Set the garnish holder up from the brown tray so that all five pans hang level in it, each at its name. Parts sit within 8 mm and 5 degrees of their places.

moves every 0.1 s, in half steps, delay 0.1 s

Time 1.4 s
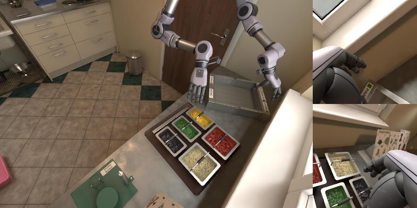C550 R558635378506599491477493403096t515488623i526605624m505606625r484606622l460602603e506594468 L672655402500600500429500571096t515512623i526395624m505394625r484394622l460398603e638573493

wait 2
Lr501511501l500502501
Lr504542494l505524507
Lr505562467l511553495
Lr503548448l512559467
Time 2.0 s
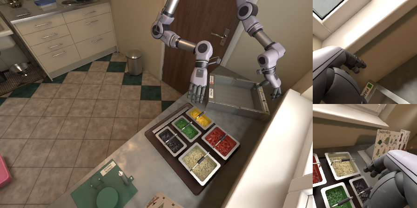C550 R558635378506599491477493403096t515488623i526605624m505606625r484606622l460602603e506594468 L672655402500600500429500571096t515512623i526395624m505394625r487426619l464415609e638573493

Lr501520459l507536454
Lr500503478l501508467
Lr500500492l499498486
Ll500499494
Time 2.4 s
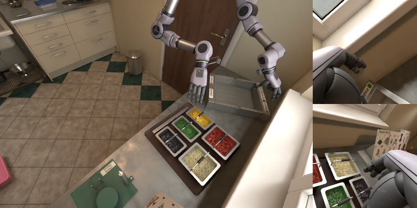C550 R558635378506599491477493403096t515488623i526605624m505606625r484606622l460602603e506594468 L672655402500600500429500571096t515512623i526395624m505394625r489460569l473463564e638573493

B499498497
B497492490
B494483480
B490474469
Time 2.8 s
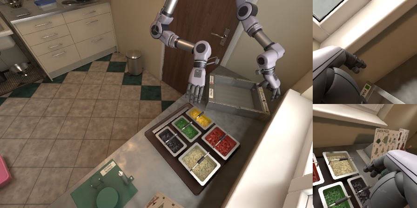C550 R554635378505599491476493403096t515488623i526605624m505606625r484606622l460602603e505594468 L669655400500600500431500572096t515512623i526395624m505394625r489460566l473462560e637573492

B487466459
B484460450
B481454442
B478447434
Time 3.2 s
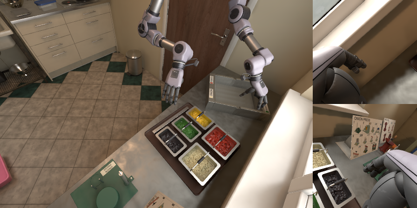C550 R516635375504599490461493408096t515488623i526605624m505606625r484606622l460602603e479593472 L633655380500600500442500581096t515512623i526395624m505394625r489460566l473462560e614573475

B476442428
B473438423
B472436420
B471435418
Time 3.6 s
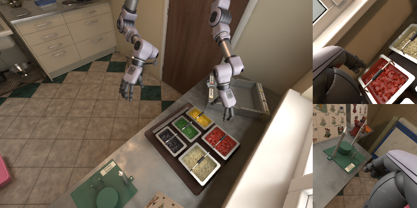C550 R467635380502599490445493417096t515488623i526605624m505606625r484606622l460602603e453593480 L582655362500600500458500591096t515512623i526395624m505394625r489460566l473462560e587573462

B470433415
B471435418
B473437421
B474439423
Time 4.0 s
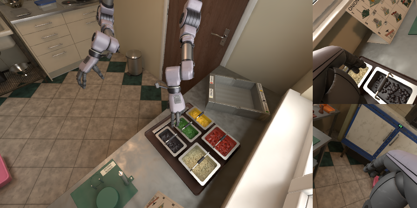C550 R400635403500599490424493435096t515488623i526605624m505606625r484606622l460602603e411593506 L507655355500600500484500599096t515512623i526395624m505394625r489460566l473462560e533573449

B475442428
B477446432
B480451439
B483457446
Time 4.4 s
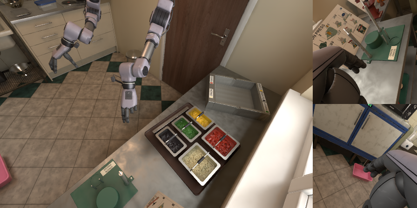C550 R357635431498599490413493451096t515488623i526605624m505606625r484606622l460602603e388593530 L451655363500600500504500600096t515512623i526395624m505394625r489460566l473462560e496573450

B486465457
B489473466
B492481476
B496489486
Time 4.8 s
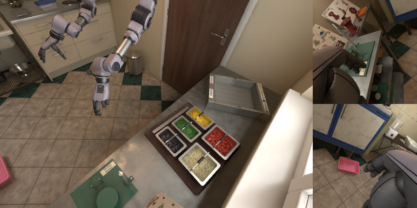C550 R338635448496599490409493460096t515488623i526605624m505606625r484606622l460602603e379593542 L425655371500600500514500599096t515512623i526395624m505394625r489460566l473462560e480573453

hold
hold
hold
hold
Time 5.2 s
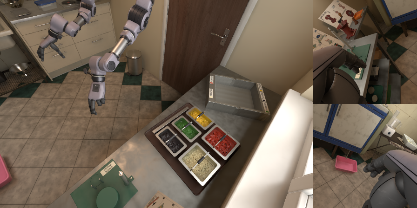C550 R335635450496599490408493461096t515488623i526605624m505606625r484606622l460602603e377593545 L422655372500600500516500599096t515512623i526395624m505394625r489460566l473462560e475573453

hold
R500504500 L500504500e500504500
R500514500e500514500 L500514500e500514500
R500530500e500530500 L500530500e500530500
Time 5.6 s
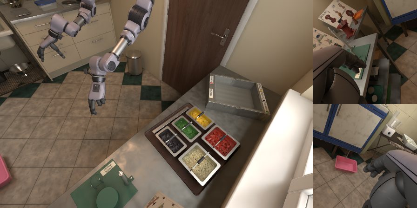C550 R335636450496599490408493461096t515488623i526605624m505606625r484606622l460602603e377594545 L422656372500600500516500599096t515512623i526395624m505394625r489460566l473462560e475573453

R500546500e502542499 L500546500e500534493
R500556500e504546499 L500556500e499526481
R500550500e503544501 L501550497e500528486
R500542500e500544500 L502544499e501542497
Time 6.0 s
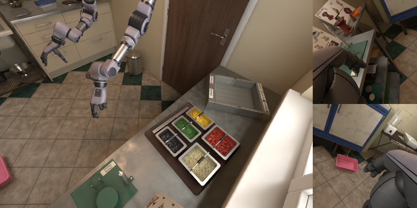C550 R335646451496599491408493461096t515488623i526605624m505606625r484606622l460602603e378601545 L422666373500600500516500599096t515512623i526395624m505394625r489460566l473462560e475579452

R500542500e498544501 L500542500e501546502
R500540500e498542501 L500540500e499548506
R500530500e496540501 L499530498e499558517
R500514500e494524502 Le499542517
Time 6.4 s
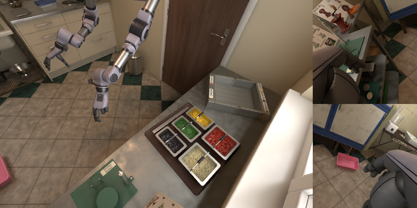C550 R335654450496599490408493461096t515488623i526605624m505606625r484606622l460602603e378611545 L422674372500600500516500599096t515512623i526395624m505394625r489460566l473462560e475588451

hold
hold
hold
hold
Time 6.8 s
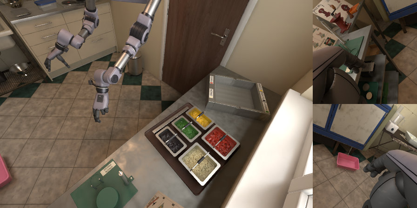C550 R335655450496599490408493461096t515488623i526605624m505606625r484606622l460602603e377614545 L421675372500600500516500599096t515512623i526395624m505394625r489460566l473462560e475593454

E502500
R500500500 E514499
E537496
E568493
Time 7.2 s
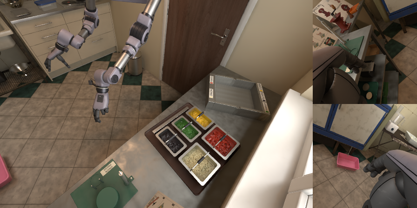C550 R335655451496599490408493461096t515488623i526605624m505606625r484606622l460602603e377614545 L422675372500600500516500599096t515512623i526395624m505394625r489460566l473462560e475593454

E599490
E627488
E648485
E662484
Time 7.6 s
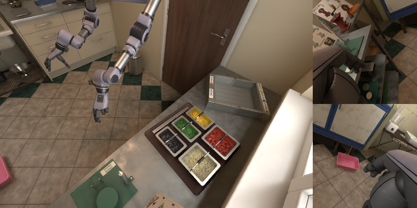C550 R335655451496599490408493461096t515488623i526605624m505606625r484606622l460602603e377614545 L422675372500600500516500599096t515512623i526395624m505394625r489460566l473462560e475593453

E667483
E663484
E651485
E629487
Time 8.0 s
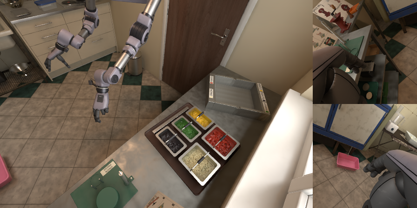C550 R335655451496599490408493461096t515488623i526605624m505606625r484606622l460602603e377614545 L422675372500600500516500599096t515512623i526395624m505394625r489460566l473462560e475593453

E601490
E567494
hold
hold
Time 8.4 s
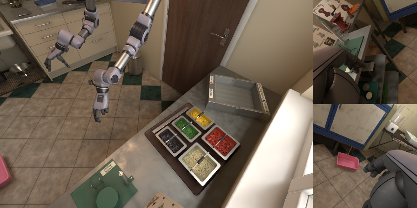C550 R335655451496599490408493461096t515488623i526605624m505606625r484606622l460602603e377614545 L422675372500600500516500599096t515512623i526395624m505394625r489460566l473462560e475593453

hold
hold
hold
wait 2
L522504493497494499500t500497501i500503501m500503500
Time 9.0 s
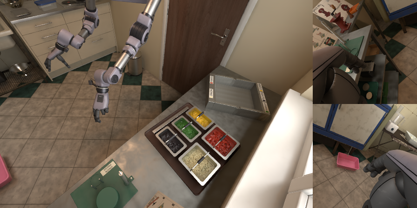C550 R335655451496599490408493461096t515488623i526605624m505606625r484606622l460602603e377614545 L422675372500600500516500599096t515512623i526395624m505394625r489460566l473462560e475593453

L545508485494488502500t500493501i499507501m500507500
L574514478491482501500t500491501i499509501m500510500
L595516474488476500500t500490500i499509500m500511500
L606518476486472500500t500490500i499509500m500510500
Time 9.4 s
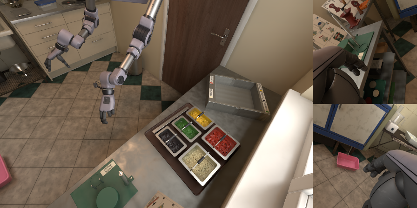C550 R335655451496599490408493461096t515488623i526605624m505606625r484606622l460602603e377614545 L432677369500600495506505600086t515504624i525404626m505403625r489460566l473462560e479597456

L614520480484470498500t500490500i499510500m500510500
L614520488484470498500t500489500i499510500m500510500
L615520494484468498500t500489500i499510500m500511500
L614522502485468495500t500489500i499510500m500511500
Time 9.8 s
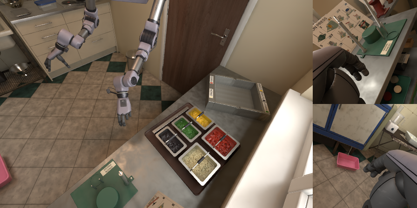C550 R335655451496599490408493461096t515488623i526605624m505606625r484606622l460602603e377614545 L456681364502599485485515598059t515491624i524416626m505416625r489460566l473462560e488605463

L615522508484468494500t500490500i499510500m500511500
L611520516484470494500t500491500i499505500m500505500
L612522525486470493500t500498500i499505500m500505500
L610522533486470493500t500497500
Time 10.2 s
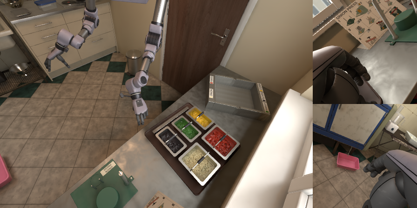C550 R335655451496599490408493461096t515488623i526605624m505606625r484606622l460602603e377614545 L480685366510596475464527589037t515479624i523427626m505427625r489460566l473462560e496611470

L606520538486470493500t500497499i500504499m500502499r500500499
L601520544488470493500t501487497i499508498m500506498r500500497l500500498
L593518544490472492500t500499500i500500499m500500501r500500499l500501500
L571514535493480493500t500497500i500502500m500502500l500500499
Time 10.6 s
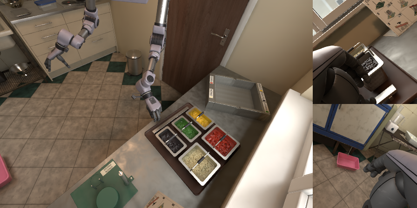C550 R335655451496599490408493461096t515488623i526605624m505606625r484606622l460602603e377614545 L503689374520593470448536577023t516471623i522434624m505433624r489460565l473462559e503616478

L546510527496486493500t499505502i500496501m500498501r500500502l500500501
L523504514498492497500r500500501
hold
Lm500499500
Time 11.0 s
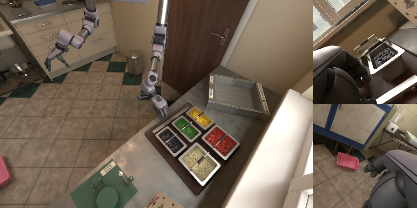C550 R335655451496599490408493461096t515488623i526605624m505606625r484606622l460602603e377614545 L512691379525591469442540571030t515475625i523430625m505431625r489460566l473463559e506617482

hold
L501502502
L518506510499500498500
L540514521496500498500
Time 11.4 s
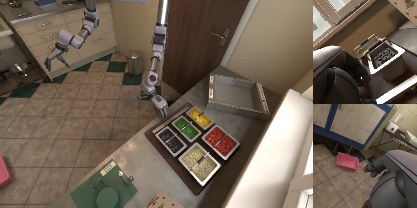C550 R335655451496599490408493461096t515488623i526605624m505606625r484606622l460602603e377614545 L512691379526591469442540571031t515476625i523430625m505430625r489460566l473463559e506617482

L565524534495500496500
L580532538495500496500
L567536530495500496500
L545534518
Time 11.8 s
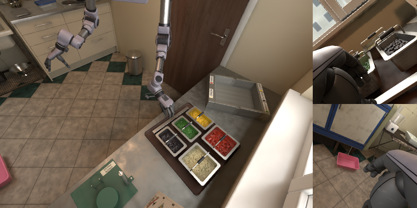C550 R336655451496599490408493461096t515488623i526605624m505606625r484606622l460602603e377614545 L527697386528589465443545569031t515476625i523430625m505430625r489460566l473463559e514619488

L519522507
hold
hold
hold
L501510497
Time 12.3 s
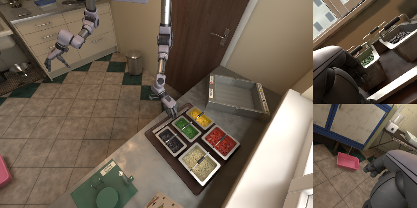C550 R335655451496599490408493461096t515488623i526605624m505606625r484606622l460602603e377614545 L530700387528589465444545569031t515476625i523430625m505430625r489460566l473463559e515619487

L504520495
L505526492503500501500
L506526494504500502500
L504522495513500508500
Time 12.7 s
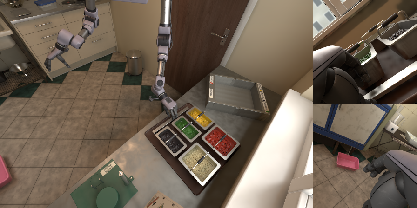C550 R335655451496599490408493461096t515488623i526605624m505606625r484606622l460602603e377614545 L530704386528590466443544570031t515476625i523430625m505430625r489460566l473463559e514617480

L505516497521500517500t500496500i500502500m500502500
L503506498525500520500t500493500i500505500m500505500
L499500503525500520500t500494500m500505500
L495498503524500522500t500494500i500505500m500501500
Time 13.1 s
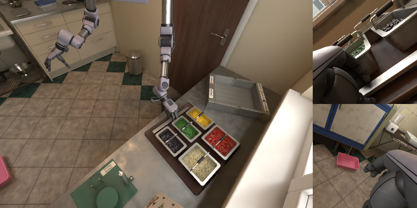C550 R335655451496599490408493461096t515488623i526605624m505606625r484606622l460602603e377614545 L531707386520595477440531574025t515472625i522432625m505432625r489460566l473463559e519616479

L496500505523500521500t500494500i500505500m500498500
L498498501516502513500t500496498i500502499m500502499
Lt501489496i500506498m500507498r500500498l500499498
L498500501501500502500t502481493i499510497m500511497r500500497l500500497
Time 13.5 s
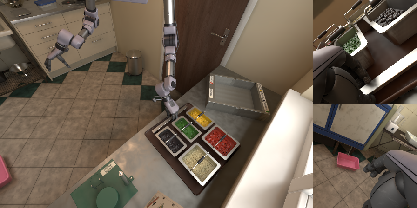C550 R335655450496599490408493461096t515488623i526605624m505606625r484606622l460602603e377614545 L530707387508599492437511577019t515468625i522435626m505433625r489460566l473463559e524615478

Lt502479493i499511497m500510497r500500497
Lr500500497l500500498
Lr500500497l500500498
Lr500500497l500500498
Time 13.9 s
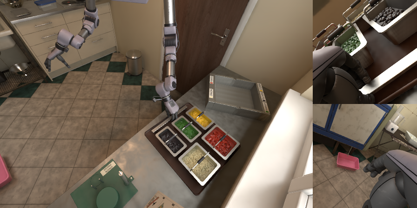C550 R335655451496599490408493461096t515488623i526605624m505606625r484606622l460602603e377614545 L529707387507599492437510577016t514467624i522436625m505436625r489460562l473462556e525615478

L500498500t503480492m500510496r500500497l500500498
L498484504495500496500
L493466507491500494500i499511497r500499498l500499498
L492444510490500492500
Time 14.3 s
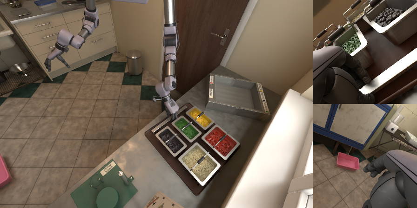C550 R335655450496599490408493461096t515488623i526605624m505606625r484606622l460602603e377614545 L529706387508599491437512577016t515467624i522436625m505436625r489460559l473462554e525616479

L494422506489500490500
L498408504489500490500t503480493r500499499l500499499
L498410504489500490500
L499430503491500494500
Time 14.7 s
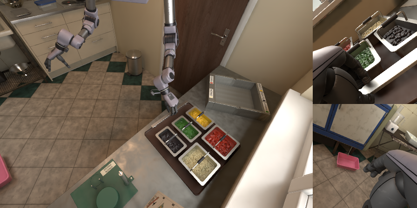C550 R335655451496599490408493461096t515488623i526605624m505606625r484606622l460602603e377614545 L528688389515597482438523575016t515467624i522436625m505436625r488458557l473461552e527619493

L498450501494500494500r500499499l500499499
L499472498
hold
hold
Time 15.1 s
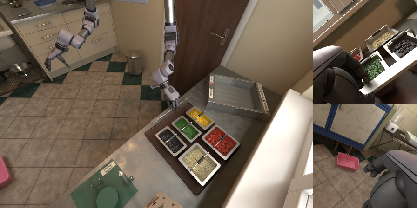C550 R335655451496599490408493461096t515488623i526605624m505606625r484606622l460602603e377614545 L528679389518596479439528574016t515467624i522436625m505436625r488457556l472460551e527619495

hold
hold
hold
hold
L502500499
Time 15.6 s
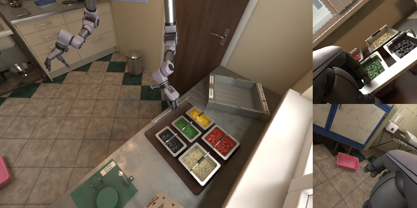C550 R335655451496599490408493461096t515488623i526605624m505606625r484606622l460602603e377614545 L528679389518596479439528574016t515467624i522436625m505436625r488457556l472460551e527619495

hold
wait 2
B500501501
B498506505
B495516513
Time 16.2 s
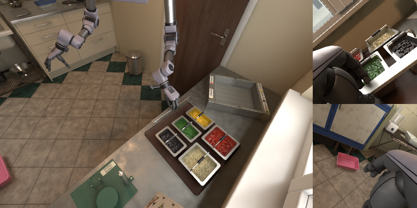C550 R335655450496599490408493461096t515488623i526605624m505606625r484606622l460602603e377614545 L528680389518596479439528574016t515467624i522436625m505436625r488457556l472460551e527619495

B490528523
B486538532
B483547540
B480554546
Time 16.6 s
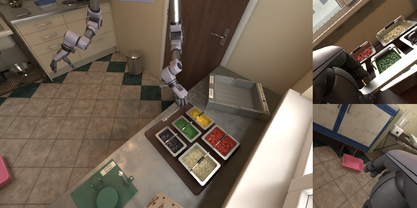C550 R350655445497599490411493456096t515488623i526605624m505606625r484606622l460602603e387614542 L546680395519596480435528571016t515467624i522436625m505436625r488457556l472460551e539619501

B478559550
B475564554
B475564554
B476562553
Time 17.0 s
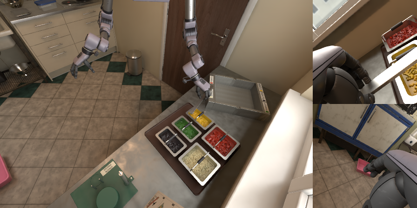C550 R394655436498599490419493442096t515488623i526605624m505606625r484606622l460602603e417614537 L595679418522596483424528559016t515467624i522436625m505436625r488457556l472460551e575619525

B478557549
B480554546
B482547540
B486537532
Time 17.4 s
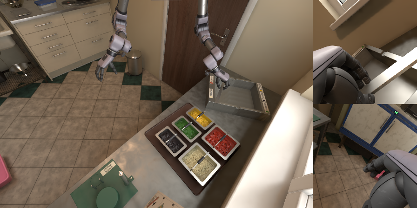C550 R427655433500599490427493432096t515488623i526605624m505606625r484606622l460602603e434614537 L630680441524596486417528549016t515467624i522436625m505436625r488457556l472460551e592619541

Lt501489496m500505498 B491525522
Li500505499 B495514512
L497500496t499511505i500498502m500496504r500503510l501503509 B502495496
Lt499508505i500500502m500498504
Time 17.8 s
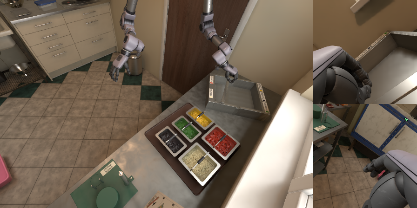C550 R446656434500599490432493427096t515488623i526605624m505606625r484606622l460602603e446614537 L648679456525596488414528543000t516452620i521443624m505445622r488457556l472460551e603619553

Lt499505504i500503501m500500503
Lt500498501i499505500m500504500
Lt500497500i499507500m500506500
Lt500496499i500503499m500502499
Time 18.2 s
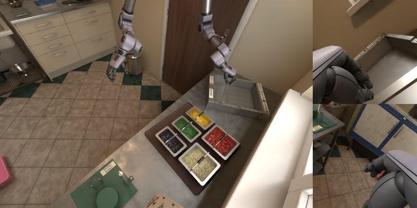C550 R443656434501599490431493428096t515488623i526605624m505606625r484606622l460602603e443614537 L645679453525596488415528544000t515458625i521445626m505445625r489460566l473463560e601619550

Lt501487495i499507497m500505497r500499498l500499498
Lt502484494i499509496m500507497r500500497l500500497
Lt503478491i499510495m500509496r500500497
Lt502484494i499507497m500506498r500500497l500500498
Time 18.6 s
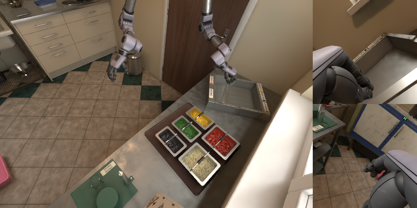C550 R442655434500599490431493428096t515488623i526605624m505606625r484606622l460602603e443614537 L644679453525596488415528544000t514457624i521449626m505449624r489460564l473462558e601619550

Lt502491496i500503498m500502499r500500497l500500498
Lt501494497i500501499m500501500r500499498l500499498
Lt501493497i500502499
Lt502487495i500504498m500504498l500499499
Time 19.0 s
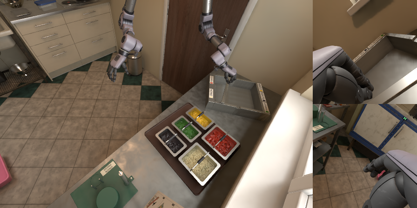C550 R442655433500599490431493428096t515488623i526605624m505606625r484606622l460602603e443614537 L644679453525596488415528544000t514458624i521450625m505450624r488459560l473462555e601619550

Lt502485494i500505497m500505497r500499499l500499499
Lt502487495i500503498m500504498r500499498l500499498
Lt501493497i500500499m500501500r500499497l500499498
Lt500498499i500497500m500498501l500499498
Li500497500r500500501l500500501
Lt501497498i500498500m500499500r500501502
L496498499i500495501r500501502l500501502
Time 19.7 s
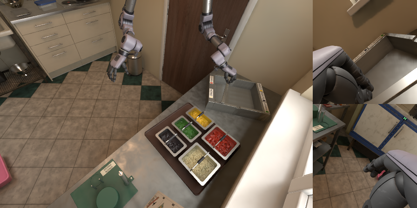C550 R442655433500599490431493428096t515488623i526605624m505606625r484606622l460602603e443614537 L644679453525596488415528544000t513459624i521450625m505449625r488458558l472461553e601619550

L483494495500500498500t500504500i500495500m500494501r500501503l500501502
L464490490497500494500t500514501i502484502m500486501r500501505l500501504
L441482486494498491500t500519501i501485500m500482501r500501506l500501504
L426478482494498489500i502484500m500487500l500501504
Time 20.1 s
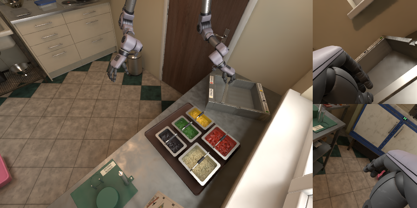C550 R442655434500599490431493428096t515488623i526605624m505606625r484606622l460602603e443614537 L637677451528595486416531543020t513471624i522437627m505436626r489460564l473462558e594620550

L424478481494498487500t501507500
L430480482494500489500i500496499l500500501
L447484487496500490500t501500500
L466488492497500494500
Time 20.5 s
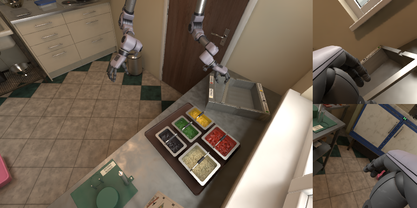C550 R442655433500599490431493428096t515488623i526605624m505606625r484606622l460602603e443614537 L623673448535592482418539542034t514478624i523429626m505430626r489460566l473462560e577620548

L485494495t500499500
L496498499t500499500
Li500501500
hold
hold
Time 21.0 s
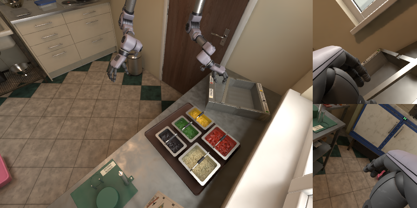C550 R442655433500599490431493428096t515488623i526605624m505606625r484606622l460602603e443614537 L621672447536591482418541541032t515477624i523430625m505430626r489460566l473462560e574620548

L520506499502498502500
L540514497503498506500
L566522497504500510500
L577530497506500513500
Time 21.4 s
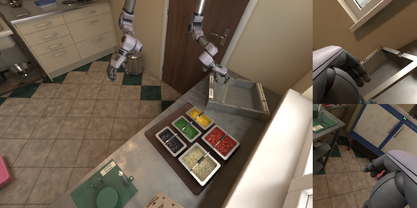C550 R442655433500599490431493428096t515488623i526605624m505606625r484606622l460602603e443614537 L628675447533593483417537541032t515477624i523430625m505429626r489460566l473462560e583620546

L566534497506500511500
L542532495
L518522499501500504500
L506508501500500502500
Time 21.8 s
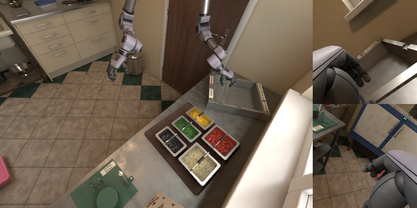C550 R442655433500599490431493428096t515488623i526605624m505606625r484606622l460602603e443614537 L638681446528595486415531542032t515477624i523430625m505429626r489460566l473462560e593619543

hold
hold
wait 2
L498500500
L496500499
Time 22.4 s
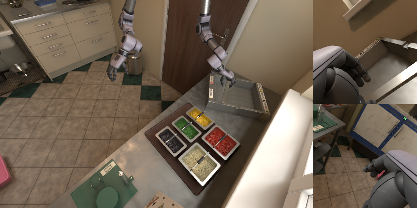C550 R442655433500599490431493428096t515488623i526605624m505606625r484606622l460602603e443614537 L638681446528595486415531542032t515477624i523430625m505429626r489460566l473462560e594619543

hold
hold
hold
L504510499
L506520499500500502500
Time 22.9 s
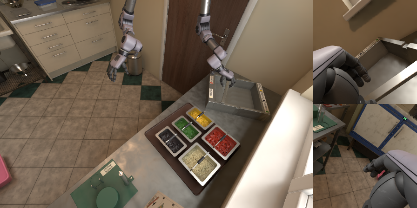C550 R442655433500599490431493428096t515488623i526605624m505606625r484606622l460602603e443614537 L638681446528595486415531542032t515477624i523430625m505429626r489460566l473462560e594619543

L508526497
L508526497503500504500
L508522497508500513500
L506514497512500522500t500499500i500502500m500502500
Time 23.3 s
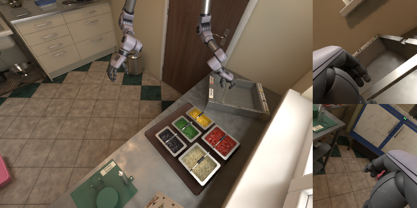C550 R442655434500599490431493428096t515488623i526605624m505606625r484606622l460602603e443614537 L639686446526596487414529542032t515477624i523430625m505429626r489460566l473462560e595619540

L506506497510500521500t500496500i500505500m500506500
L502502498507502515500
L500502500504502511500t500496500i500505500m500506500
L502498500504500510500t500497501m500501500
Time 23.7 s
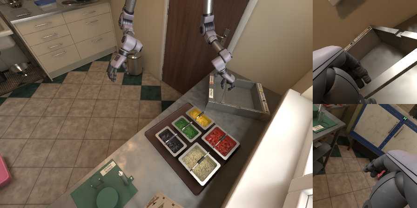C550 R442655433500599490431493428096t515488623i526605624m505606625r484606622l460602603e443614537 L640688445513599494412514545024t515473624i522434626m505434626r489460566l473462560e602617538

Lt500497501i500500499
L498500500t500496500i500499500
Lt500494499
Lt500493499i500499500
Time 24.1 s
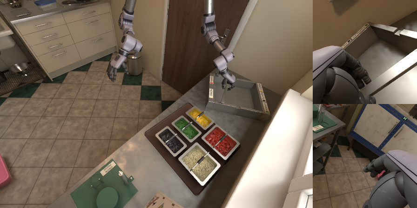C550 R442655433500599490431493428096t515488623i526605624m505606625r484606622l460602603e443614537 L640688445509599495411511544020t515470625i522435625m505435626r489460566l473462560e602617537

Lt501495499i500502500m500504499
Lt502488496i499506498m500508497r500500498l500500498
Lt502481493i499511497m500512495r500500497
L500498500t502479492r500500497l500500497
L496488503499500496500i499510497m500512495r500500497
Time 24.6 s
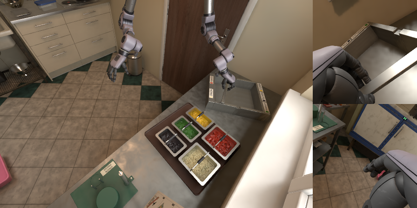C550 R442655433500599490431493428096t515488623i526605624m505606625r484606622l460602603e443614537 L640688445509599495411511544016t515467624i522436625m505436625r489460563l473462558e602617537

L492476503496500490500r500500497l500500498
L489468504493500485500r500500497l500500498
L491464506491500481500r500499497l500500498
L494468503491500483500
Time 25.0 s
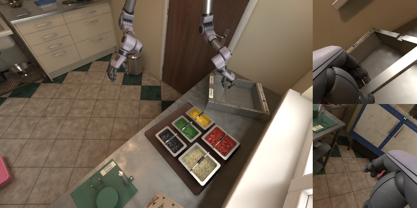C550 R442655433500599490431493428096t515488623i526605624m505606625r484606622l460602603e443614537 L638683446517598492412519544016t515467624i522436625m505436625r489460560l473462555e599618540

L496478503494500487500r500499497l500499498
L498488500497500492500
hold
Lr500499499l500499498
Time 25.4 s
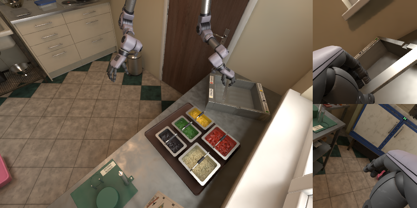C550 R442655434500599490431493428096t515488623i526605624m505606625r484606622l460602603e443614537 L638679446525596488414528543016t515467624i522436625m505436625r488458556l473461553e595619544

hold
L502498498
L511496496500496498500
L527492493498492498500
L549492487497488496500
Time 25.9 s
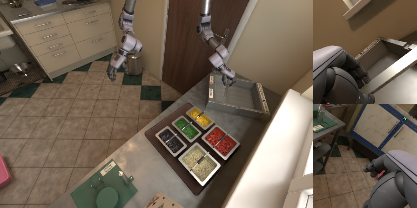C550 R442655434500599490431493428096t515488623i526605624m505606625r484606622l460602603e443614537 L639679446526596488414528541016t515467624i522436625m505436625r488458556l472461551e596619543

L570494484497484494500
L580498480497482492500
L578502480497482492500
L556512484497486494500
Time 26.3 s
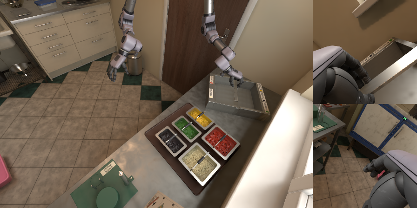C550 R442655433500599490431493428096t515488623i526605624m505606625r484606622l460602603e443614537 L656678442531594489410533529016t515467624i522436625m505436625r488458556l472461551e604616533

L535520490499490496500
L518526497
L506526499
L500516500
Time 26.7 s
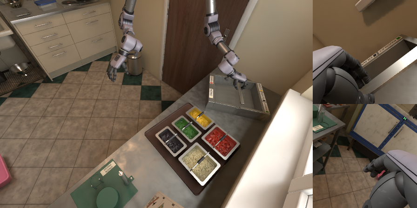C550 R442655433500599490431493428096t515488623i526605624m505606625r484606622l460602603e443614537 L661683441533594490410535525016t515467624i522436625m505436625r488458556l472461551e606613526

hold
hold
hold
L500506500
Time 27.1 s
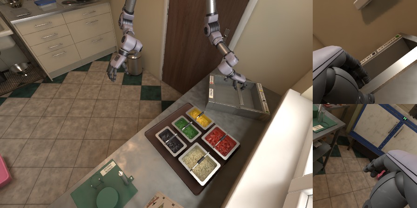C550 R442655434500599490431493428096t515488623i526605624m505606625r484606622l460602603e443614537 L661684441533594490410535525016t515467624i522436625m505436625r488458556l472461551e605613526

L500514500
L500516500
L500512500
L501508504
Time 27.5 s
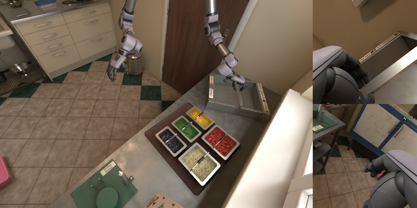C550 R442655433500599490431493428096t515488623i526605624m505606625r484606622l460602603e443614537 L661687441533594490410535525016t515467624i522436625m505436625r488458556l472461551e605612524

L501506508
L501510508504500499500
L500512502510500498500
L500512500
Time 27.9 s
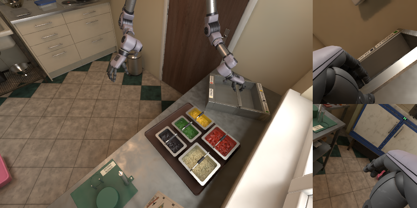C550 R442655433500599490431493428096t515488623i526605624m505606625r484606622l460602603e443614537 L661689441534594492410535526016t515467624i522436625m505436625r488458556l472461551e605612524

L498508498
L498504498502500500500
L500502500
hold
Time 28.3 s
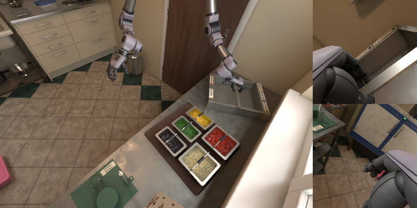C550 R442655433500599490431493428096t515488623i526605624m505606625r484606622l460602603e443614537 L661690441534594495410534527016t515467624i522436625m505436625r488458556l472461551e605611521

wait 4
L502498500
hold
hold
hold
L496500503500502498500
L492502503
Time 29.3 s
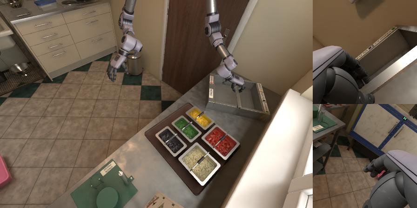C550 R442655433500599490431493428096t515488623i526605624m505606625r484606622l460602603e443614537 L661690441534594495410534527016t515467624i522436625m505436625r488458556l472461551e605611521

L492504503503502508500
L498504500505500519500
L504504499507500529500
L506506499508500533500
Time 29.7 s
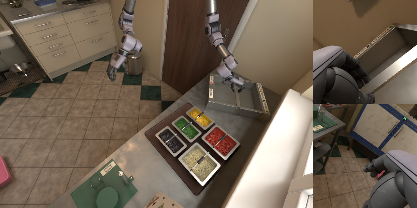C550 R442655433500599490431493428096t515488623i526605624m505606625r484606622l460602603e443614537 L660691442529596496409529528016t515467624i522436625m505436625r488458556l472461551e606611522

L504504499506500523500
hold
hold
hold
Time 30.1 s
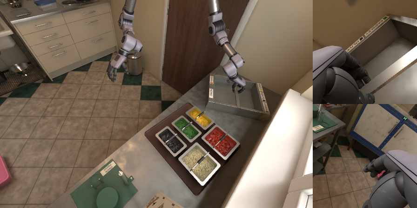C550 R442655433500599490431493428096t515488623i526605624m505606625r484606622l460602603e443614537 L660692442514599500405514529016t515466624i522436625m505436625r488458556l472461551e612609521

L498500500500500498500t501486496i499508498m500509497l500499500
Lt500495499i500503499m500503499
L498498500500500498500t500501500i500499500m500499500l500501500
L498496500l500501500
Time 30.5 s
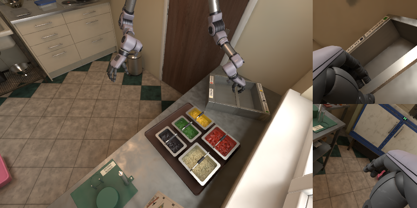C550 R442655433500599490431493428096t515488623i526605624m505606625r484606622l460602603e443614537 L660692441515599500405514529017t515467624i522435625m505436626r488458556l472460551e611609521

L498478500500500500500i500499500
L496456501500500502500t500501500m500500499
L494444501500500500500t500504500i500498500m500498500r500500501l500500501
L493446505497500494500i500499500m500499500r500501505l500501504
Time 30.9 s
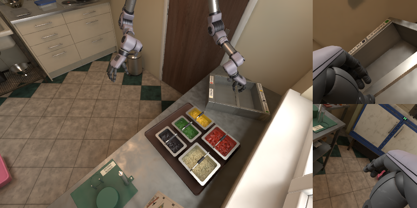C550 R442655433500599490431493428096t515488623i526605624m505606625r484606622l460602603e443614537 L659686442515599500405514529020t515468624i522434625m505434625r488458556l472461551e611611525

L490460510493500485500t500505500i500498500m500498500r500503506l500502505
L485478517492500475500r500502507l500501505
L479486520488500468500i500500499r500501505l500500504
L477486522486500464500i500501500l500500503
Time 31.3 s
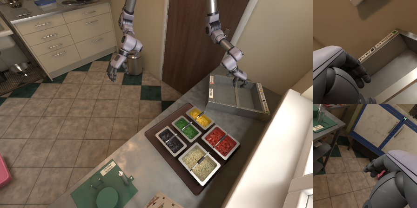C550 R442655433500599490431493428096t515488623i526605624m505606625r484606622l460602603e443614537 L657678444527596495408528528027t515474624i522431625m505432625r489460563l473462557e605615533

L479488522486500464500r500500502
L479488522488500464500
L482490515489500471500
L488494510493500481500
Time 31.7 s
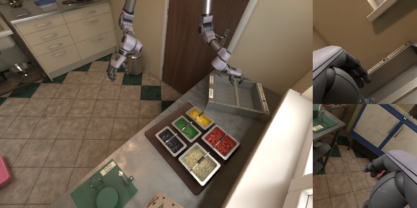C550 R442655434500599490431493428096t515488623i526605624m505606625r484606622l460602603e443614537 L654675448547587487417549525027t515474624i522432625m505432625r489460566l473462559e596618538

L497496505496500489500
hold
hold
hold
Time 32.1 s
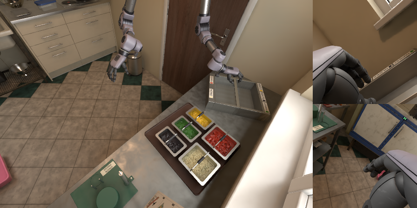C550 R442655433500599490431493428096t515488623i526605624m505606625r484606622l460602603e443614537 L653674449555582484422558523027t515474624i522432625m505432625r489460566l473462559e592619540

L500500500
L498500500
hold
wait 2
B502498498
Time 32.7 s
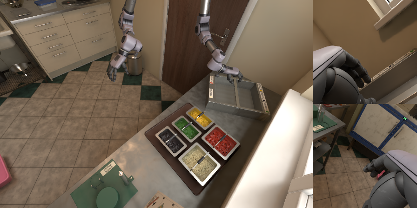C550 R442655433500599490431493428096t515488623i526605624m505606625r484606622l460602603e443614537 L653674449555582484422558523027t515474624i522432625m505432625r489460566l473462559e592619540

B506493492
B513484483
B521476473
B528468464
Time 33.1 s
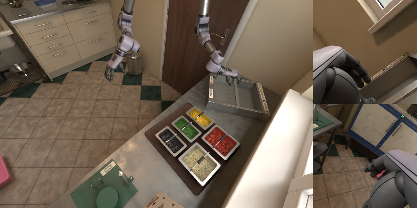C550 R436656432500599490429493430096t515488623i526605624m505606625r484606622l460602603e441614536 L647674441555582482422558526027t515474624i522432625m505432625r489460566l473462559e589619535

B533460456
B536455451
B540450446
B543447443
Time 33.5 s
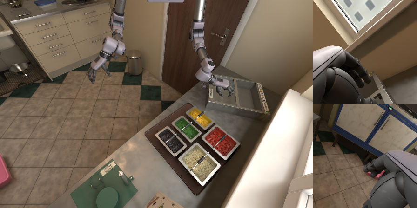C550 R408656428499599490420493440096t515488623i526605624m505606625r484606622l460602603e428614530 L618674409552582475426558535027t515474624i522432625m505432625r489460566l473462559e575619512

B544445441
B543446442
B542447442
B540451446
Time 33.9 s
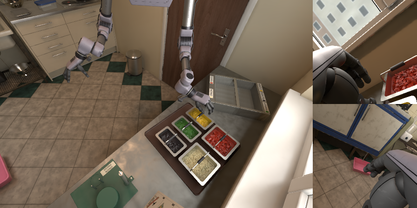C550 R370655426497599490411493455096t515488623i526605624m505606625r484606622l460602603e408613525 L575674372547582467433558547027t515474624i522432625m505432625r489460566l473462559e550619481

B537455451
B532461458
B526468465
B520476473
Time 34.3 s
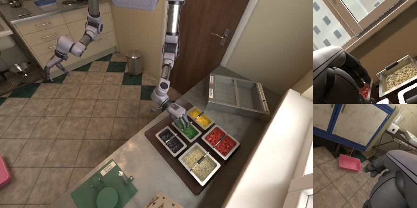C550 R338655431496599490406493468096t515488623i526605624m505606625r484606622l460602603e387613523 L532674347542582460441558557027t515474624i522432625m505432625r489460566l473462559e520619456

B514484481
B507493492
hold
hold
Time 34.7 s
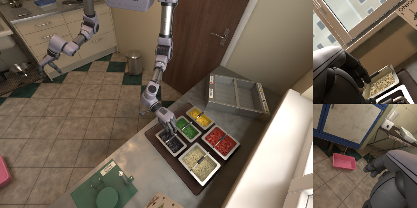C550 R331655433495599491404493471096t515488623i526605624m505606625r484606622l460602603e383614523 L522674343540582459443558559027t515474624i522432625m505432625r489460566l473462559e513619452

hold
hold
hold
hold
L502520496
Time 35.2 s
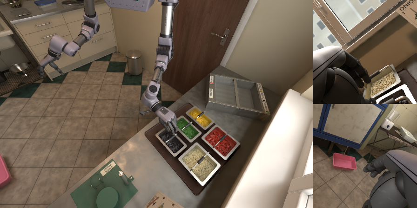C550 R332655433495599491404493471096t515488623i526605624m505606625r484606622l460602603e383614523 L523674343540582459443558559027t515474624i522432625m505432625r489460566l473462559e514619452

L502542490
L506558485
L510562481t500499500i500502500m500502500
L513554481t500495500i500505500m500505500
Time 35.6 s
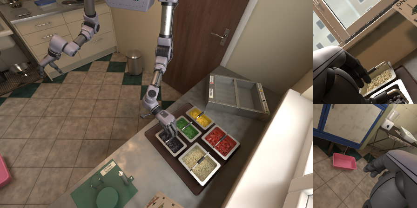C550 R332655433495599491404493471096t515488623i526605624m505606625r484606622l460602603e383614523 L523681341540582459443558559027t515474624i522432625m505432625r489460566l473462559e512618447

L513536484m500505500
L509518492t500496500i500505500m500505500
Lt500496500i500505500m500505500
Li500505500m500505500
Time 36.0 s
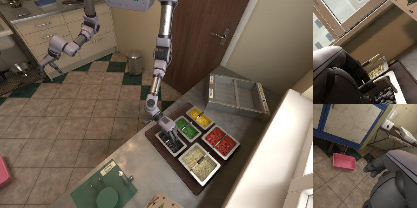C550 R332655433495599491404493471096t515488623i526605624m505606625r484606622l460602603e383614523 L526690338540582458443558559017t515469624i522438625m505437625r489460566l473462559e510615437

Lt500496500i499505500m500505500
Lt500496500i499505500m500505500
L500500500t500496500i499506500m500505500
Lt500496500i499506500m500505500
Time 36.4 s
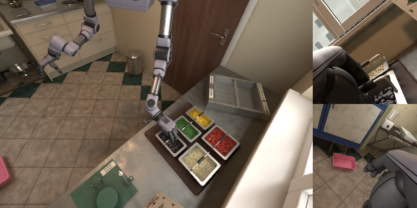C550 R332655433495599491404493471096t515488623i526605624m505606625r484606622l460602603e383614523 L526690338540582459443558559005t515464624i521445626m505445625r489460566l473462559e510615437

Lt500496500m500504500
Lt500499500m500501500
L498498501t501493497i499507497m500502498r500500499
L498484501t502486495i499510496m500505497r500500497l500500498
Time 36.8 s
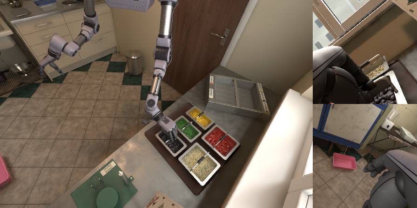C550 R332655433495599491404493471096t515488623i526605624m505606625r484606622l460602603e383614523 L526690338540582459443558559001t514463625i521446627m505449626r489460566l473462559e510615437

L500464500t502482493i499510495m500506496
L502434496i499507497r500500497l500500497
L500410497r500500497
L500400500i499508497m500504498l500500498
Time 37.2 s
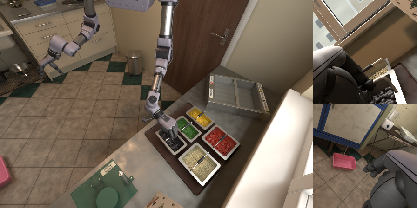C550 R332655433495599491404493471096t515488623i526605624m505606625r484606622l460602603e383614523 L526680338540582459443558559000t514460623i521450625m505451623r489460562l473462556e514618445

L500404500t503485495r500500497l500500498
L500420497l500500498
L500440497r500499497l500499498
L500468500
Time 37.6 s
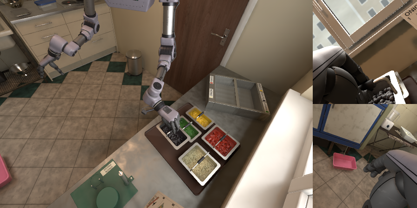C550 R332655433495599491404493471096t515488623i526605624m505606625r484606622l460602603e383614523 L526662338540582459443557559000t514460624i521449625m505451623r489460559l473462554e519619450

hold
Lr500499499l500499498
hold
hold
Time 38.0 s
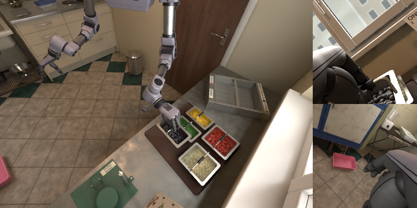C550 R332655433495599491404493471096t515488623i526605624m505606625r484606622l460602603e383614523 L526660338540582459443557559000t514460624i521449625m505451623r488459557l473461552e519619451

Lr500499499l500499499
L502498499
hold
hold
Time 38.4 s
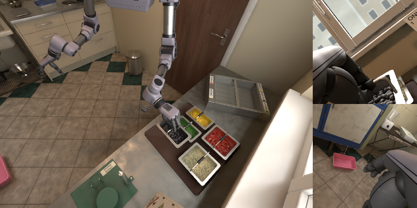C550 R332655433495599491404493471096t515488623i526605624m505606625r484606622l460602603e383614523 L526660338540582459443558559000t514460624i521449625m505451623r488458556l472460551e519619450

hold
B500501501
B499504506
B498509517
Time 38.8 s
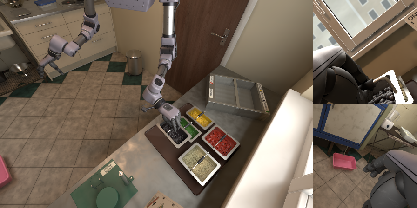C550 R332655433495599491405493471096t515488623i526605624m505606625r484606622l460602603e383614523 L526660338540582459443558559000t514460624i521449625m505451623r488457556l472460551e520619450

B497516529
B495523542
B493529552
L504498499m500505497 B492534561
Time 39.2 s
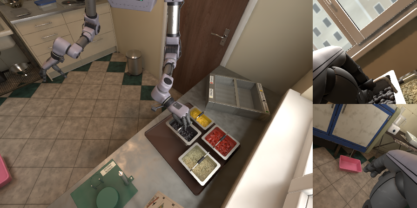C550 R346655420496599490408493462096t515488623i526605624m505606625r484606622l460602603e390614513 L548660344544582463438558553000t515460624i521449625m505451623r488457556l472460551e533619457

B491538568
B490541575
B489543579
B489544580
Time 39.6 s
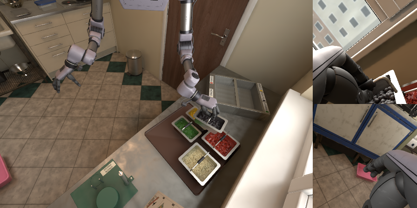C550 R380655398498599490417493444096t515488623i526605624m505606625r484606622l460602603e405614497 L594660365550582472428558539000t515460624i521449625m505452623r488457556l472460551e557619473

B489543579
B490542578
B490540574
B491537567
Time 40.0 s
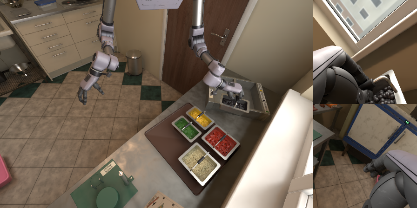C550 R417655384500599490430493429096t515488623i526605624m505606625r484606622l460602603e419614487 L633660394555582483422557524000t515460624i521449625m505452623r488457556l472460551e573619490

B492532558
B494527550
B496522539
B497515527
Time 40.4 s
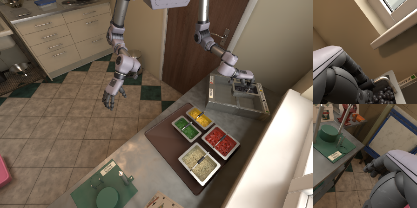C550 R454656377502599490445493417096t515488623i526605624m505606625r484606622l460602603e437614479 L664660429557582494419558509000t515460624i521449625m505452623r488457556l472460551e587619512

B498508515
hold
hold
hold
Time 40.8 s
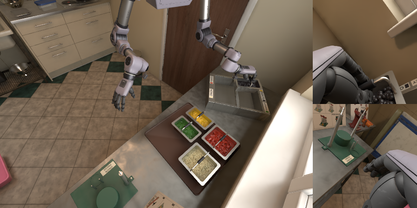C550 R461655377502599490448493415096t515488623i526605624m505606625r484606622l460602603e439614478 L669660437557582496418558505000t515460624i521449625m505452623r488457556l472460551e589619516

hold
hold
hold
hold
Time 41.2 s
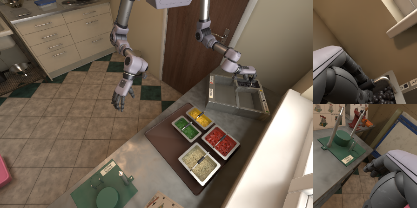C550 R461655377503599490448493415096t515488623i526605624m505606625r484606622l460602603e439614478 L669660436557582496418558505000t515460624i521449625m505452623r488457556l472460551e589619515

L522498497500504500500
L544500494500510500500
L562504493500514500500
L562514493500514500500
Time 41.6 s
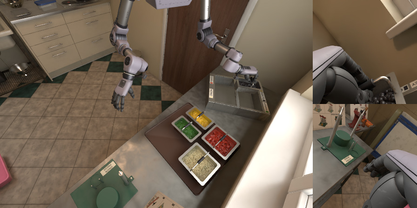C550 R461655377503599490448493415096t515488623i526605624m505606625r484606622l460602603e439614478 L675660435557582494419558509000t515460624i521449625m505452623r488457556l472460551e595617516

L544526494500510500500i499508497m500504498
L522534495
L506526498
hold
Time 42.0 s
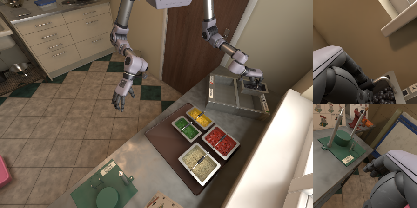C550 R461655377503599490448493415096t515488623i526605624m505606625r484606622l460602603e439614478 L683665434557582491420558514000t515460624i521449625m505452623r488457556l472460551e600615514

hold
hold
hold
hold
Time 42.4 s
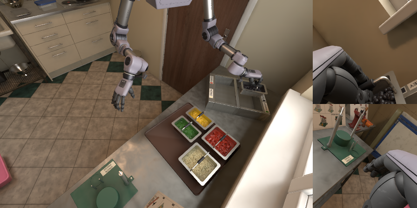C550 R461655377503599490448493415096t515488623i526605624m505606625r484606622l460602603e439614478 L683667434557582491419558514000t515460624i521449625m505452623r488457556l472460551e600615513

L500498498
L498496498
hold
hold
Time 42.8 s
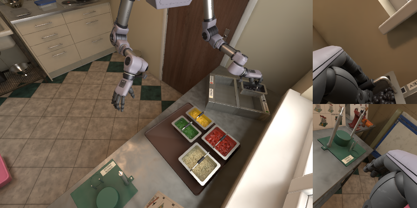C550 R461655377503599490448493415096t515488623i526605624m505606625r484606622l460602603e439614478 L683666434557582491419558514000t515460624i521449625m505452623r488457556l472460551e600615513

hold
L502516498
L504534498500498500500
L506552500
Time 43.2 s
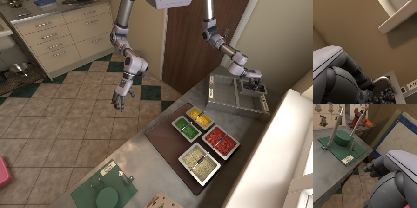C550 R461655377503599490448493415096t515488623i526605624m505606625r484606622l460602603e439614478 L683668434557582491420558514000t515460624i521449625m505452623r488457556l472460551e600615513

L506562504
L504558504
L500544502
L500524500
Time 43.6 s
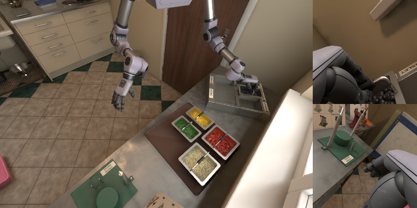C550 R461655377502599490448493415096t515488623i526605624m505606625r484606622l460602603e439614478 L684680435557582491419558513000t515460624i521449625m505452623r488457556l472460551e600614505

hold
hold
Lt503485494
L502502500t502488496i500506498m500503499
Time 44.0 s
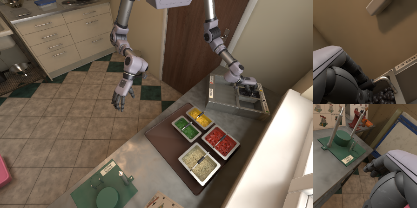C550 R461655377503599490448493415096t515488623i526605624m505606625r484606622l460602603e439614478 L684683435557582491419558513000t515460624i521449625m505452623r488457556l472460551e600613502

L502508502t501496499i500502500m500501500
L502512502500502500500t500501500i500500499m500499500
L502510500i500500499
Lt500499499i500498500
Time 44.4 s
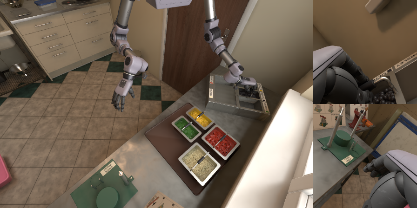C550 R461655377503599490448493415096t515488623i526605624m505606625r484606622l460602603e439614478 L684685435557582490420558514000t514464625i521447626m505451623r488457556l472460551e601612501

Lt500498499i500498499m500498500
Lt501499499i500496499m500496500
Lt501505500i501491499m500490501r500501503l500501502
L498496500t501511500i501487500m500487501r500502506l500501504
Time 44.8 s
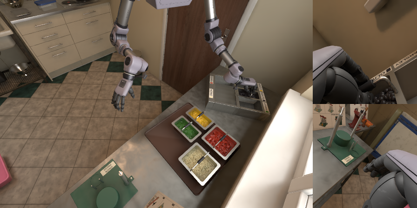C550 R461655377503599490448493415096t515488623i526605624m505606625r484606622l460602603e439614478 L684685435557582490419558514002t515464624i521446625m505448623r488458556l472460551e601612501

L490484502t500512500i501488500m500487501r500502506l500501505
L480468505t500506500m500491501r500501506l500501505
L476450507r500500504l500501504
L478440505t500499500r500500503l500501503
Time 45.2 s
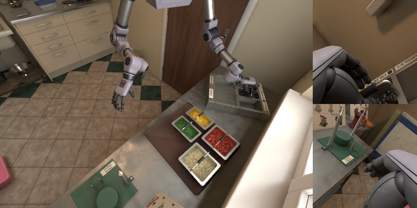C550 R461655377503599490448493415096t515488623i526605624m505606625r484606622l460602603e439614478 L682682435557582491419558514027t515475624i522433625m505434625r489460563l473461556e599614505

L486454501500506498500
L494478498498512496500
L498500498498514496500l500500501
L500508498498514496500
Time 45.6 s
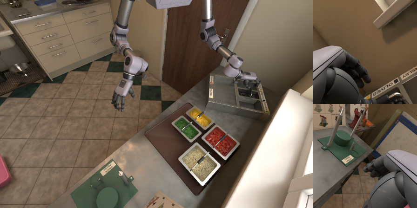C550 R461655377503599490448493415096t515488623i526605624m505606625r484606622l460602603e439614478 L679673436557581488421559517027t515475624i522432625m505432625r489460566l473462559e596617514

hold
L500504500500504498500
hold
hold
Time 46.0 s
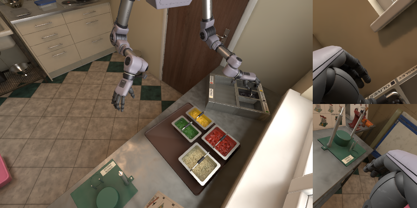C550 R461655377503599490448493415096t515488623i526605624m505606625r484606622l460602603e439614478 L679674435558580484423560521027t515474624i522432625m505432625r489460566l473462560e596617516

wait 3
L500500502
hold
hold
L500500500
hold
B501498498
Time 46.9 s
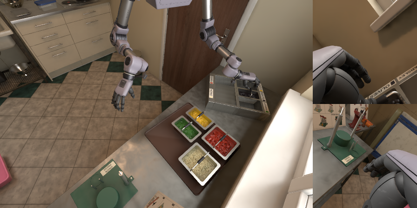C550 R461655377503599490448493415096t515488623i526605624m505606625r484606622l460602603e439614478 L679674435558580484423561522027t515474624i522432625m505432625r489460566l473462560e596617516

B505491491
B510481480
B515470470
B520461461
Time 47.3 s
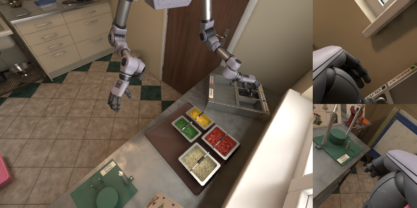C550 R453656374502599490445493417096t515488623i526605624m505606625r484606622l460602603e436614477 L673674425558580482424561525027t515474624i522432625m505432625r489460566l473462560e594617511

B524452453
B526446446
B527442442
B529439438
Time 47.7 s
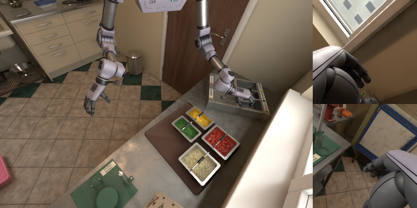C550 R415655366501599490432493427096t515488623i526605624m505606625r484606622l460602603e414614470 L640674380554580472429561536027t515474624i522432625m505432625r489460566l473462560e576617476

L498502500 B530438437
B529439439
B528440441
B526444444
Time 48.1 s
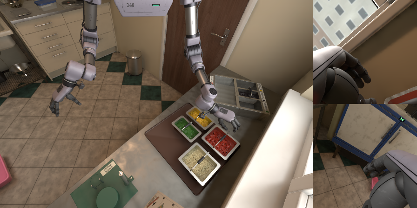C550 R378655365499599490422493438096t515488623i526605624m505606625r484606622l460602603e396613467 L603674343549580464436561547027t515474624i522432625m505432625r489460566l473462560e557617451

B524451450
B521458457
B516468467
B512477476
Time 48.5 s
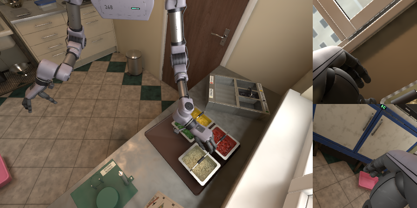C550 R346655368498599490414493450096t515488623i526605624m505606625r484606622l460602603e377613468 L565674315544580458443561556027t515474624i522432625m505432625r489460566l473462560e534617428

B507487486
hold
hold
hold
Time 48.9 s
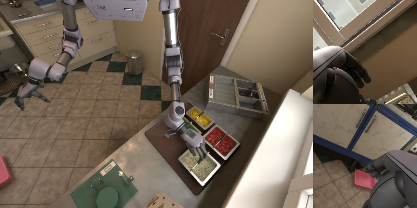C550 R338655370497599490412493453096t515488623i526605624m505606625r484606622l460602603e371614468 L556674310542580456445561558027t515474624i522432625m505432625r489460566l473462560e526617421

hold
hold
hold
hold
L509520504
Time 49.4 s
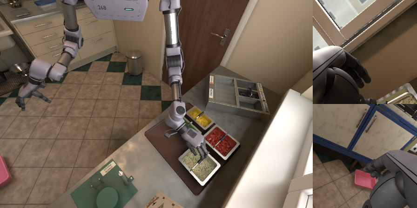C550 R338655370497599490412493453096t515488623i526605624m505606625r484606622l460602603e371614468 L556674310542580456445561558027t515474624i522432625m505432625r489460566l473462560e526617421

L520540508500498500500
L527556499
L526560484m500501500
L520552478t500496500i500504500m500504500
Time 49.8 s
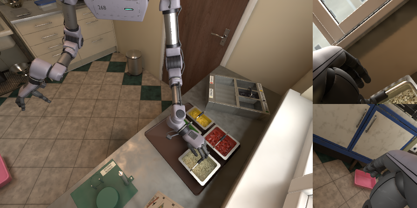C550 R338655370497599490412493453096t515488623i526605624m505606625r484606622l460602603e371614468 L559681310542580457445561557027t515474624i522432625m505432625r489460566l473462560e525616417

L517540482
L509520491i500504500m500504500
Lt500497500i500504500m500504500
Li500504500m500504500
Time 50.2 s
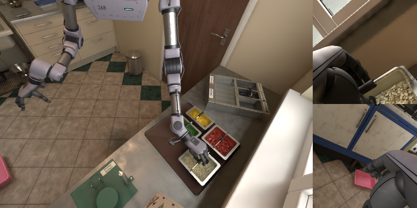C550 R338655370497599490412493453096t515488623i526605624m505606625r484606622l460602603e371614468 L563690307542580456445561557020t515471624i522436625m505436625r489460566l473462560e522611403

L500500500t500497500i500504500m500505500
Lt500497500i500504500m500505500
Lt500497500i500504500m500505500
Lt500497500i500504500m500505500
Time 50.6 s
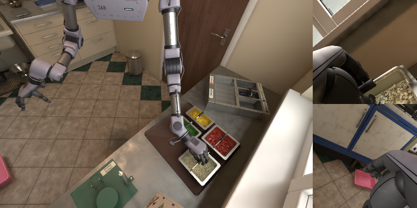C550 R338655370497599490412493453096t515488623i526605624m505606625r484606622l460602603e371614468 L563690307542580457445561557011t515468624i522441625m505442625r489460566l473462560e522611403

Lt500497500i500504500m500505500
Lt500497500i500505500m500504500
L500498500t500497500i500505500
L500488500t500496500
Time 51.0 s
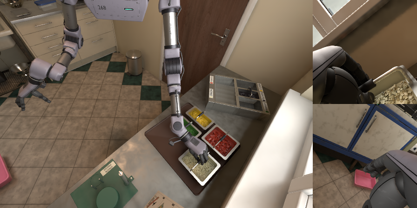C550 R338655370497599490412493453096t515488623i526605624m505606625r484606622l460602603e371614468 L563690307542580457445560557002t515464624i521446625m505448625r489460566l473462560e522611403

L500476500t500501500i500501500
L503458501t501492497i500503498m500503498r500500499l500500499
L503444496t502483494i499506497m500506497r500500497l500500497
L501446497t503477492i499507497m500506497
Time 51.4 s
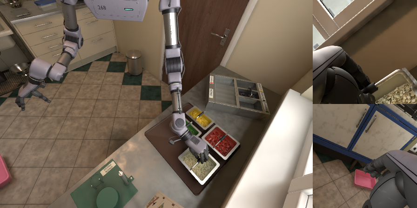C550 R338655370497599490412493453096t515488623i526605624m505606625r484606622l460602603e371614468 L563684307542580457444560557003t515467625i521449625m505449625r489460565l473462559e526614412

L499458498t502480493m500506497r500500497l500500497
L499476498i499508497r500500497l500500498
L499490498t502485495i499510496l500500498
Lr500500497l500500498
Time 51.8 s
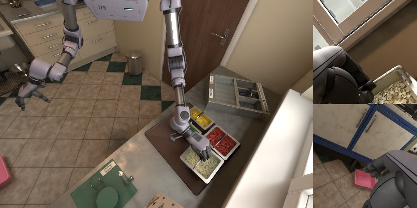C550 R338655370497599490412493453096t515488623i526605624m505606625r484606622l460602603e371614468 L563677307542580457445560557000t515462623i521449625m505451624r489460561l473462556e528615415

Ll500499498
Li499509496r500499497l500499498
hold
L504496498l500499498
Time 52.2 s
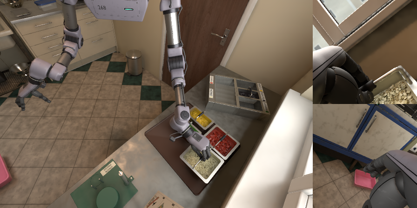C550 R338655370497599490412493453096t515488623i526605624m505606625r484606622l460602603e371614468 L562677307542580457445560557000t515463624i521450625m505452624r488459558l473461553e528615415

Lt503484494i499508497r500499499
L504498498
L502498499
hold
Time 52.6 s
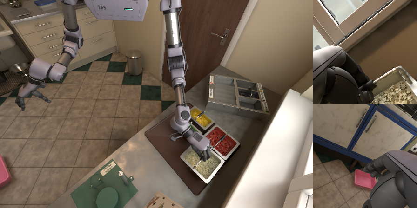C550 R338655370497599490412493453096t515488623i526605624m505606625r484606622l460602603e371614468 L563677307542580457445561557000t515462624i521449625m505452624r488458556l472461551e528615415

hold
L504476503
L506454508500498500500
L518432526500496500500
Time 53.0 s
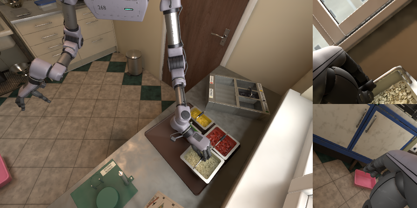C550 R338655370497599490412493453096t515488623i526605624m505606625r484606622l460602603e371614468 L563676307542580457444561557000t515462624i521449625m505452624r488458556l472460551e529615416

L529422546501494502500
L542430571500492500500
L548448583500490500500
L554464594500488500500
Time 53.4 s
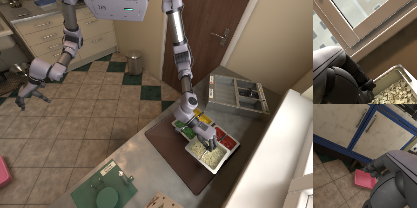C550 R338655370497599490412493453096t515488623i526605624m505606625r484606622l460602603e371614468 L570660318544580459441561554000t515462623i521449625m505452624r488458556l472460551e544613434

L559474595500486500500i499509496m500503499r500499499l500499499
L560486597502486499500
L561492599502486499500
L562496601500486500500
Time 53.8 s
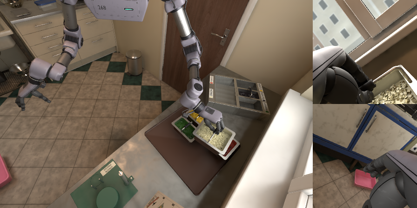C550 R338655370497599490412493453096t515488623i526605624m505606625r484606622l460602603e371613468 L580656336547580463437560549000t515462623i521450625m505452625r488457556l472460550e555608445

L562498601500486500500
L561498599500486500500
L562498601502484499500
L564498600502484499500
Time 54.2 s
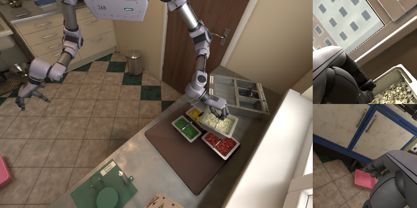C550 R338655370497599490412493453096t515488623i526605624m505606625r484606622l460602603e371614468 L593656357550580467433560543000t515462623i521450625m505452625r488457555l472460550e569595456

L565498601500486500500
L565498601500486500500
L562498601502486499500
L562500601502484499500
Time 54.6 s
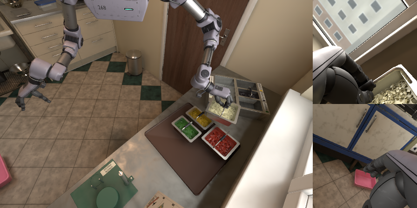C550 R338655370497599490412493453096t515488623i526605624m505606625r484606622l460602603e371614468 L605656377553580472429560537000t515462623i521450625m505452625r488457555l472460550e580580462

L562500601501484497500
L564502600499484498500
L565504601500486500500
L562506601502486499500
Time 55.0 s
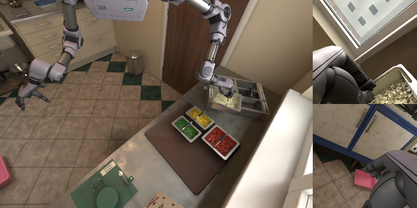C550 R338655370497599490412493453096t515488623i526605624m505606625r484606622l460602603e371614468 L618657398556580477426560530000t515462623i521450625m505452625r488457555l472460550e586568463

L561510599502486499500
L556520593502486499500
L552526586500488500500
L535532563500490500500
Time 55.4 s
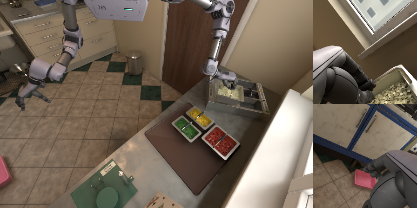C550 R338655370497599490412493453096t515488623i526605624m505606625r484606622l460602603e371614468 L632661421558580483423560522000t515462623i521450625m505452625r488457555l472460550e586564468

L520528534
L506518511
hold
hold
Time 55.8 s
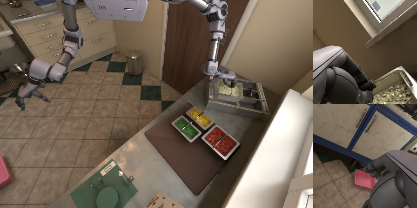C550 R338655370497599490412493453096t515488623i526605624m505606625r484606622l460602603e371614468 L635666427558580485422560519000t515462623i521450625m505452625r488457555l472460550e583568471

L503496501
L501498502500498500500
L499500503500494500500
L498506505500490500500
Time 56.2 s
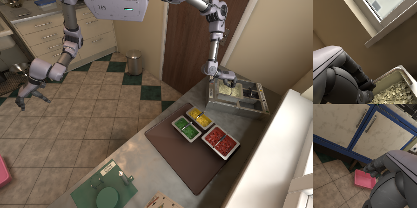C550 R338655370497599490412493453096t515488623i526605624m505606625r484606622l460602603e371614468 L636666428558580486422560519000t515462623i521450625m505452625r488457555l472460550e583568471

L498516505500492500500
L499528503500496500500
L500546496500498500500
L502558490
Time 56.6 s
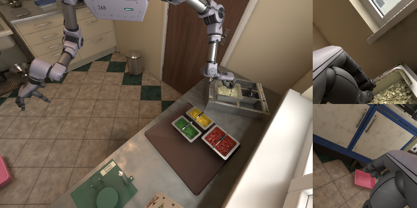C550 R338655370497599490412493453096t515488623i526605624m505606625r484606622l460602603e371614468 L636671429559580488422560515000t515462623i521450625m505452625r488457555l472460550e578577472

L499554489
L498542492
L500522496
hold
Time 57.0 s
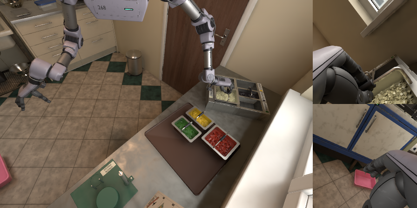C550 R338655370497599490412493453096t515488623i526605624m505606625r484606622l460602603e371614468 L635682427559580489422560515000t515462623i521450625m505452625r488457555l472460550e571587471

hold
hold
hold
hold
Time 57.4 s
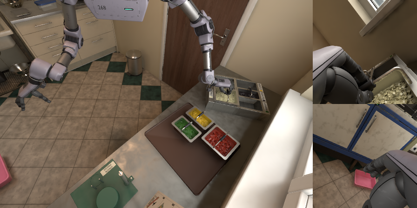C550 R338655370497599490412493453096t515488623i526605624m505606625r484606622l460602603e371614468 L635682427559580489422560515000t515462623i521450625m505452625r488457555l472460550e571587471

hold
L499496503
hold
hold
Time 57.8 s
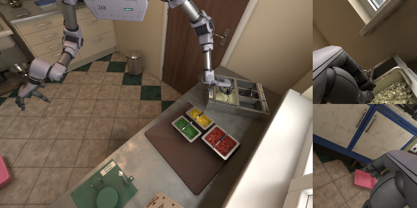C550 R338655370497599490412493453096t515488623i526605624m505606625r484606622l460602603e371614468 L635682427559580489422560515000t515462623i521450625m505452625r488457555l472460550e571587471

hold
L501502497
L501510497500502500500t503489496i499507497m500502498
L501512497t501496499i500502499m500501499
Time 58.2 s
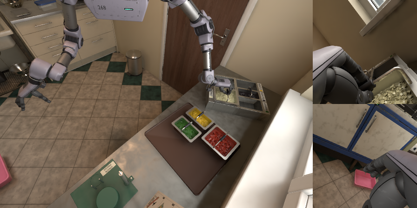C550 R338655370497599490412493453096t515488623i526605624m505606625r484606622l460602603e371614468 L635683427559580489422560515000t515462623i521450625m505452625r488457555l472460550e570588471

L502510499t500501500i500499500m500499500
hold
Li500499500m500499500
Lt500500499i500499500m500498500
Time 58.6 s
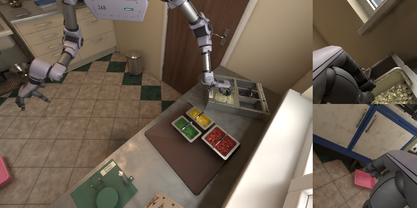C550 R338655370497599490412493453096t515488623i526605624m505606625r484606622l460602603e371614468 L636685426559580488422560515000t515464624i521448625m505451625r488457555l472460550e569590470

Lt500502500i500497500m500497500
Lt500507500i501491500m500491500r500501503l500501503
L498498501t500512501i501487501m500485501r500503506l501502505
L488486504t500511501i501488501m500486501r500502507l501502506
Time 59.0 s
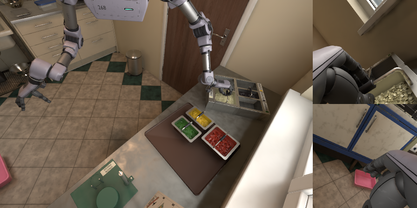C550 R338655370497599490412493453096t515488623i526605624m505606625r484606622l460602603e371614468 L636685426559580488422560515010t515468624i521442625m505444624r488458557l472460552e569590470

L480468504t500506500r500501506l500501505
L476448506t500501500i500497500m500496500r500500504l500501504
L476440501t500499500r500500503
L470452491500502500500t500498500i500499500
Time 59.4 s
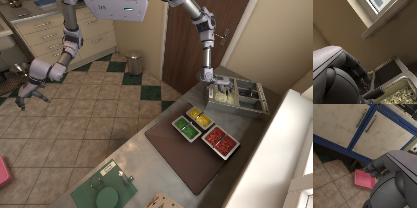C550 R338655370497599490412493453096t515488623i526605624m505606625r484606622l460602603e371614468 L631677427559580488422560515029t515476624i522433625m505432625r489460565l473462559e573583474

L460472476500506500500
L442492458501512502500
L424502443501516502500
L415506434500518500500
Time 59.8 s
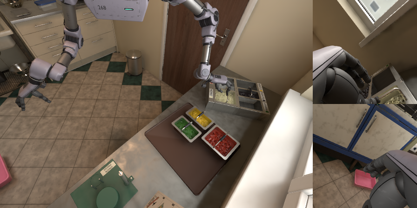C550 R338655370497599490412493453096t515488623i526605624m505606625r484606622l460602603e371614468 L621672421558580485422560520027t515474624i522432625m505432625r489460566l473463559e576577475

L409508430500520500500
L410508432498520501500
L412506431498520501500
L412506431501520502500
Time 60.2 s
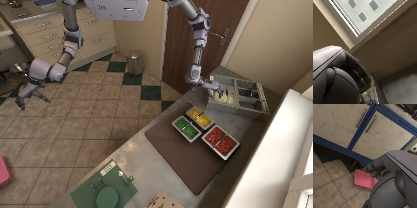C550 R338655370497599490412493453096t515488623i526605624m505606625r484606622l460602603e371614468 L600673405555580477426559532027t515474624i522432625m505432625r489460566l473463559e565588479

L409508430501520502500
L409508430499520503500
L411508430498520501500
L411506430498520501500
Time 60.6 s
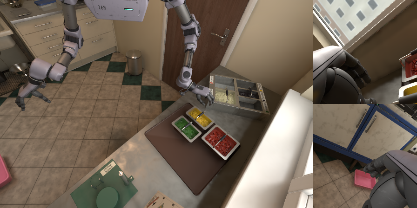C550 R338655370497599490412493453096t515488623i526605624m505606625r484606622l460602603e371614468 L581675390550581470431559542027t515474624i522432625m505432625r489460566l473463559e552599479

L413506433501520502500
L413508433501520502500
L412508431499520503500
L413508433499520503500
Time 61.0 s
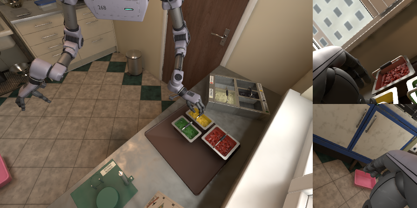C550 R338655370497599490412493453096t515488623i526605624m505606625r484606622l460602603e371614468 L565676377546581465436558551027t515474624i522432625m505432625r489460566l473463559e541606477

L419506436501518502500
L438504451500514500500
L455502467498510501500
L479502486
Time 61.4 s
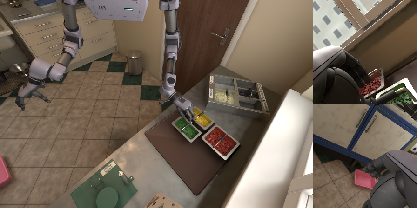C550 R338655370497599490412493453096t515488623i526605624m505606625r484606622l460602603e371614468 L548677365541582459442558558027t515474624i522432625m505432625r489460566l473463559e526613472

hold
hold
hold
hold
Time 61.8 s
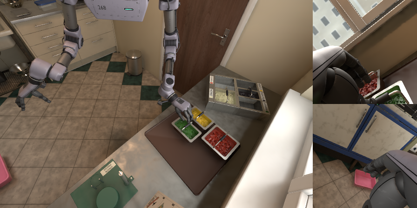C550 R338655370497599490412493453096t515488623i526605624m505606625r484606622l460602603e371614468 L548677364540582459443558558027t515474624i522432625m505432625r489460566l473463559e525613472

L500500500
L503508496
L508524494500502500500
L514538488
L517546482
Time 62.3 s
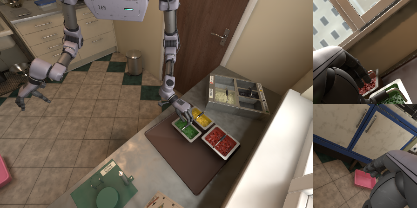C550 R338655370497599490412493453096t515488623i526605624m505606625r484606622l460602603e371614468 L549682363540582458443558559027t515474624i522432625m505432625r489460566l473463559e525614469

L518546479t500497500i500504500m500504500
L516536483t500496500i499506500m500505500
L509522491t500496500m500505500
L505510497t500496500i499506500m500505500
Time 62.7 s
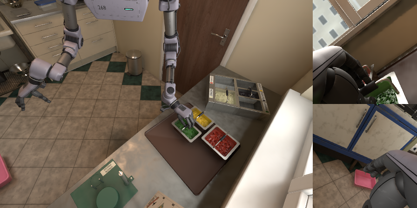C550 R338655370497599490412493453096t515488623i526605624m505606625r484606622l460602603e371614468 L552689359540582458443558559019t515471624i522437626m505437625r489460566l473463559e525617462

Lt500497500i499506500m500505500
L500500500t500497500i499506500m500505500
Lt500497501i499506500m500505500
Lt500496501i499506500m500505500
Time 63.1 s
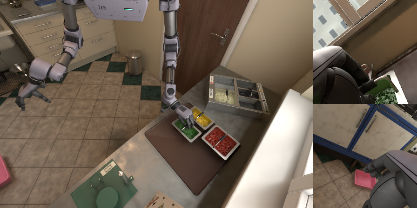C550 R338655370497599490412493453096t515488623i526605624m505606625r484606622l460602603e371614468 L552690359540582458443558559009t515467624i521444626m505443626r489460566l473463559e525617462

Lt500495500m500505500
Lt500493499i500503499m500505499
Lt500493500m500504500
Lt500495498i500505498m500501499
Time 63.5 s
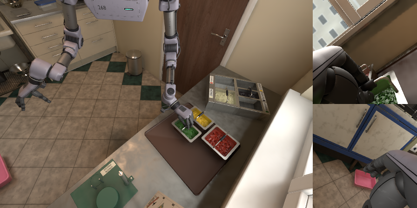C550 R338655370497599490412493453096t515488623i526605624m505606625r484606622l460602603e371614468 L552690359540582458443558559000t515463625i521448626m505448625r489460566l473463559e525617462

L500490500t501490496i499508498m500503498r500500498l500499498
L500470500t502484493i499511496m500506496r500500497l500500497
L502442499t502483493r500500497
L502414499m500504498r500500497l500500498
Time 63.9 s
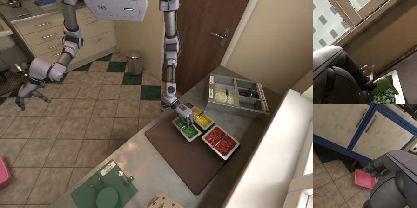C550 R338655370497599490412493453096t515488623i526605624m505606625r484606622l460602603e371614468 L552684359540582459443558559000t514461624i521450625m505452623r489460563l473462557e527615465

L502398499t503484494r500500497l500500498
L500392500r500500497l500500498
L500404500m500504498r500499497l500499498
L499424498r500499497l500499498
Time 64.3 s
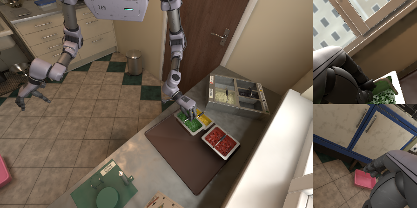C550 R338655370497599490412493453096t515488623i526605624m505606625r484606622l460602603e371614468 L552665360540582459443558559000t514461624i521450625m505452623r489459560l473462554e535611470

L499454498l500499498
L500480500r500499498l500499498
hold
Lr500499499l500499499
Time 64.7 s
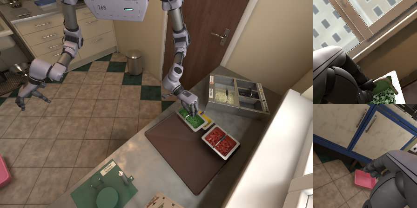C550 R338655370497599490412493453096t515488623i526605624m505606625r484606622l460602603e371614468 L552657360540582459443558559000t514461624i521450625m505452623r488458557l472461552e541609471

L499498498
B499503504
Lt504484494 B497512517
L503498501502500499500 B493525535
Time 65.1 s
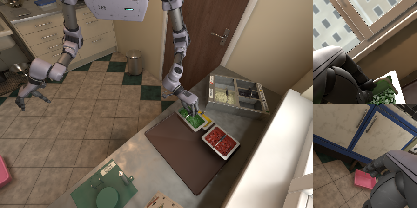C550 R339655369497599490412493452096t515488623i526605624m505606625r484606622l460602603e371614468 L553657360540582459442558558000t514461624i521450625m505452623r488457556l472460551e541609472

B489537551
B486544562
Lt503484494 B485548567
B486546565
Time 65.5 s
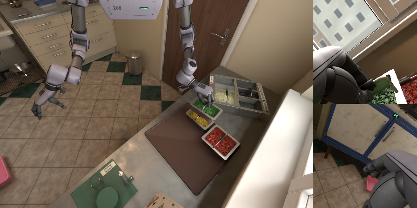C550 R370655357499599490421493439096t515488623i526605624m505606625r484606622l460602603e384614460 L583657381546582466435557549000t515461624i521450625m505452623r488457556l472460551e552609486

B487541558
B490532546
B494520528
B498508512
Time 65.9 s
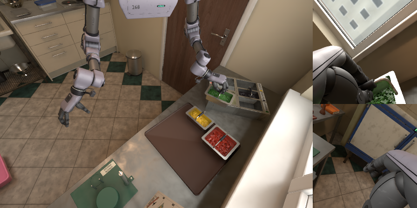C550 R402656350500599490431493428096t515488623i526605624m505606625r484606622l460602603e402614453 L609657406551582474428557539000t515461624i521450625m505452623r488457556l472460551e563609507

hold
hold
hold
hold
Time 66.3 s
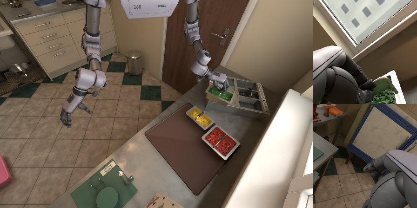C550 R403655349500599490432493427096t515488623i526605624m505606625r484606622l460602603e403614452 L609657407551582474427557538000t515461624i521450625m505452623r488457556l472460551e563609510

hold
hold
L514492500500498500500
L535488500500496500500
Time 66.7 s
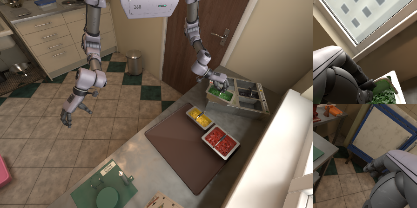C550 R404655349500599490432493427096t515488623i526605624m505606625r484606622l460602603e403614452 L610657407551582474427557538000t515461624i521450625m505452623r488457556l472460551e563609510

L563486500500492500500
L581490501500488500500
L597492500500486500500
L606494501502484500500
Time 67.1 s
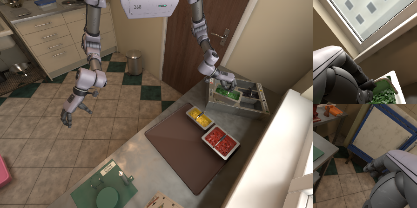C550 R404655349500599490432493427096t515488623i526605624m505606625r484606622l460602603e403614452 L623655407553582477425558533000t515461624i521450625m505452623r488457556l472460551e575606507

L606494501502484500500
L604496501500484500500
L606498501500484500500
L604500501500484500500
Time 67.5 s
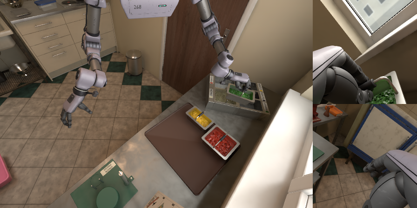C550 R404655349500599490432493427096t515488623i526605624m505606625r484606622l460602603e403614452 L646655408555582483422557524000t515461624i521450625m505452623r488457556l472460551e591600500

L606506501500484500500
L601514500500486500500
L589530500502488500500
L575542500502490500500
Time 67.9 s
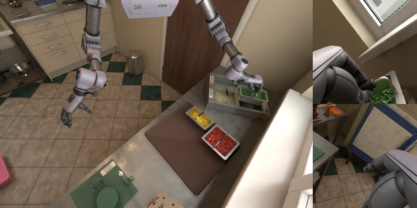C550 R404655349500599490432493427096t515488623i526605624m505606625r484606622l460602603e403614452 L668657408556582489420557515000t515461624i521450625m505452623r488457556l472460551e599597491

L543544501500494500500
L520538501
L502524500
L498508498500500500500
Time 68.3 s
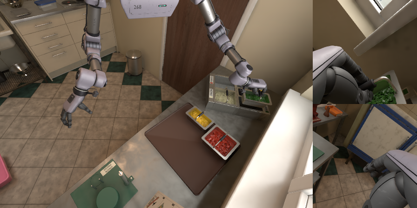C550 R404655349500599490432493427096t515488623i526605624m505606625r484606622l460602603e403614452 L676666408557582492419557513000t515461624i521450625m505452623r488457556l472460551e597601481

hold
hold
hold
hold
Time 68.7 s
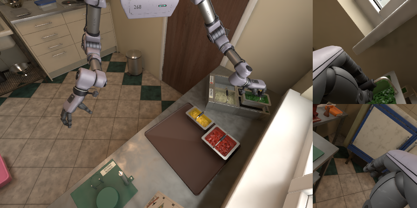C550 R404655349500599490432493427096t515488623i526605624m505606625r484606622l460602603e403614452 L676666408557582492419557512000t515461624i521450625m505452623r488457556l472460551e597601481

hold
L500498498
hold
hold
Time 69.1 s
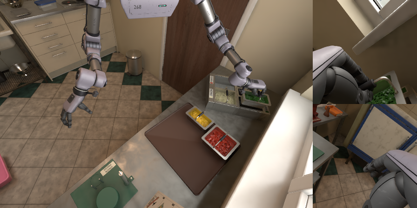C550 R404655349500599490432493427096t515488623i526605624m505606625r484606622l460602603e403614452 L676666408557582492419557513000t515461624i521450625m505452623r488457556l472460551e597601481

hold
L502514502
L507530503500498500500
L504552501
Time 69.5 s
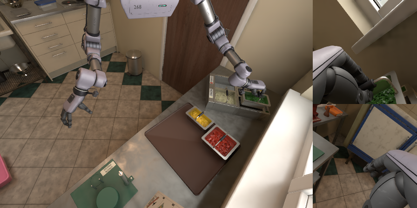C550 R404655349500599490432493427096t515488623i526605624m505606625r484606622l460602603e403614452 L676669409557582492419557512000t515461624i521450625m505452623r488457556l472460551e596602480

L502564498
L500564498
L500550498
L500528498
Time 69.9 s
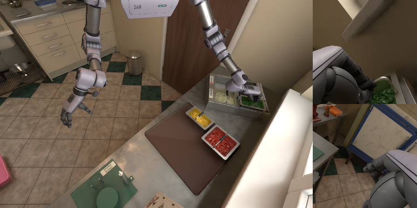C550 R404655349500599490432493427096t515488623i526605624m505606625r484606622l460602603e403614452 L677681408557582492419557512000t515461624i521450625m505452623r488457556l472460551e592606471

hold
hold
hold
L502506500t502492497i500505498m500501499
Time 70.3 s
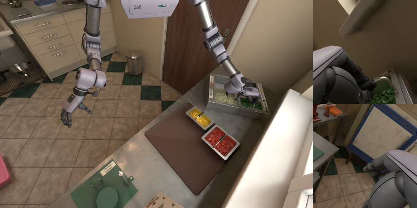C550 R404655349500599490432493427096t515488623i526605624m505606625r484606622l460602603e403614452 L676684408557582492419557512000t515461624i521450625m505452623r488457556l472460551e590607467

L502512500t499500500i500501500m500501500
Lt500501500i500499500m500499500
L498502500
Lt501500500i500499500m500498500
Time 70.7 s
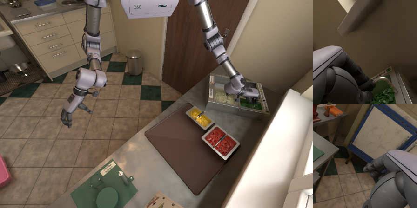C550 R404655349500599490432493427096t515488623i526605624m505606625r484606622l460602603e403614452 L677685408557582492419557512000t514463624i521449626m505452623r488457556l472460551e590607465

Lt501500500
Lt500505500i501495500m500494500
L498498500t500509500i501487499m500488501r500502505l500501504
L490486502t500512500i502483500m500485501r500501505l501502505
L482468503i501489500m500488501r500501505l501502506
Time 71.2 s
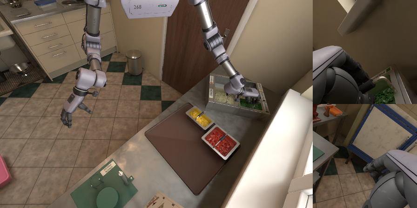C550 R404655349500599490432493427096t515488623i526605624m505606625r484606622l460602603e403614452 L676685408557582492419557512014t515469624i522439625m505441624r488459559l473461553e590607465

L476450504t500504500r500501505l500501504
L476442502r500501505l500500503
L474452492500502500500t500499500
L468468477500506500500
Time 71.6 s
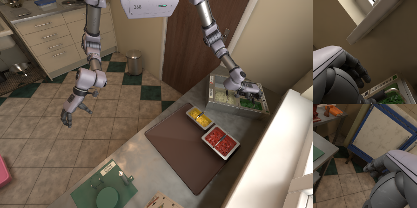C550 R404655349501599490432493427096t515488623i526605624m505606625r484606622l460602603e403614452 L671675409557582492419557512028t515475624i522432625m505432625r489460565l473462559e591606477

L449488458500512500500
L432502442500518502500
L422508432500520502500
L419506428498522500500
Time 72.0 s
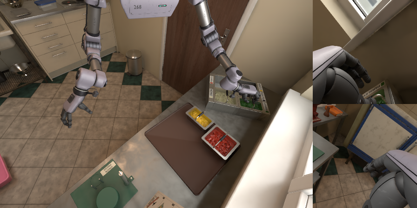C550 R404655349500599490432493427096t515488623i526605624m505606625r484606622l460602603e403614452 L660673399555582487420557520027t515474624i522432625m505432625r489460566l473462559e588608480

L417506426498522500500
L419506428500522502500
L419506428500522502500
L419506426500522500500
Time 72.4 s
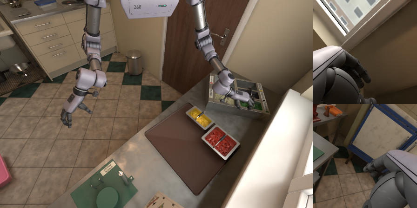C550 R404655349500599490432493427096t515488623i526605624m505606625r484606622l460602603e403614452 L643674384552583479424556532027t515474624i522432625m505432625r489460566l473462559e578613476

L417508426500522502500
L417508426500522502500
L419506428498522502500
L420506430498520502500
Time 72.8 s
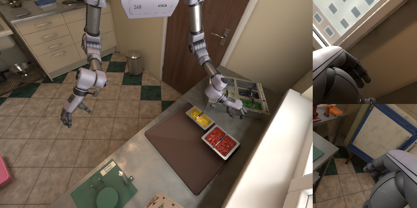C550 R404655349500599490432493427096t515488623i526605624m505606625r484606622l460602603e403614452 L623675366547583470430555545027t515474624i522432625m505432625r489460566l473462559e566618467

L419506428500520502500
L419506426500522500500
L424506429500522500500
L429506438500518502500
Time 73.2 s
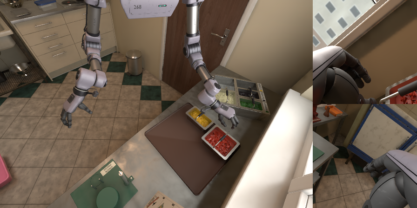C550 R404655349500599490432493427096t515488623i526605624m505606625r484606622l460602603e403614452 L606677351542583464438555555027t515474624i522432625m505432625r489460566l473462559e556619458

L445504450500514502500
L462502466500510502500
L481502483
L495502495500502500500
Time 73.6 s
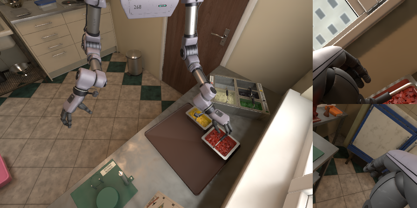C550 R404655349500599490432493427096t515488623i526605624m505606625r484606622l460602603e403614452 L597677343538584461441554560027t515474624i522432625m505432625r489460566l473462559e552618452

L500500500
hold
L502502500
L506516497
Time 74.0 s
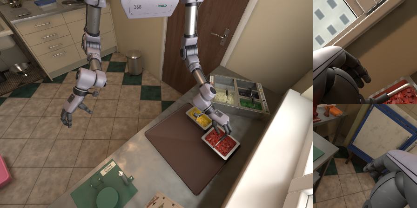C550 R404655349500599490432493427096t515488623i526605624m505606625r484606622l460602603e403614452 L597677343538584461441554560027t515474624i522432625m505432625r489460566l473462559e552618452

L509530491
L514544486
L518548483t500499500i500502500m500501500
L516542483t500496500i500505500m500504500
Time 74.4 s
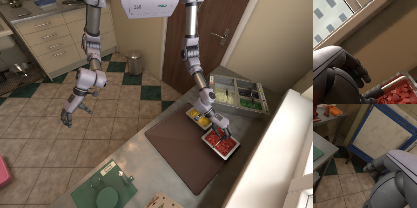C550 R404655349500599490432493427096t515488623i526605624m505606625r484606622l460602603e403614452 L600686340538584461442555560027t515474624i522432625m505433625r489460566l473462559e553616443

L512530486
L507516493500500500500t500496500i500505500m500504500
Lt500496500i500505500m500504500
Li500505500m500504500
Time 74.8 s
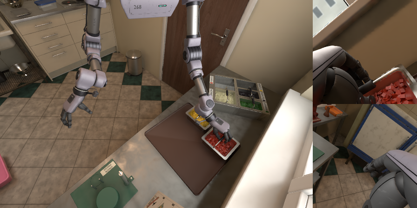C550 R404655349500599490432493427096t515488623i526605624m505606625r484606622l460602603e403614452 L601690338538584460442555560017t515470624i522438625m505437625r489460566l473462559e554613436

Lt500497500i500505500m500504500
Lt500497500i500505500m500504500
Lt500496500i499505500m500504500
Lt500496500i499506500m500504500
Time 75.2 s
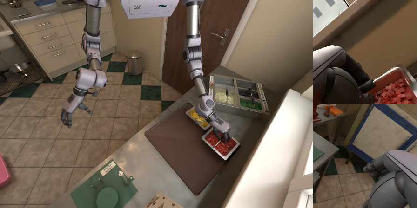C550 R404655349500599490432493427096t515488623i526605624m505606625r484606622l460602603e403614452 L601690338538584461442555560006t515465624i521445626m505443625r489460566l473462559e554613436

Lt500496500m500504500
Lt500496500m500504500
L500498500t500500499i500503499m500499500
L500488500t501494498i500506498m500501499r500500499
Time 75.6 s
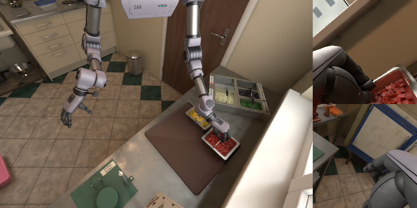C550 R404655349500599490432493427096t515488623i526605624m505606625r484606622l460602603e403614452 L601690338538584461442555560001t515463625i521447626m505447625r489460566l473462559e554613436

L500476500t501487495i499509496m500504497r500500497l500500497
L502458500t502481493i499509496m500507496
L502446498i499507497r500500497
L502444498i500505498m500504498r500500497l500500498
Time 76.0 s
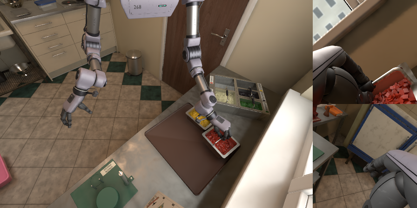C550 R404655349500599490432493427096t515488623i526605624m505606625r484606622l460602603e403614452 L601684339538584461441554560000t514462624i521451624m505449623r489460563l473462557e554615441

L500456498i499506498m500503499l500500498
L500474498i499507497r500500497l500500498
Lt503485495i499509497l500499498
Lr500499497l500499498
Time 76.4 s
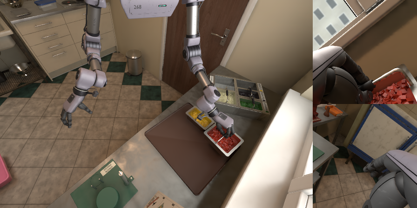C550 R404655349500599490432493427096t515488623i526605624m505606625r484606622l460602603e403614452 L601677338538584461442554560000t514461623i521450625m505450623r489460560l473462554e555616447

hold
Lr500499498l500499498
hold
hold
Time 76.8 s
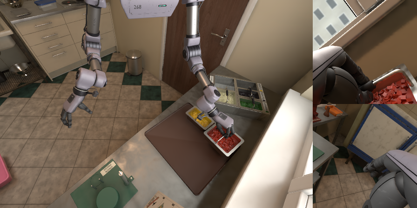C550 R404655349500599490432493427096t515488623i526605624m505606625r484606622l460602603e403614452 L601677338538584461442555560000t514462624i521449626m505450623r488458557l472461551e555616447

L502498498r500499499l500499499
hold
hold
hold
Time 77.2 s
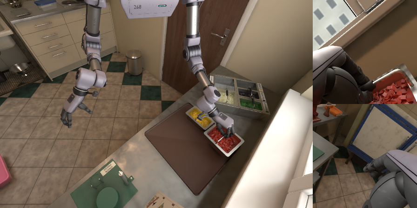C550 R404655349500599490432493427096t515488623i526605624m505606625r484606622l460602603e403614452 L601677338538584461442555560000t514462624i521449626m505450623r488457556l472460551e556616446

L500478502
L501456506
L507432519500496500500
L514420536500494500500
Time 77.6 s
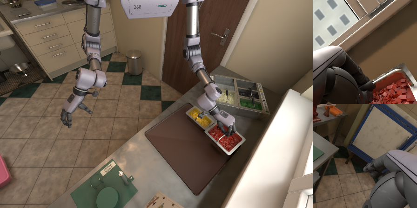C550 R404655349500599490432493427096t515488623i526605624m505606625r484606622l460602603e403614452 L601672339538584461441555560000t514462624i521449626m505450623r488457556l472460551e556617449

L522420561500492500500
L529434578500488500500
L533452592500486500500t504484494
L534466596500484500500
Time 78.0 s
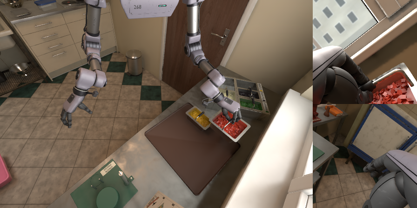C550 R404655349501599490432493427096t515488623i526605624m505606625r484606622l460602603e403614452 L607656355541584464436555554000t514462624i521449626m505450623r488457556l472460551e562619468

L537478601500484500500
L537486603500484500500
L537494603502484500500
L539498605502482500500
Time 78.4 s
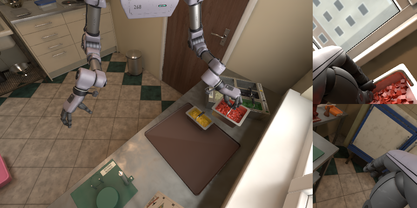C550 R404655349501599490432493427096t515488623i526605624m505606625r484606622l460602603e403614452 L614653376544584469431554547000t515462624i521449626m505450623r488457556l472460551e570615486

L539498603500482500500
L539498605500482498500
L540498607502482498500
L539500603502482500500
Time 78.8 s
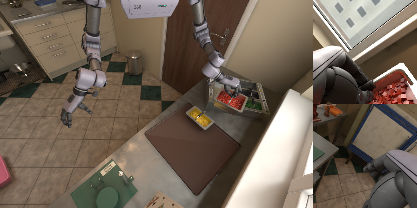C550 R404655349501599490432493427096t515488623i526605624m505606625r484606622l460602603e403614452 L622653398548584474426554539000t515462624i521449626m505450623r488457556l472460551e580606501

L539498605500482500500
L539498605500482498500
L540498607502482498500
L541498605502482500500
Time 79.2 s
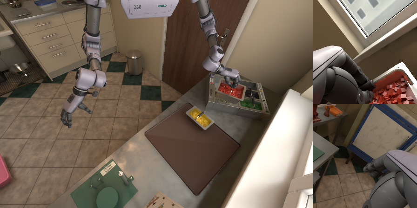C550 R404655349501599490432493427096t515488623i526605624m505606625r484606622l460602603e403614452 L630653420551584480422555530000t515462624i521449626m505450623r488457556l472460551e591593513

L541498605502482500500
L541498605502482500500
L539498603500482500500
L539498603500484498500
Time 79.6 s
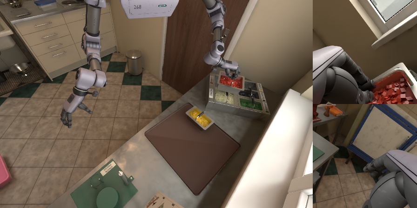C550 R404655349501599490432493427096t515488623i526605624m505606625r484606622l460602603e403614452 L636653439552584486419554522000t515462624i521449626m505450623r488457556l472460551e600580517

L539504601502484498500
L538514597502484500500
L531534576502486500500
L521552553502490500500
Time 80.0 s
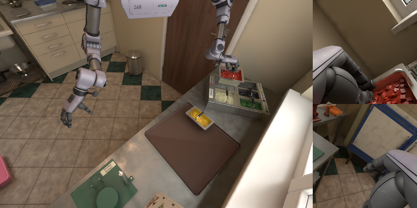C550 R404655349501599490432493427096t515488623i526605624m505606625r484606622l460602603e403614452 L644656459553584491417554513000t515462624i521449626m505450623r488457556l472460551e607567519

L507556531500494500500
L502544514
L503522504
hold
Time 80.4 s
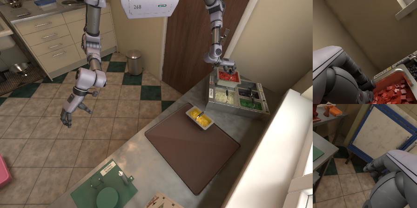C550 R404655349500599490432493427096t515488623i526605624m505606625r484606622l460602603e403614452 L646666465554584493417554510000t515462624i521449626m505450623r488457556l472460551e598575523

hold
Lm500501499
hold
hold
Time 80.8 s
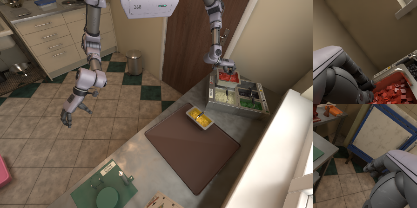C550 R404655349500599490432493427096t515488623i526605624m505606625r484606622l460602603e403614452 L646667465554584493417554510000t515462624i521449626m505450623r488457556l472460551e597577523

L502496500
L502494502
hold
hold
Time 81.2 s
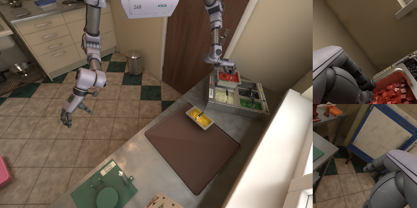C550 R404655349500599490432493427096t515488623i526605624m505606625r484606622l460602603e403614452 L646666465554584493417554510000t515462624i521449626m505450623r488457556l472460551e598576523

hold
L498516500
L498534502500502500500
L499554506
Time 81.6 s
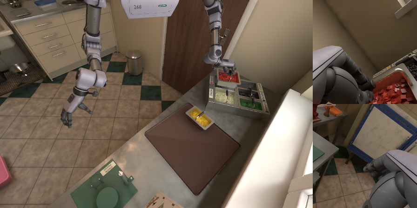C550 R404655349500599490432493427096t515488623i526605624m505606625r484606622l460602603e403614452 L646669465554584493417554510000t515462624i521449626m505450623r488457556l472460551e597577523

L501564508
L501560508
L501548504
L502524502
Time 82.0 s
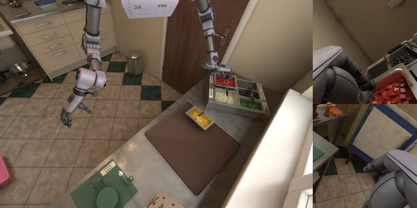C550 R403655349500599490432493427096t515488623i526605624m505606625r484606622l460602603e403614452 L646682466554584493417554511000t515462624i521449626m505450623r488457556l472460551e586589522

hold
L500496502
hold
hold
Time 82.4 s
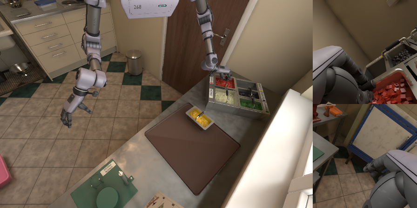C550 R404655349500599490432493427096t515488623i526605624m505606625r484606622l460602603e403614452 L646684467554584493417555511000t515462624i521449626m505450623r488457556l472460551e584592521

hold
L502506500t502492498i500505498m500501500
L502510500t499500500i500501500m500501500
Lt500501500i500499500m500499500
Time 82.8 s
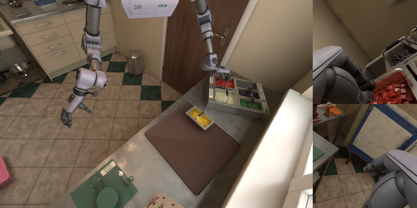C550 R404655349500599490432493427096t515488623i526605624m505606625r484606622l460602603e403614452 L647685467554584493417555511000t515463624i521449626m505450623r488457556l472460551e584592520

L498502500
Lt501500500i500499500m500498500
Lt500501500m500498500
Lt500504500i501493501m500495500
L498496500t500509500i501489499m500490501r500502505l500501504
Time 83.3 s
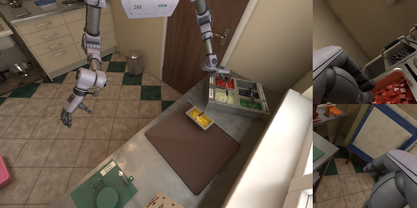C550 R404655349500599490432493427096t515488623i526605624m505606625r484606622l460602603e403614452 L646685467554584493417555511003t515464624i521447626m505447623r488457556l472460551e583593520

L490482502t500511500i501486500m500487502r500501505
L480466503i501490499m500490501r500500506l500501504
L478448504t500503500m500494501r500501505l500501504
L478438500500502500500r500501505l500501504
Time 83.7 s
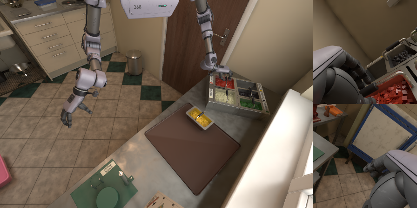C550 R404655349500599490432493427096t515488623i526605624m505606625r484606622l460602603e403614452 L644680467554584493417554511027t515475624i522433626m505434625r488459562l473461555e585588524

L475450486500504500500t500499500r500501503l500501504
L467474469500508500500
L451492445500514500500
L437502425500518500500
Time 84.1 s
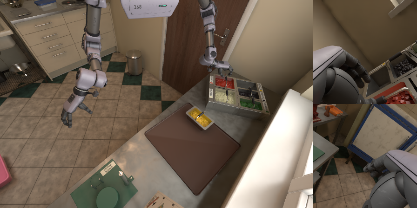C550 R404655349500599490432493427096t515488623i526605624m505606625r484606622l460602603e403614452 L637672463554584491417554515028t515474624i522432625m505432625r489460566l473462560e586585526

L429506412500520500500
L426508409500522500500
L427508411498522500500
L427508411498522500500
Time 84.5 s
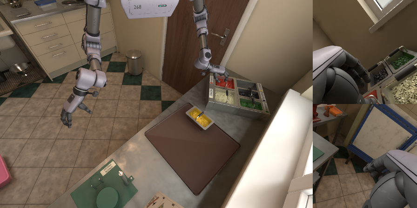C550 R404655349500599490432493427096t515488623i526605624m505606625r484606622l460602603e403614452 L625673447552584485420554525027t515474624i522432625m505432625r489460566l473462560e576593525

L424506409498522500500
L424506409500522500500
L427508411500522500500
L427508411498522500500
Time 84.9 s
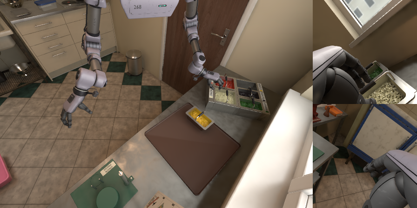C550 R404655349500599490432493427096t515488623i526605624m505606625r484606622l460602603e403614452 L607674426549584476425554538027t515474624i522432625m505432625r489460566l473462560e555606517

L424508409498522500500
L427508413498522500500
L427508411500522502500
L427508411500522502500
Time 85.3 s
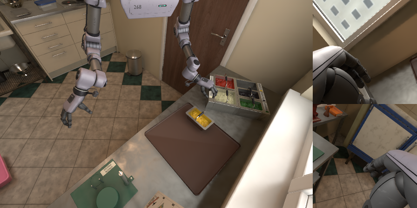C550 R404655349500599490432493427096t515488623i526605624m505606625r484606622l460602603e403614452 L592676407545584468432555549027t515474624i522432625m505432625r489460566l473462560e540613507

L429506412498522500500
L435508421498520500500
L448506440500516502500
L465504457500512502500
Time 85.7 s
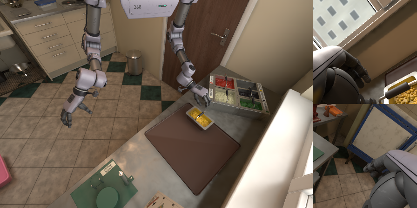C550 R404655349500599490432493427096t515488623i526605624m505606625r484606622l460602603e403614452 L579677391541583463439555557027t515474624i522432625m505432625r489460566l473462560e532615498

L482502479
hold
hold
hold
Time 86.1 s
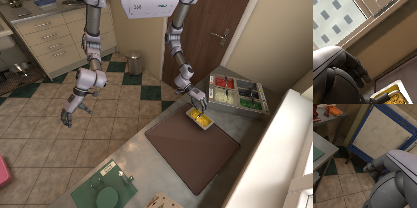C550 R404655349500599490432493427096t515488623i526605624m505606625r484606622l460602603e403614452 L574677385538584461442554560027t515474624i522432625m505432625r489460566l473462560e529616494

hold
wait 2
L498502500
hold
hold
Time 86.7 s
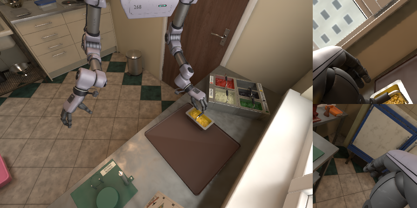C550 R404655349500599490432493427096t515488623i526605624m505606625r484606622l460602603e403614452 L574677385538584461441554560027t515474624i522432625m505432625r489460566l473462560e529616494

hold
L506516497
L511532490
L516544485
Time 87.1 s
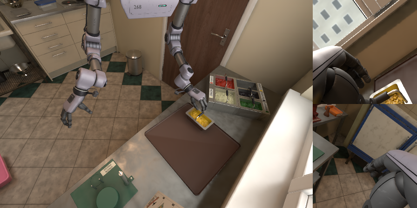C550 R404655349500599490432493427096t515488623i526605624m505606625r484606622l460602603e403614452 L574679385538584461441554560027t515474624i522432625m505432625r489460566l473462560e529616493

L518546483t500499500i500501500m500502500
L516542483t500496500i500505500m500505500
L512530486t500496500m500505500
L507516493t500496500i500505500m500505500
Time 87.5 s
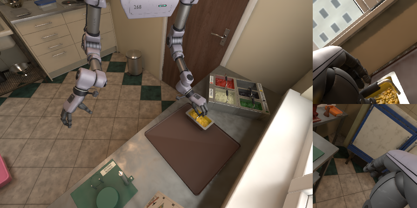C550 R404655349500599490432493427096t515488623i526605624m505606625r484606622l460602603e403614452 L577688382538584461442555560024t515473624i522433625m505435625r489460566l473462560e532619486

Lt500496500i500505500m500505500
Li500505500m500505500
L500500500t500496500i500505500m500505500
Lt500496500i500505500m500506500
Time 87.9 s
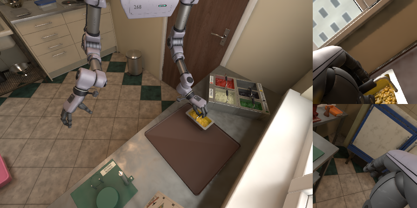C550 R404655349500599490432493427096t515488623i526605624m505606625r484606622l460602603e403614452 L578690381538584461441554560013t515468624i522440625m505441626r489460566l473462560e533619484

Lt500496500i500505500m500506500
Lt500496500i499505500m500505500
Lt500496500i500505500
Lt500496500
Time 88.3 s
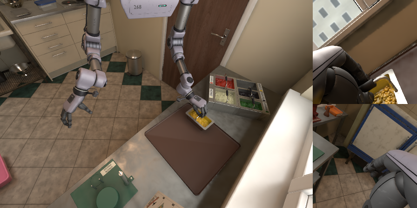C550 R404655349500599490432493427096t515488623i526605624m505606625r484606622l460602603e403614452 L578690381538584461441554560000t515463624i521447626m505449626r489460566l473462560e533619484

L500498500t500498499i500502499m500502499
L500488500t501492497i500506497m500505497r500500498l500500498
L500476500t502485494i499508496m500507496r500500497
L502460500t502483493m500506496r500500497l500500497
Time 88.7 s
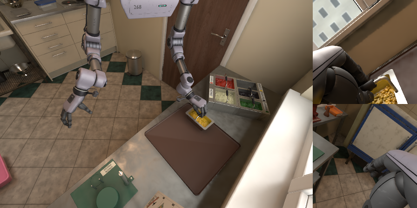C550 R404655349500599490432493427096t515488623i526605624m505606625r484606622l460602603e403614452 L578689381538584461441554560000t515463624i521449625m505451625r489460565l473462559e533619484

L500446500t502484494m500505497r500500497
L500450500r500500497l500500498
L500462500t502486495i499507498m500505498r500500497l500500498
L500478498r500499497l500500498
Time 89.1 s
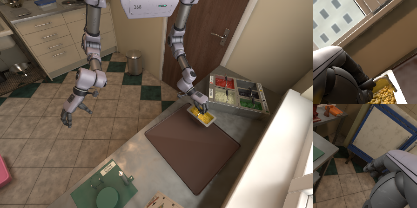C550 R404655349500599490432493427096t515488623i526605624m505606625r484606622l460602603e403614452 L578679381538584461441554560000t515460623i521449624m505453624r489460561l473462556e534618490

Lm500505497r500499497l500500498
Li499508497m500505497l500499498
Lr500499498l500499498
L500496500l500499498
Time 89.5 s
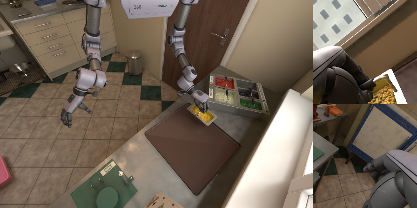C550 R404655349500599490432493427096t515488623i526605624m505606625r484606622l460602603e403614452 L578677381538584461441554560000t515460623i521449625m505453624r488459557l473461553e534618490

L502478502r500499499
L507458505
L520434513500498500500l500499499
L534420523500494500500
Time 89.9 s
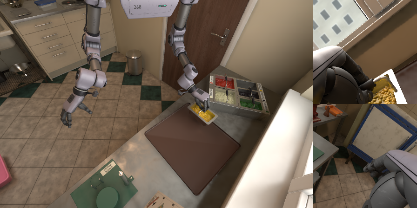C550 R404655349500599490432493427096t515488623i526605624m505606625r484606622l460602603e403614452 L579673381538584461441554560000t515461623i521450625m505453624r488458556l472461552e535617492

L555422538500490500500
L571434549500488500500
L582454558500488500500
L587466561500488498500
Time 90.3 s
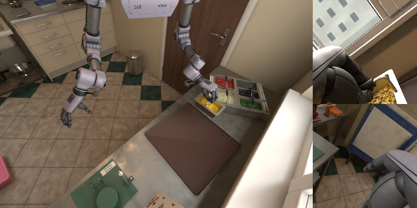C550 R404655349501599490432493427096t515488623i526605624m505606625r484606622l460602603e403614452 L591657390540584464437554555000t515460623i521450625m505453624r488458556l472460551e555613505

L589480561500486498500
L591488564502484500500
L593494564502484500500
L591496562500484498500
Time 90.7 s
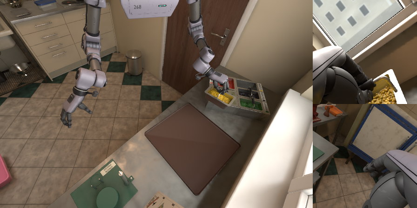C550 R404655349501599490432493427096t515488623i526605624m505606625r484606622l460602603e403614452 L607654402543584467433554550000t515461623i521450625m505453624r488458556l472460551e573605511

L591498562500484498500
L591500564502484500500
L591500564502484500500
L591498564500484500500
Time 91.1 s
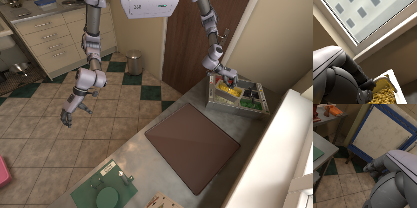C550 R404655349501599490432493427096t515488623i526605624m505606625r484606622l460602603e403614452 L629653417547584473427554542000t515461623i521450625m505453624r488458556l472460551e597586514

L591498562500486500500
L591498564502486500500
L591498564502484498500
L591498564502484498500
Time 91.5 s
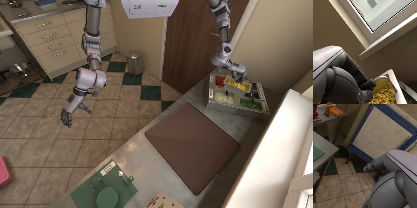C550 R404655349501599490432493427096t515488623i526605624m505606625r484606622l460602603e403614452 L646653428549584476424554535000t515461623i521450625m505453624r488458556l472460551e607575513

L591498564502484500500
L591496562500486500500
L591498564500486500500
L590500567502484500500
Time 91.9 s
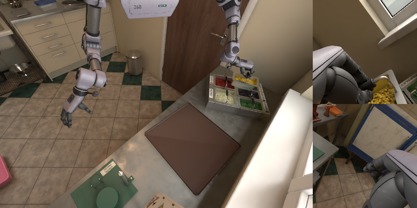C550 R404655349501599490432493427096t515488623i526605624m505606625r484606622l460602603e403614452 L667653443552584482420555526000t515460623i521450625m505453624r488458556l472460551e616561508

L589504563502484500500
L582512558502486500500r500499500
L566534546500488500500
L546554533500492500500
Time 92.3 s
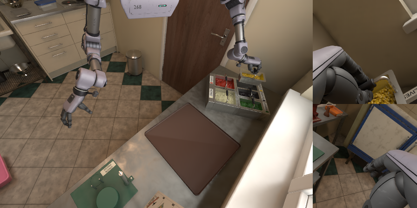C550 R404655349501599490432493427096t515488623i526605624m505606625r484606622l460602603e403614452 L684655455553584488418554519000t515460623i521450625m505453624r488457556l472460551e617561507

L521558519500496500500
L507546507
L502524500
L500508498
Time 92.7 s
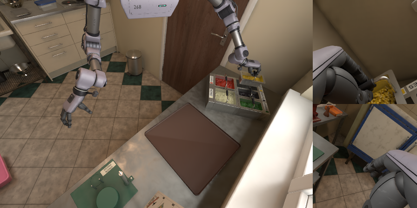C550 R404655349500599490432493427096t515488623i526605624m505606625r484606622l460602603e403614452 L690665460553584490418554516000t515460623i521450625m505453624r488457556l472460551e610575507

hold
hold
hold
hold
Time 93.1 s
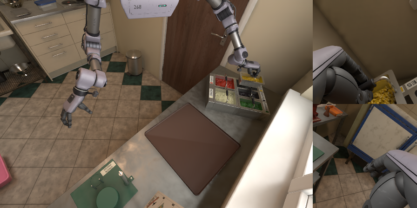C550 R404655349500599490432493427096t515488623i526605624m505606625r484606622l460602603e403614452 L690667460554584490418555516000t515460623i521450625m505453624r488457556l472460551e609577507

L500514502500498500500
L501534504
L501556506500498500500
L505564507
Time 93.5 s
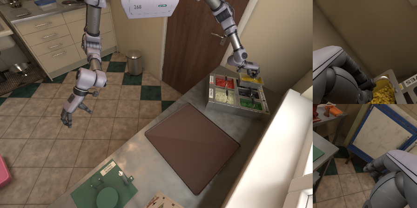C550 R404655349500599490432493427096t515488623i526605624m505606625r484606622l460602603e403614452 L690670460554584490417555515000t515460623i521449625m505453624r488457556l472460551e607581506

L505558507
L503544506
L501524504
hold
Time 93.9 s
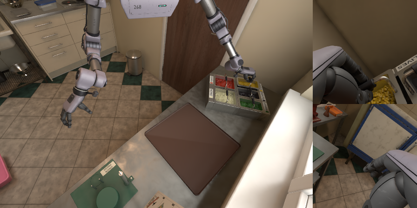C550 R404655349500599490432493427096t515488623i526605624m505606625r484606622l460602603e403614452 L691683461553584490417554515000t515460623i521450625m505453624r488457556l472460551e600594497

hold
hold
L502508502t502489496i500506497m500504498
L502516502t500496499i500502499m500501499
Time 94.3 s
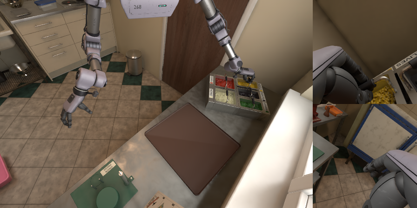C550 R404655349500599490432493427096t515488623i526605624m505606625r484606622l460602603e403614452 L691683462554584490418555515000t515460623i521450625m505453624r488457556l472460551e599595496

Lt500501500i500499500m500499500
hold
Lt500501500i500499500m500499500
L500500500t500501500i500499500m500499500
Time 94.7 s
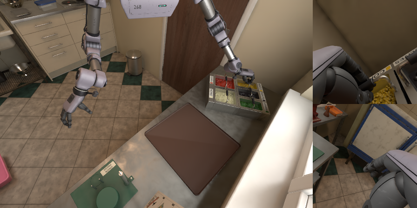C550 R404655349500599490432493427096t515488623i526605624m505606625r484606622l460602603e403614452 L691685462554584490418555515000t515462624i521449625m505452624r488457556l472460551e599596495

Lt500503500i500497500m500497500
L500498500t500507500i501491500m500491500r500501503l500501502
L492486501t500510500i501488500m500485501r500502506l501502505
L482468503t500511500i501487500m500485501r500503507l501502506
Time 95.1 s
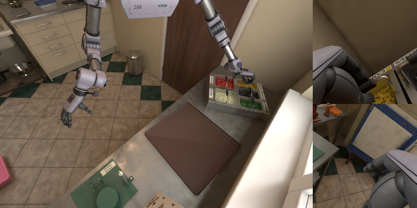C550 R404655349500599490432493427096t515488623i526605624m505606625r484606622l460602603e403614452 L691685462554584490418555514008t515467624i521442625m505445624r488457558l472461552e599596495

L479446505m500490501r500502506l500501505
L477430506t500501501i500498501m500498501l500500504
L466420505t500502501i500498501m500497501r500500502
L455414507t500505500i500495500m500494500
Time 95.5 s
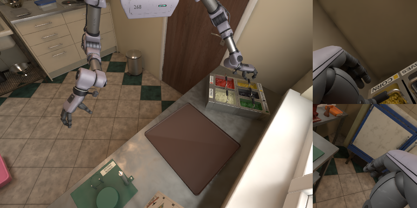C550 R404655349501599490432493427096t515488623i526605624m505606625r484606622l460602603e403614452 L686673463554584490418555514027t515475624i522433626m505434625r489460565l473462559e603585506

L447416509t500509500i501491500m500490500r500500501
L449426508t500506500m500493500
L457442507
L470462505
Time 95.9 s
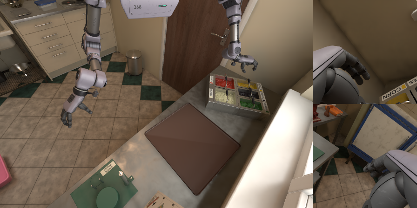C550 R404655349501599490432493427096t515488623i526605624m505606625r484606622l460602603e403614452 L675655465554584490418555515044t515483625i523424626m505424625r489460566l473462559e617557509

L486482502
hold
hold
hold
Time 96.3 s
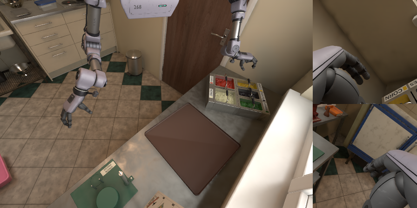C550 R404655349500599490432493427096t515488623i526605624m505606625r484606622l460602603e403614452 L673653465554584490417555514044t515483625i523424626m505424625r489460566l473462559e620553507

hold
hold
hold
hold
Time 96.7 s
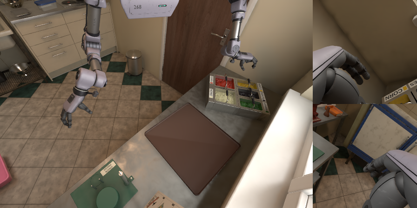C550 R404655349500599490432493427096t515488623i526605624m505606625r484606622l460602603e403614452 L673653465554584490417555514044t515483625i523424626m505424625r489460566l473462559e620553507

hold
hold
hold
hold
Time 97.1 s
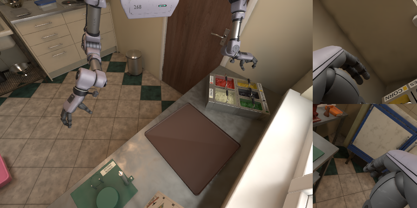C550 R404655349500599490432493427096t515488623i526605624m505606625r484606622l460602603e403614452 L673653465554584490417555514044t515483625i523424626m505424625r489460566l473462559e620553507

done
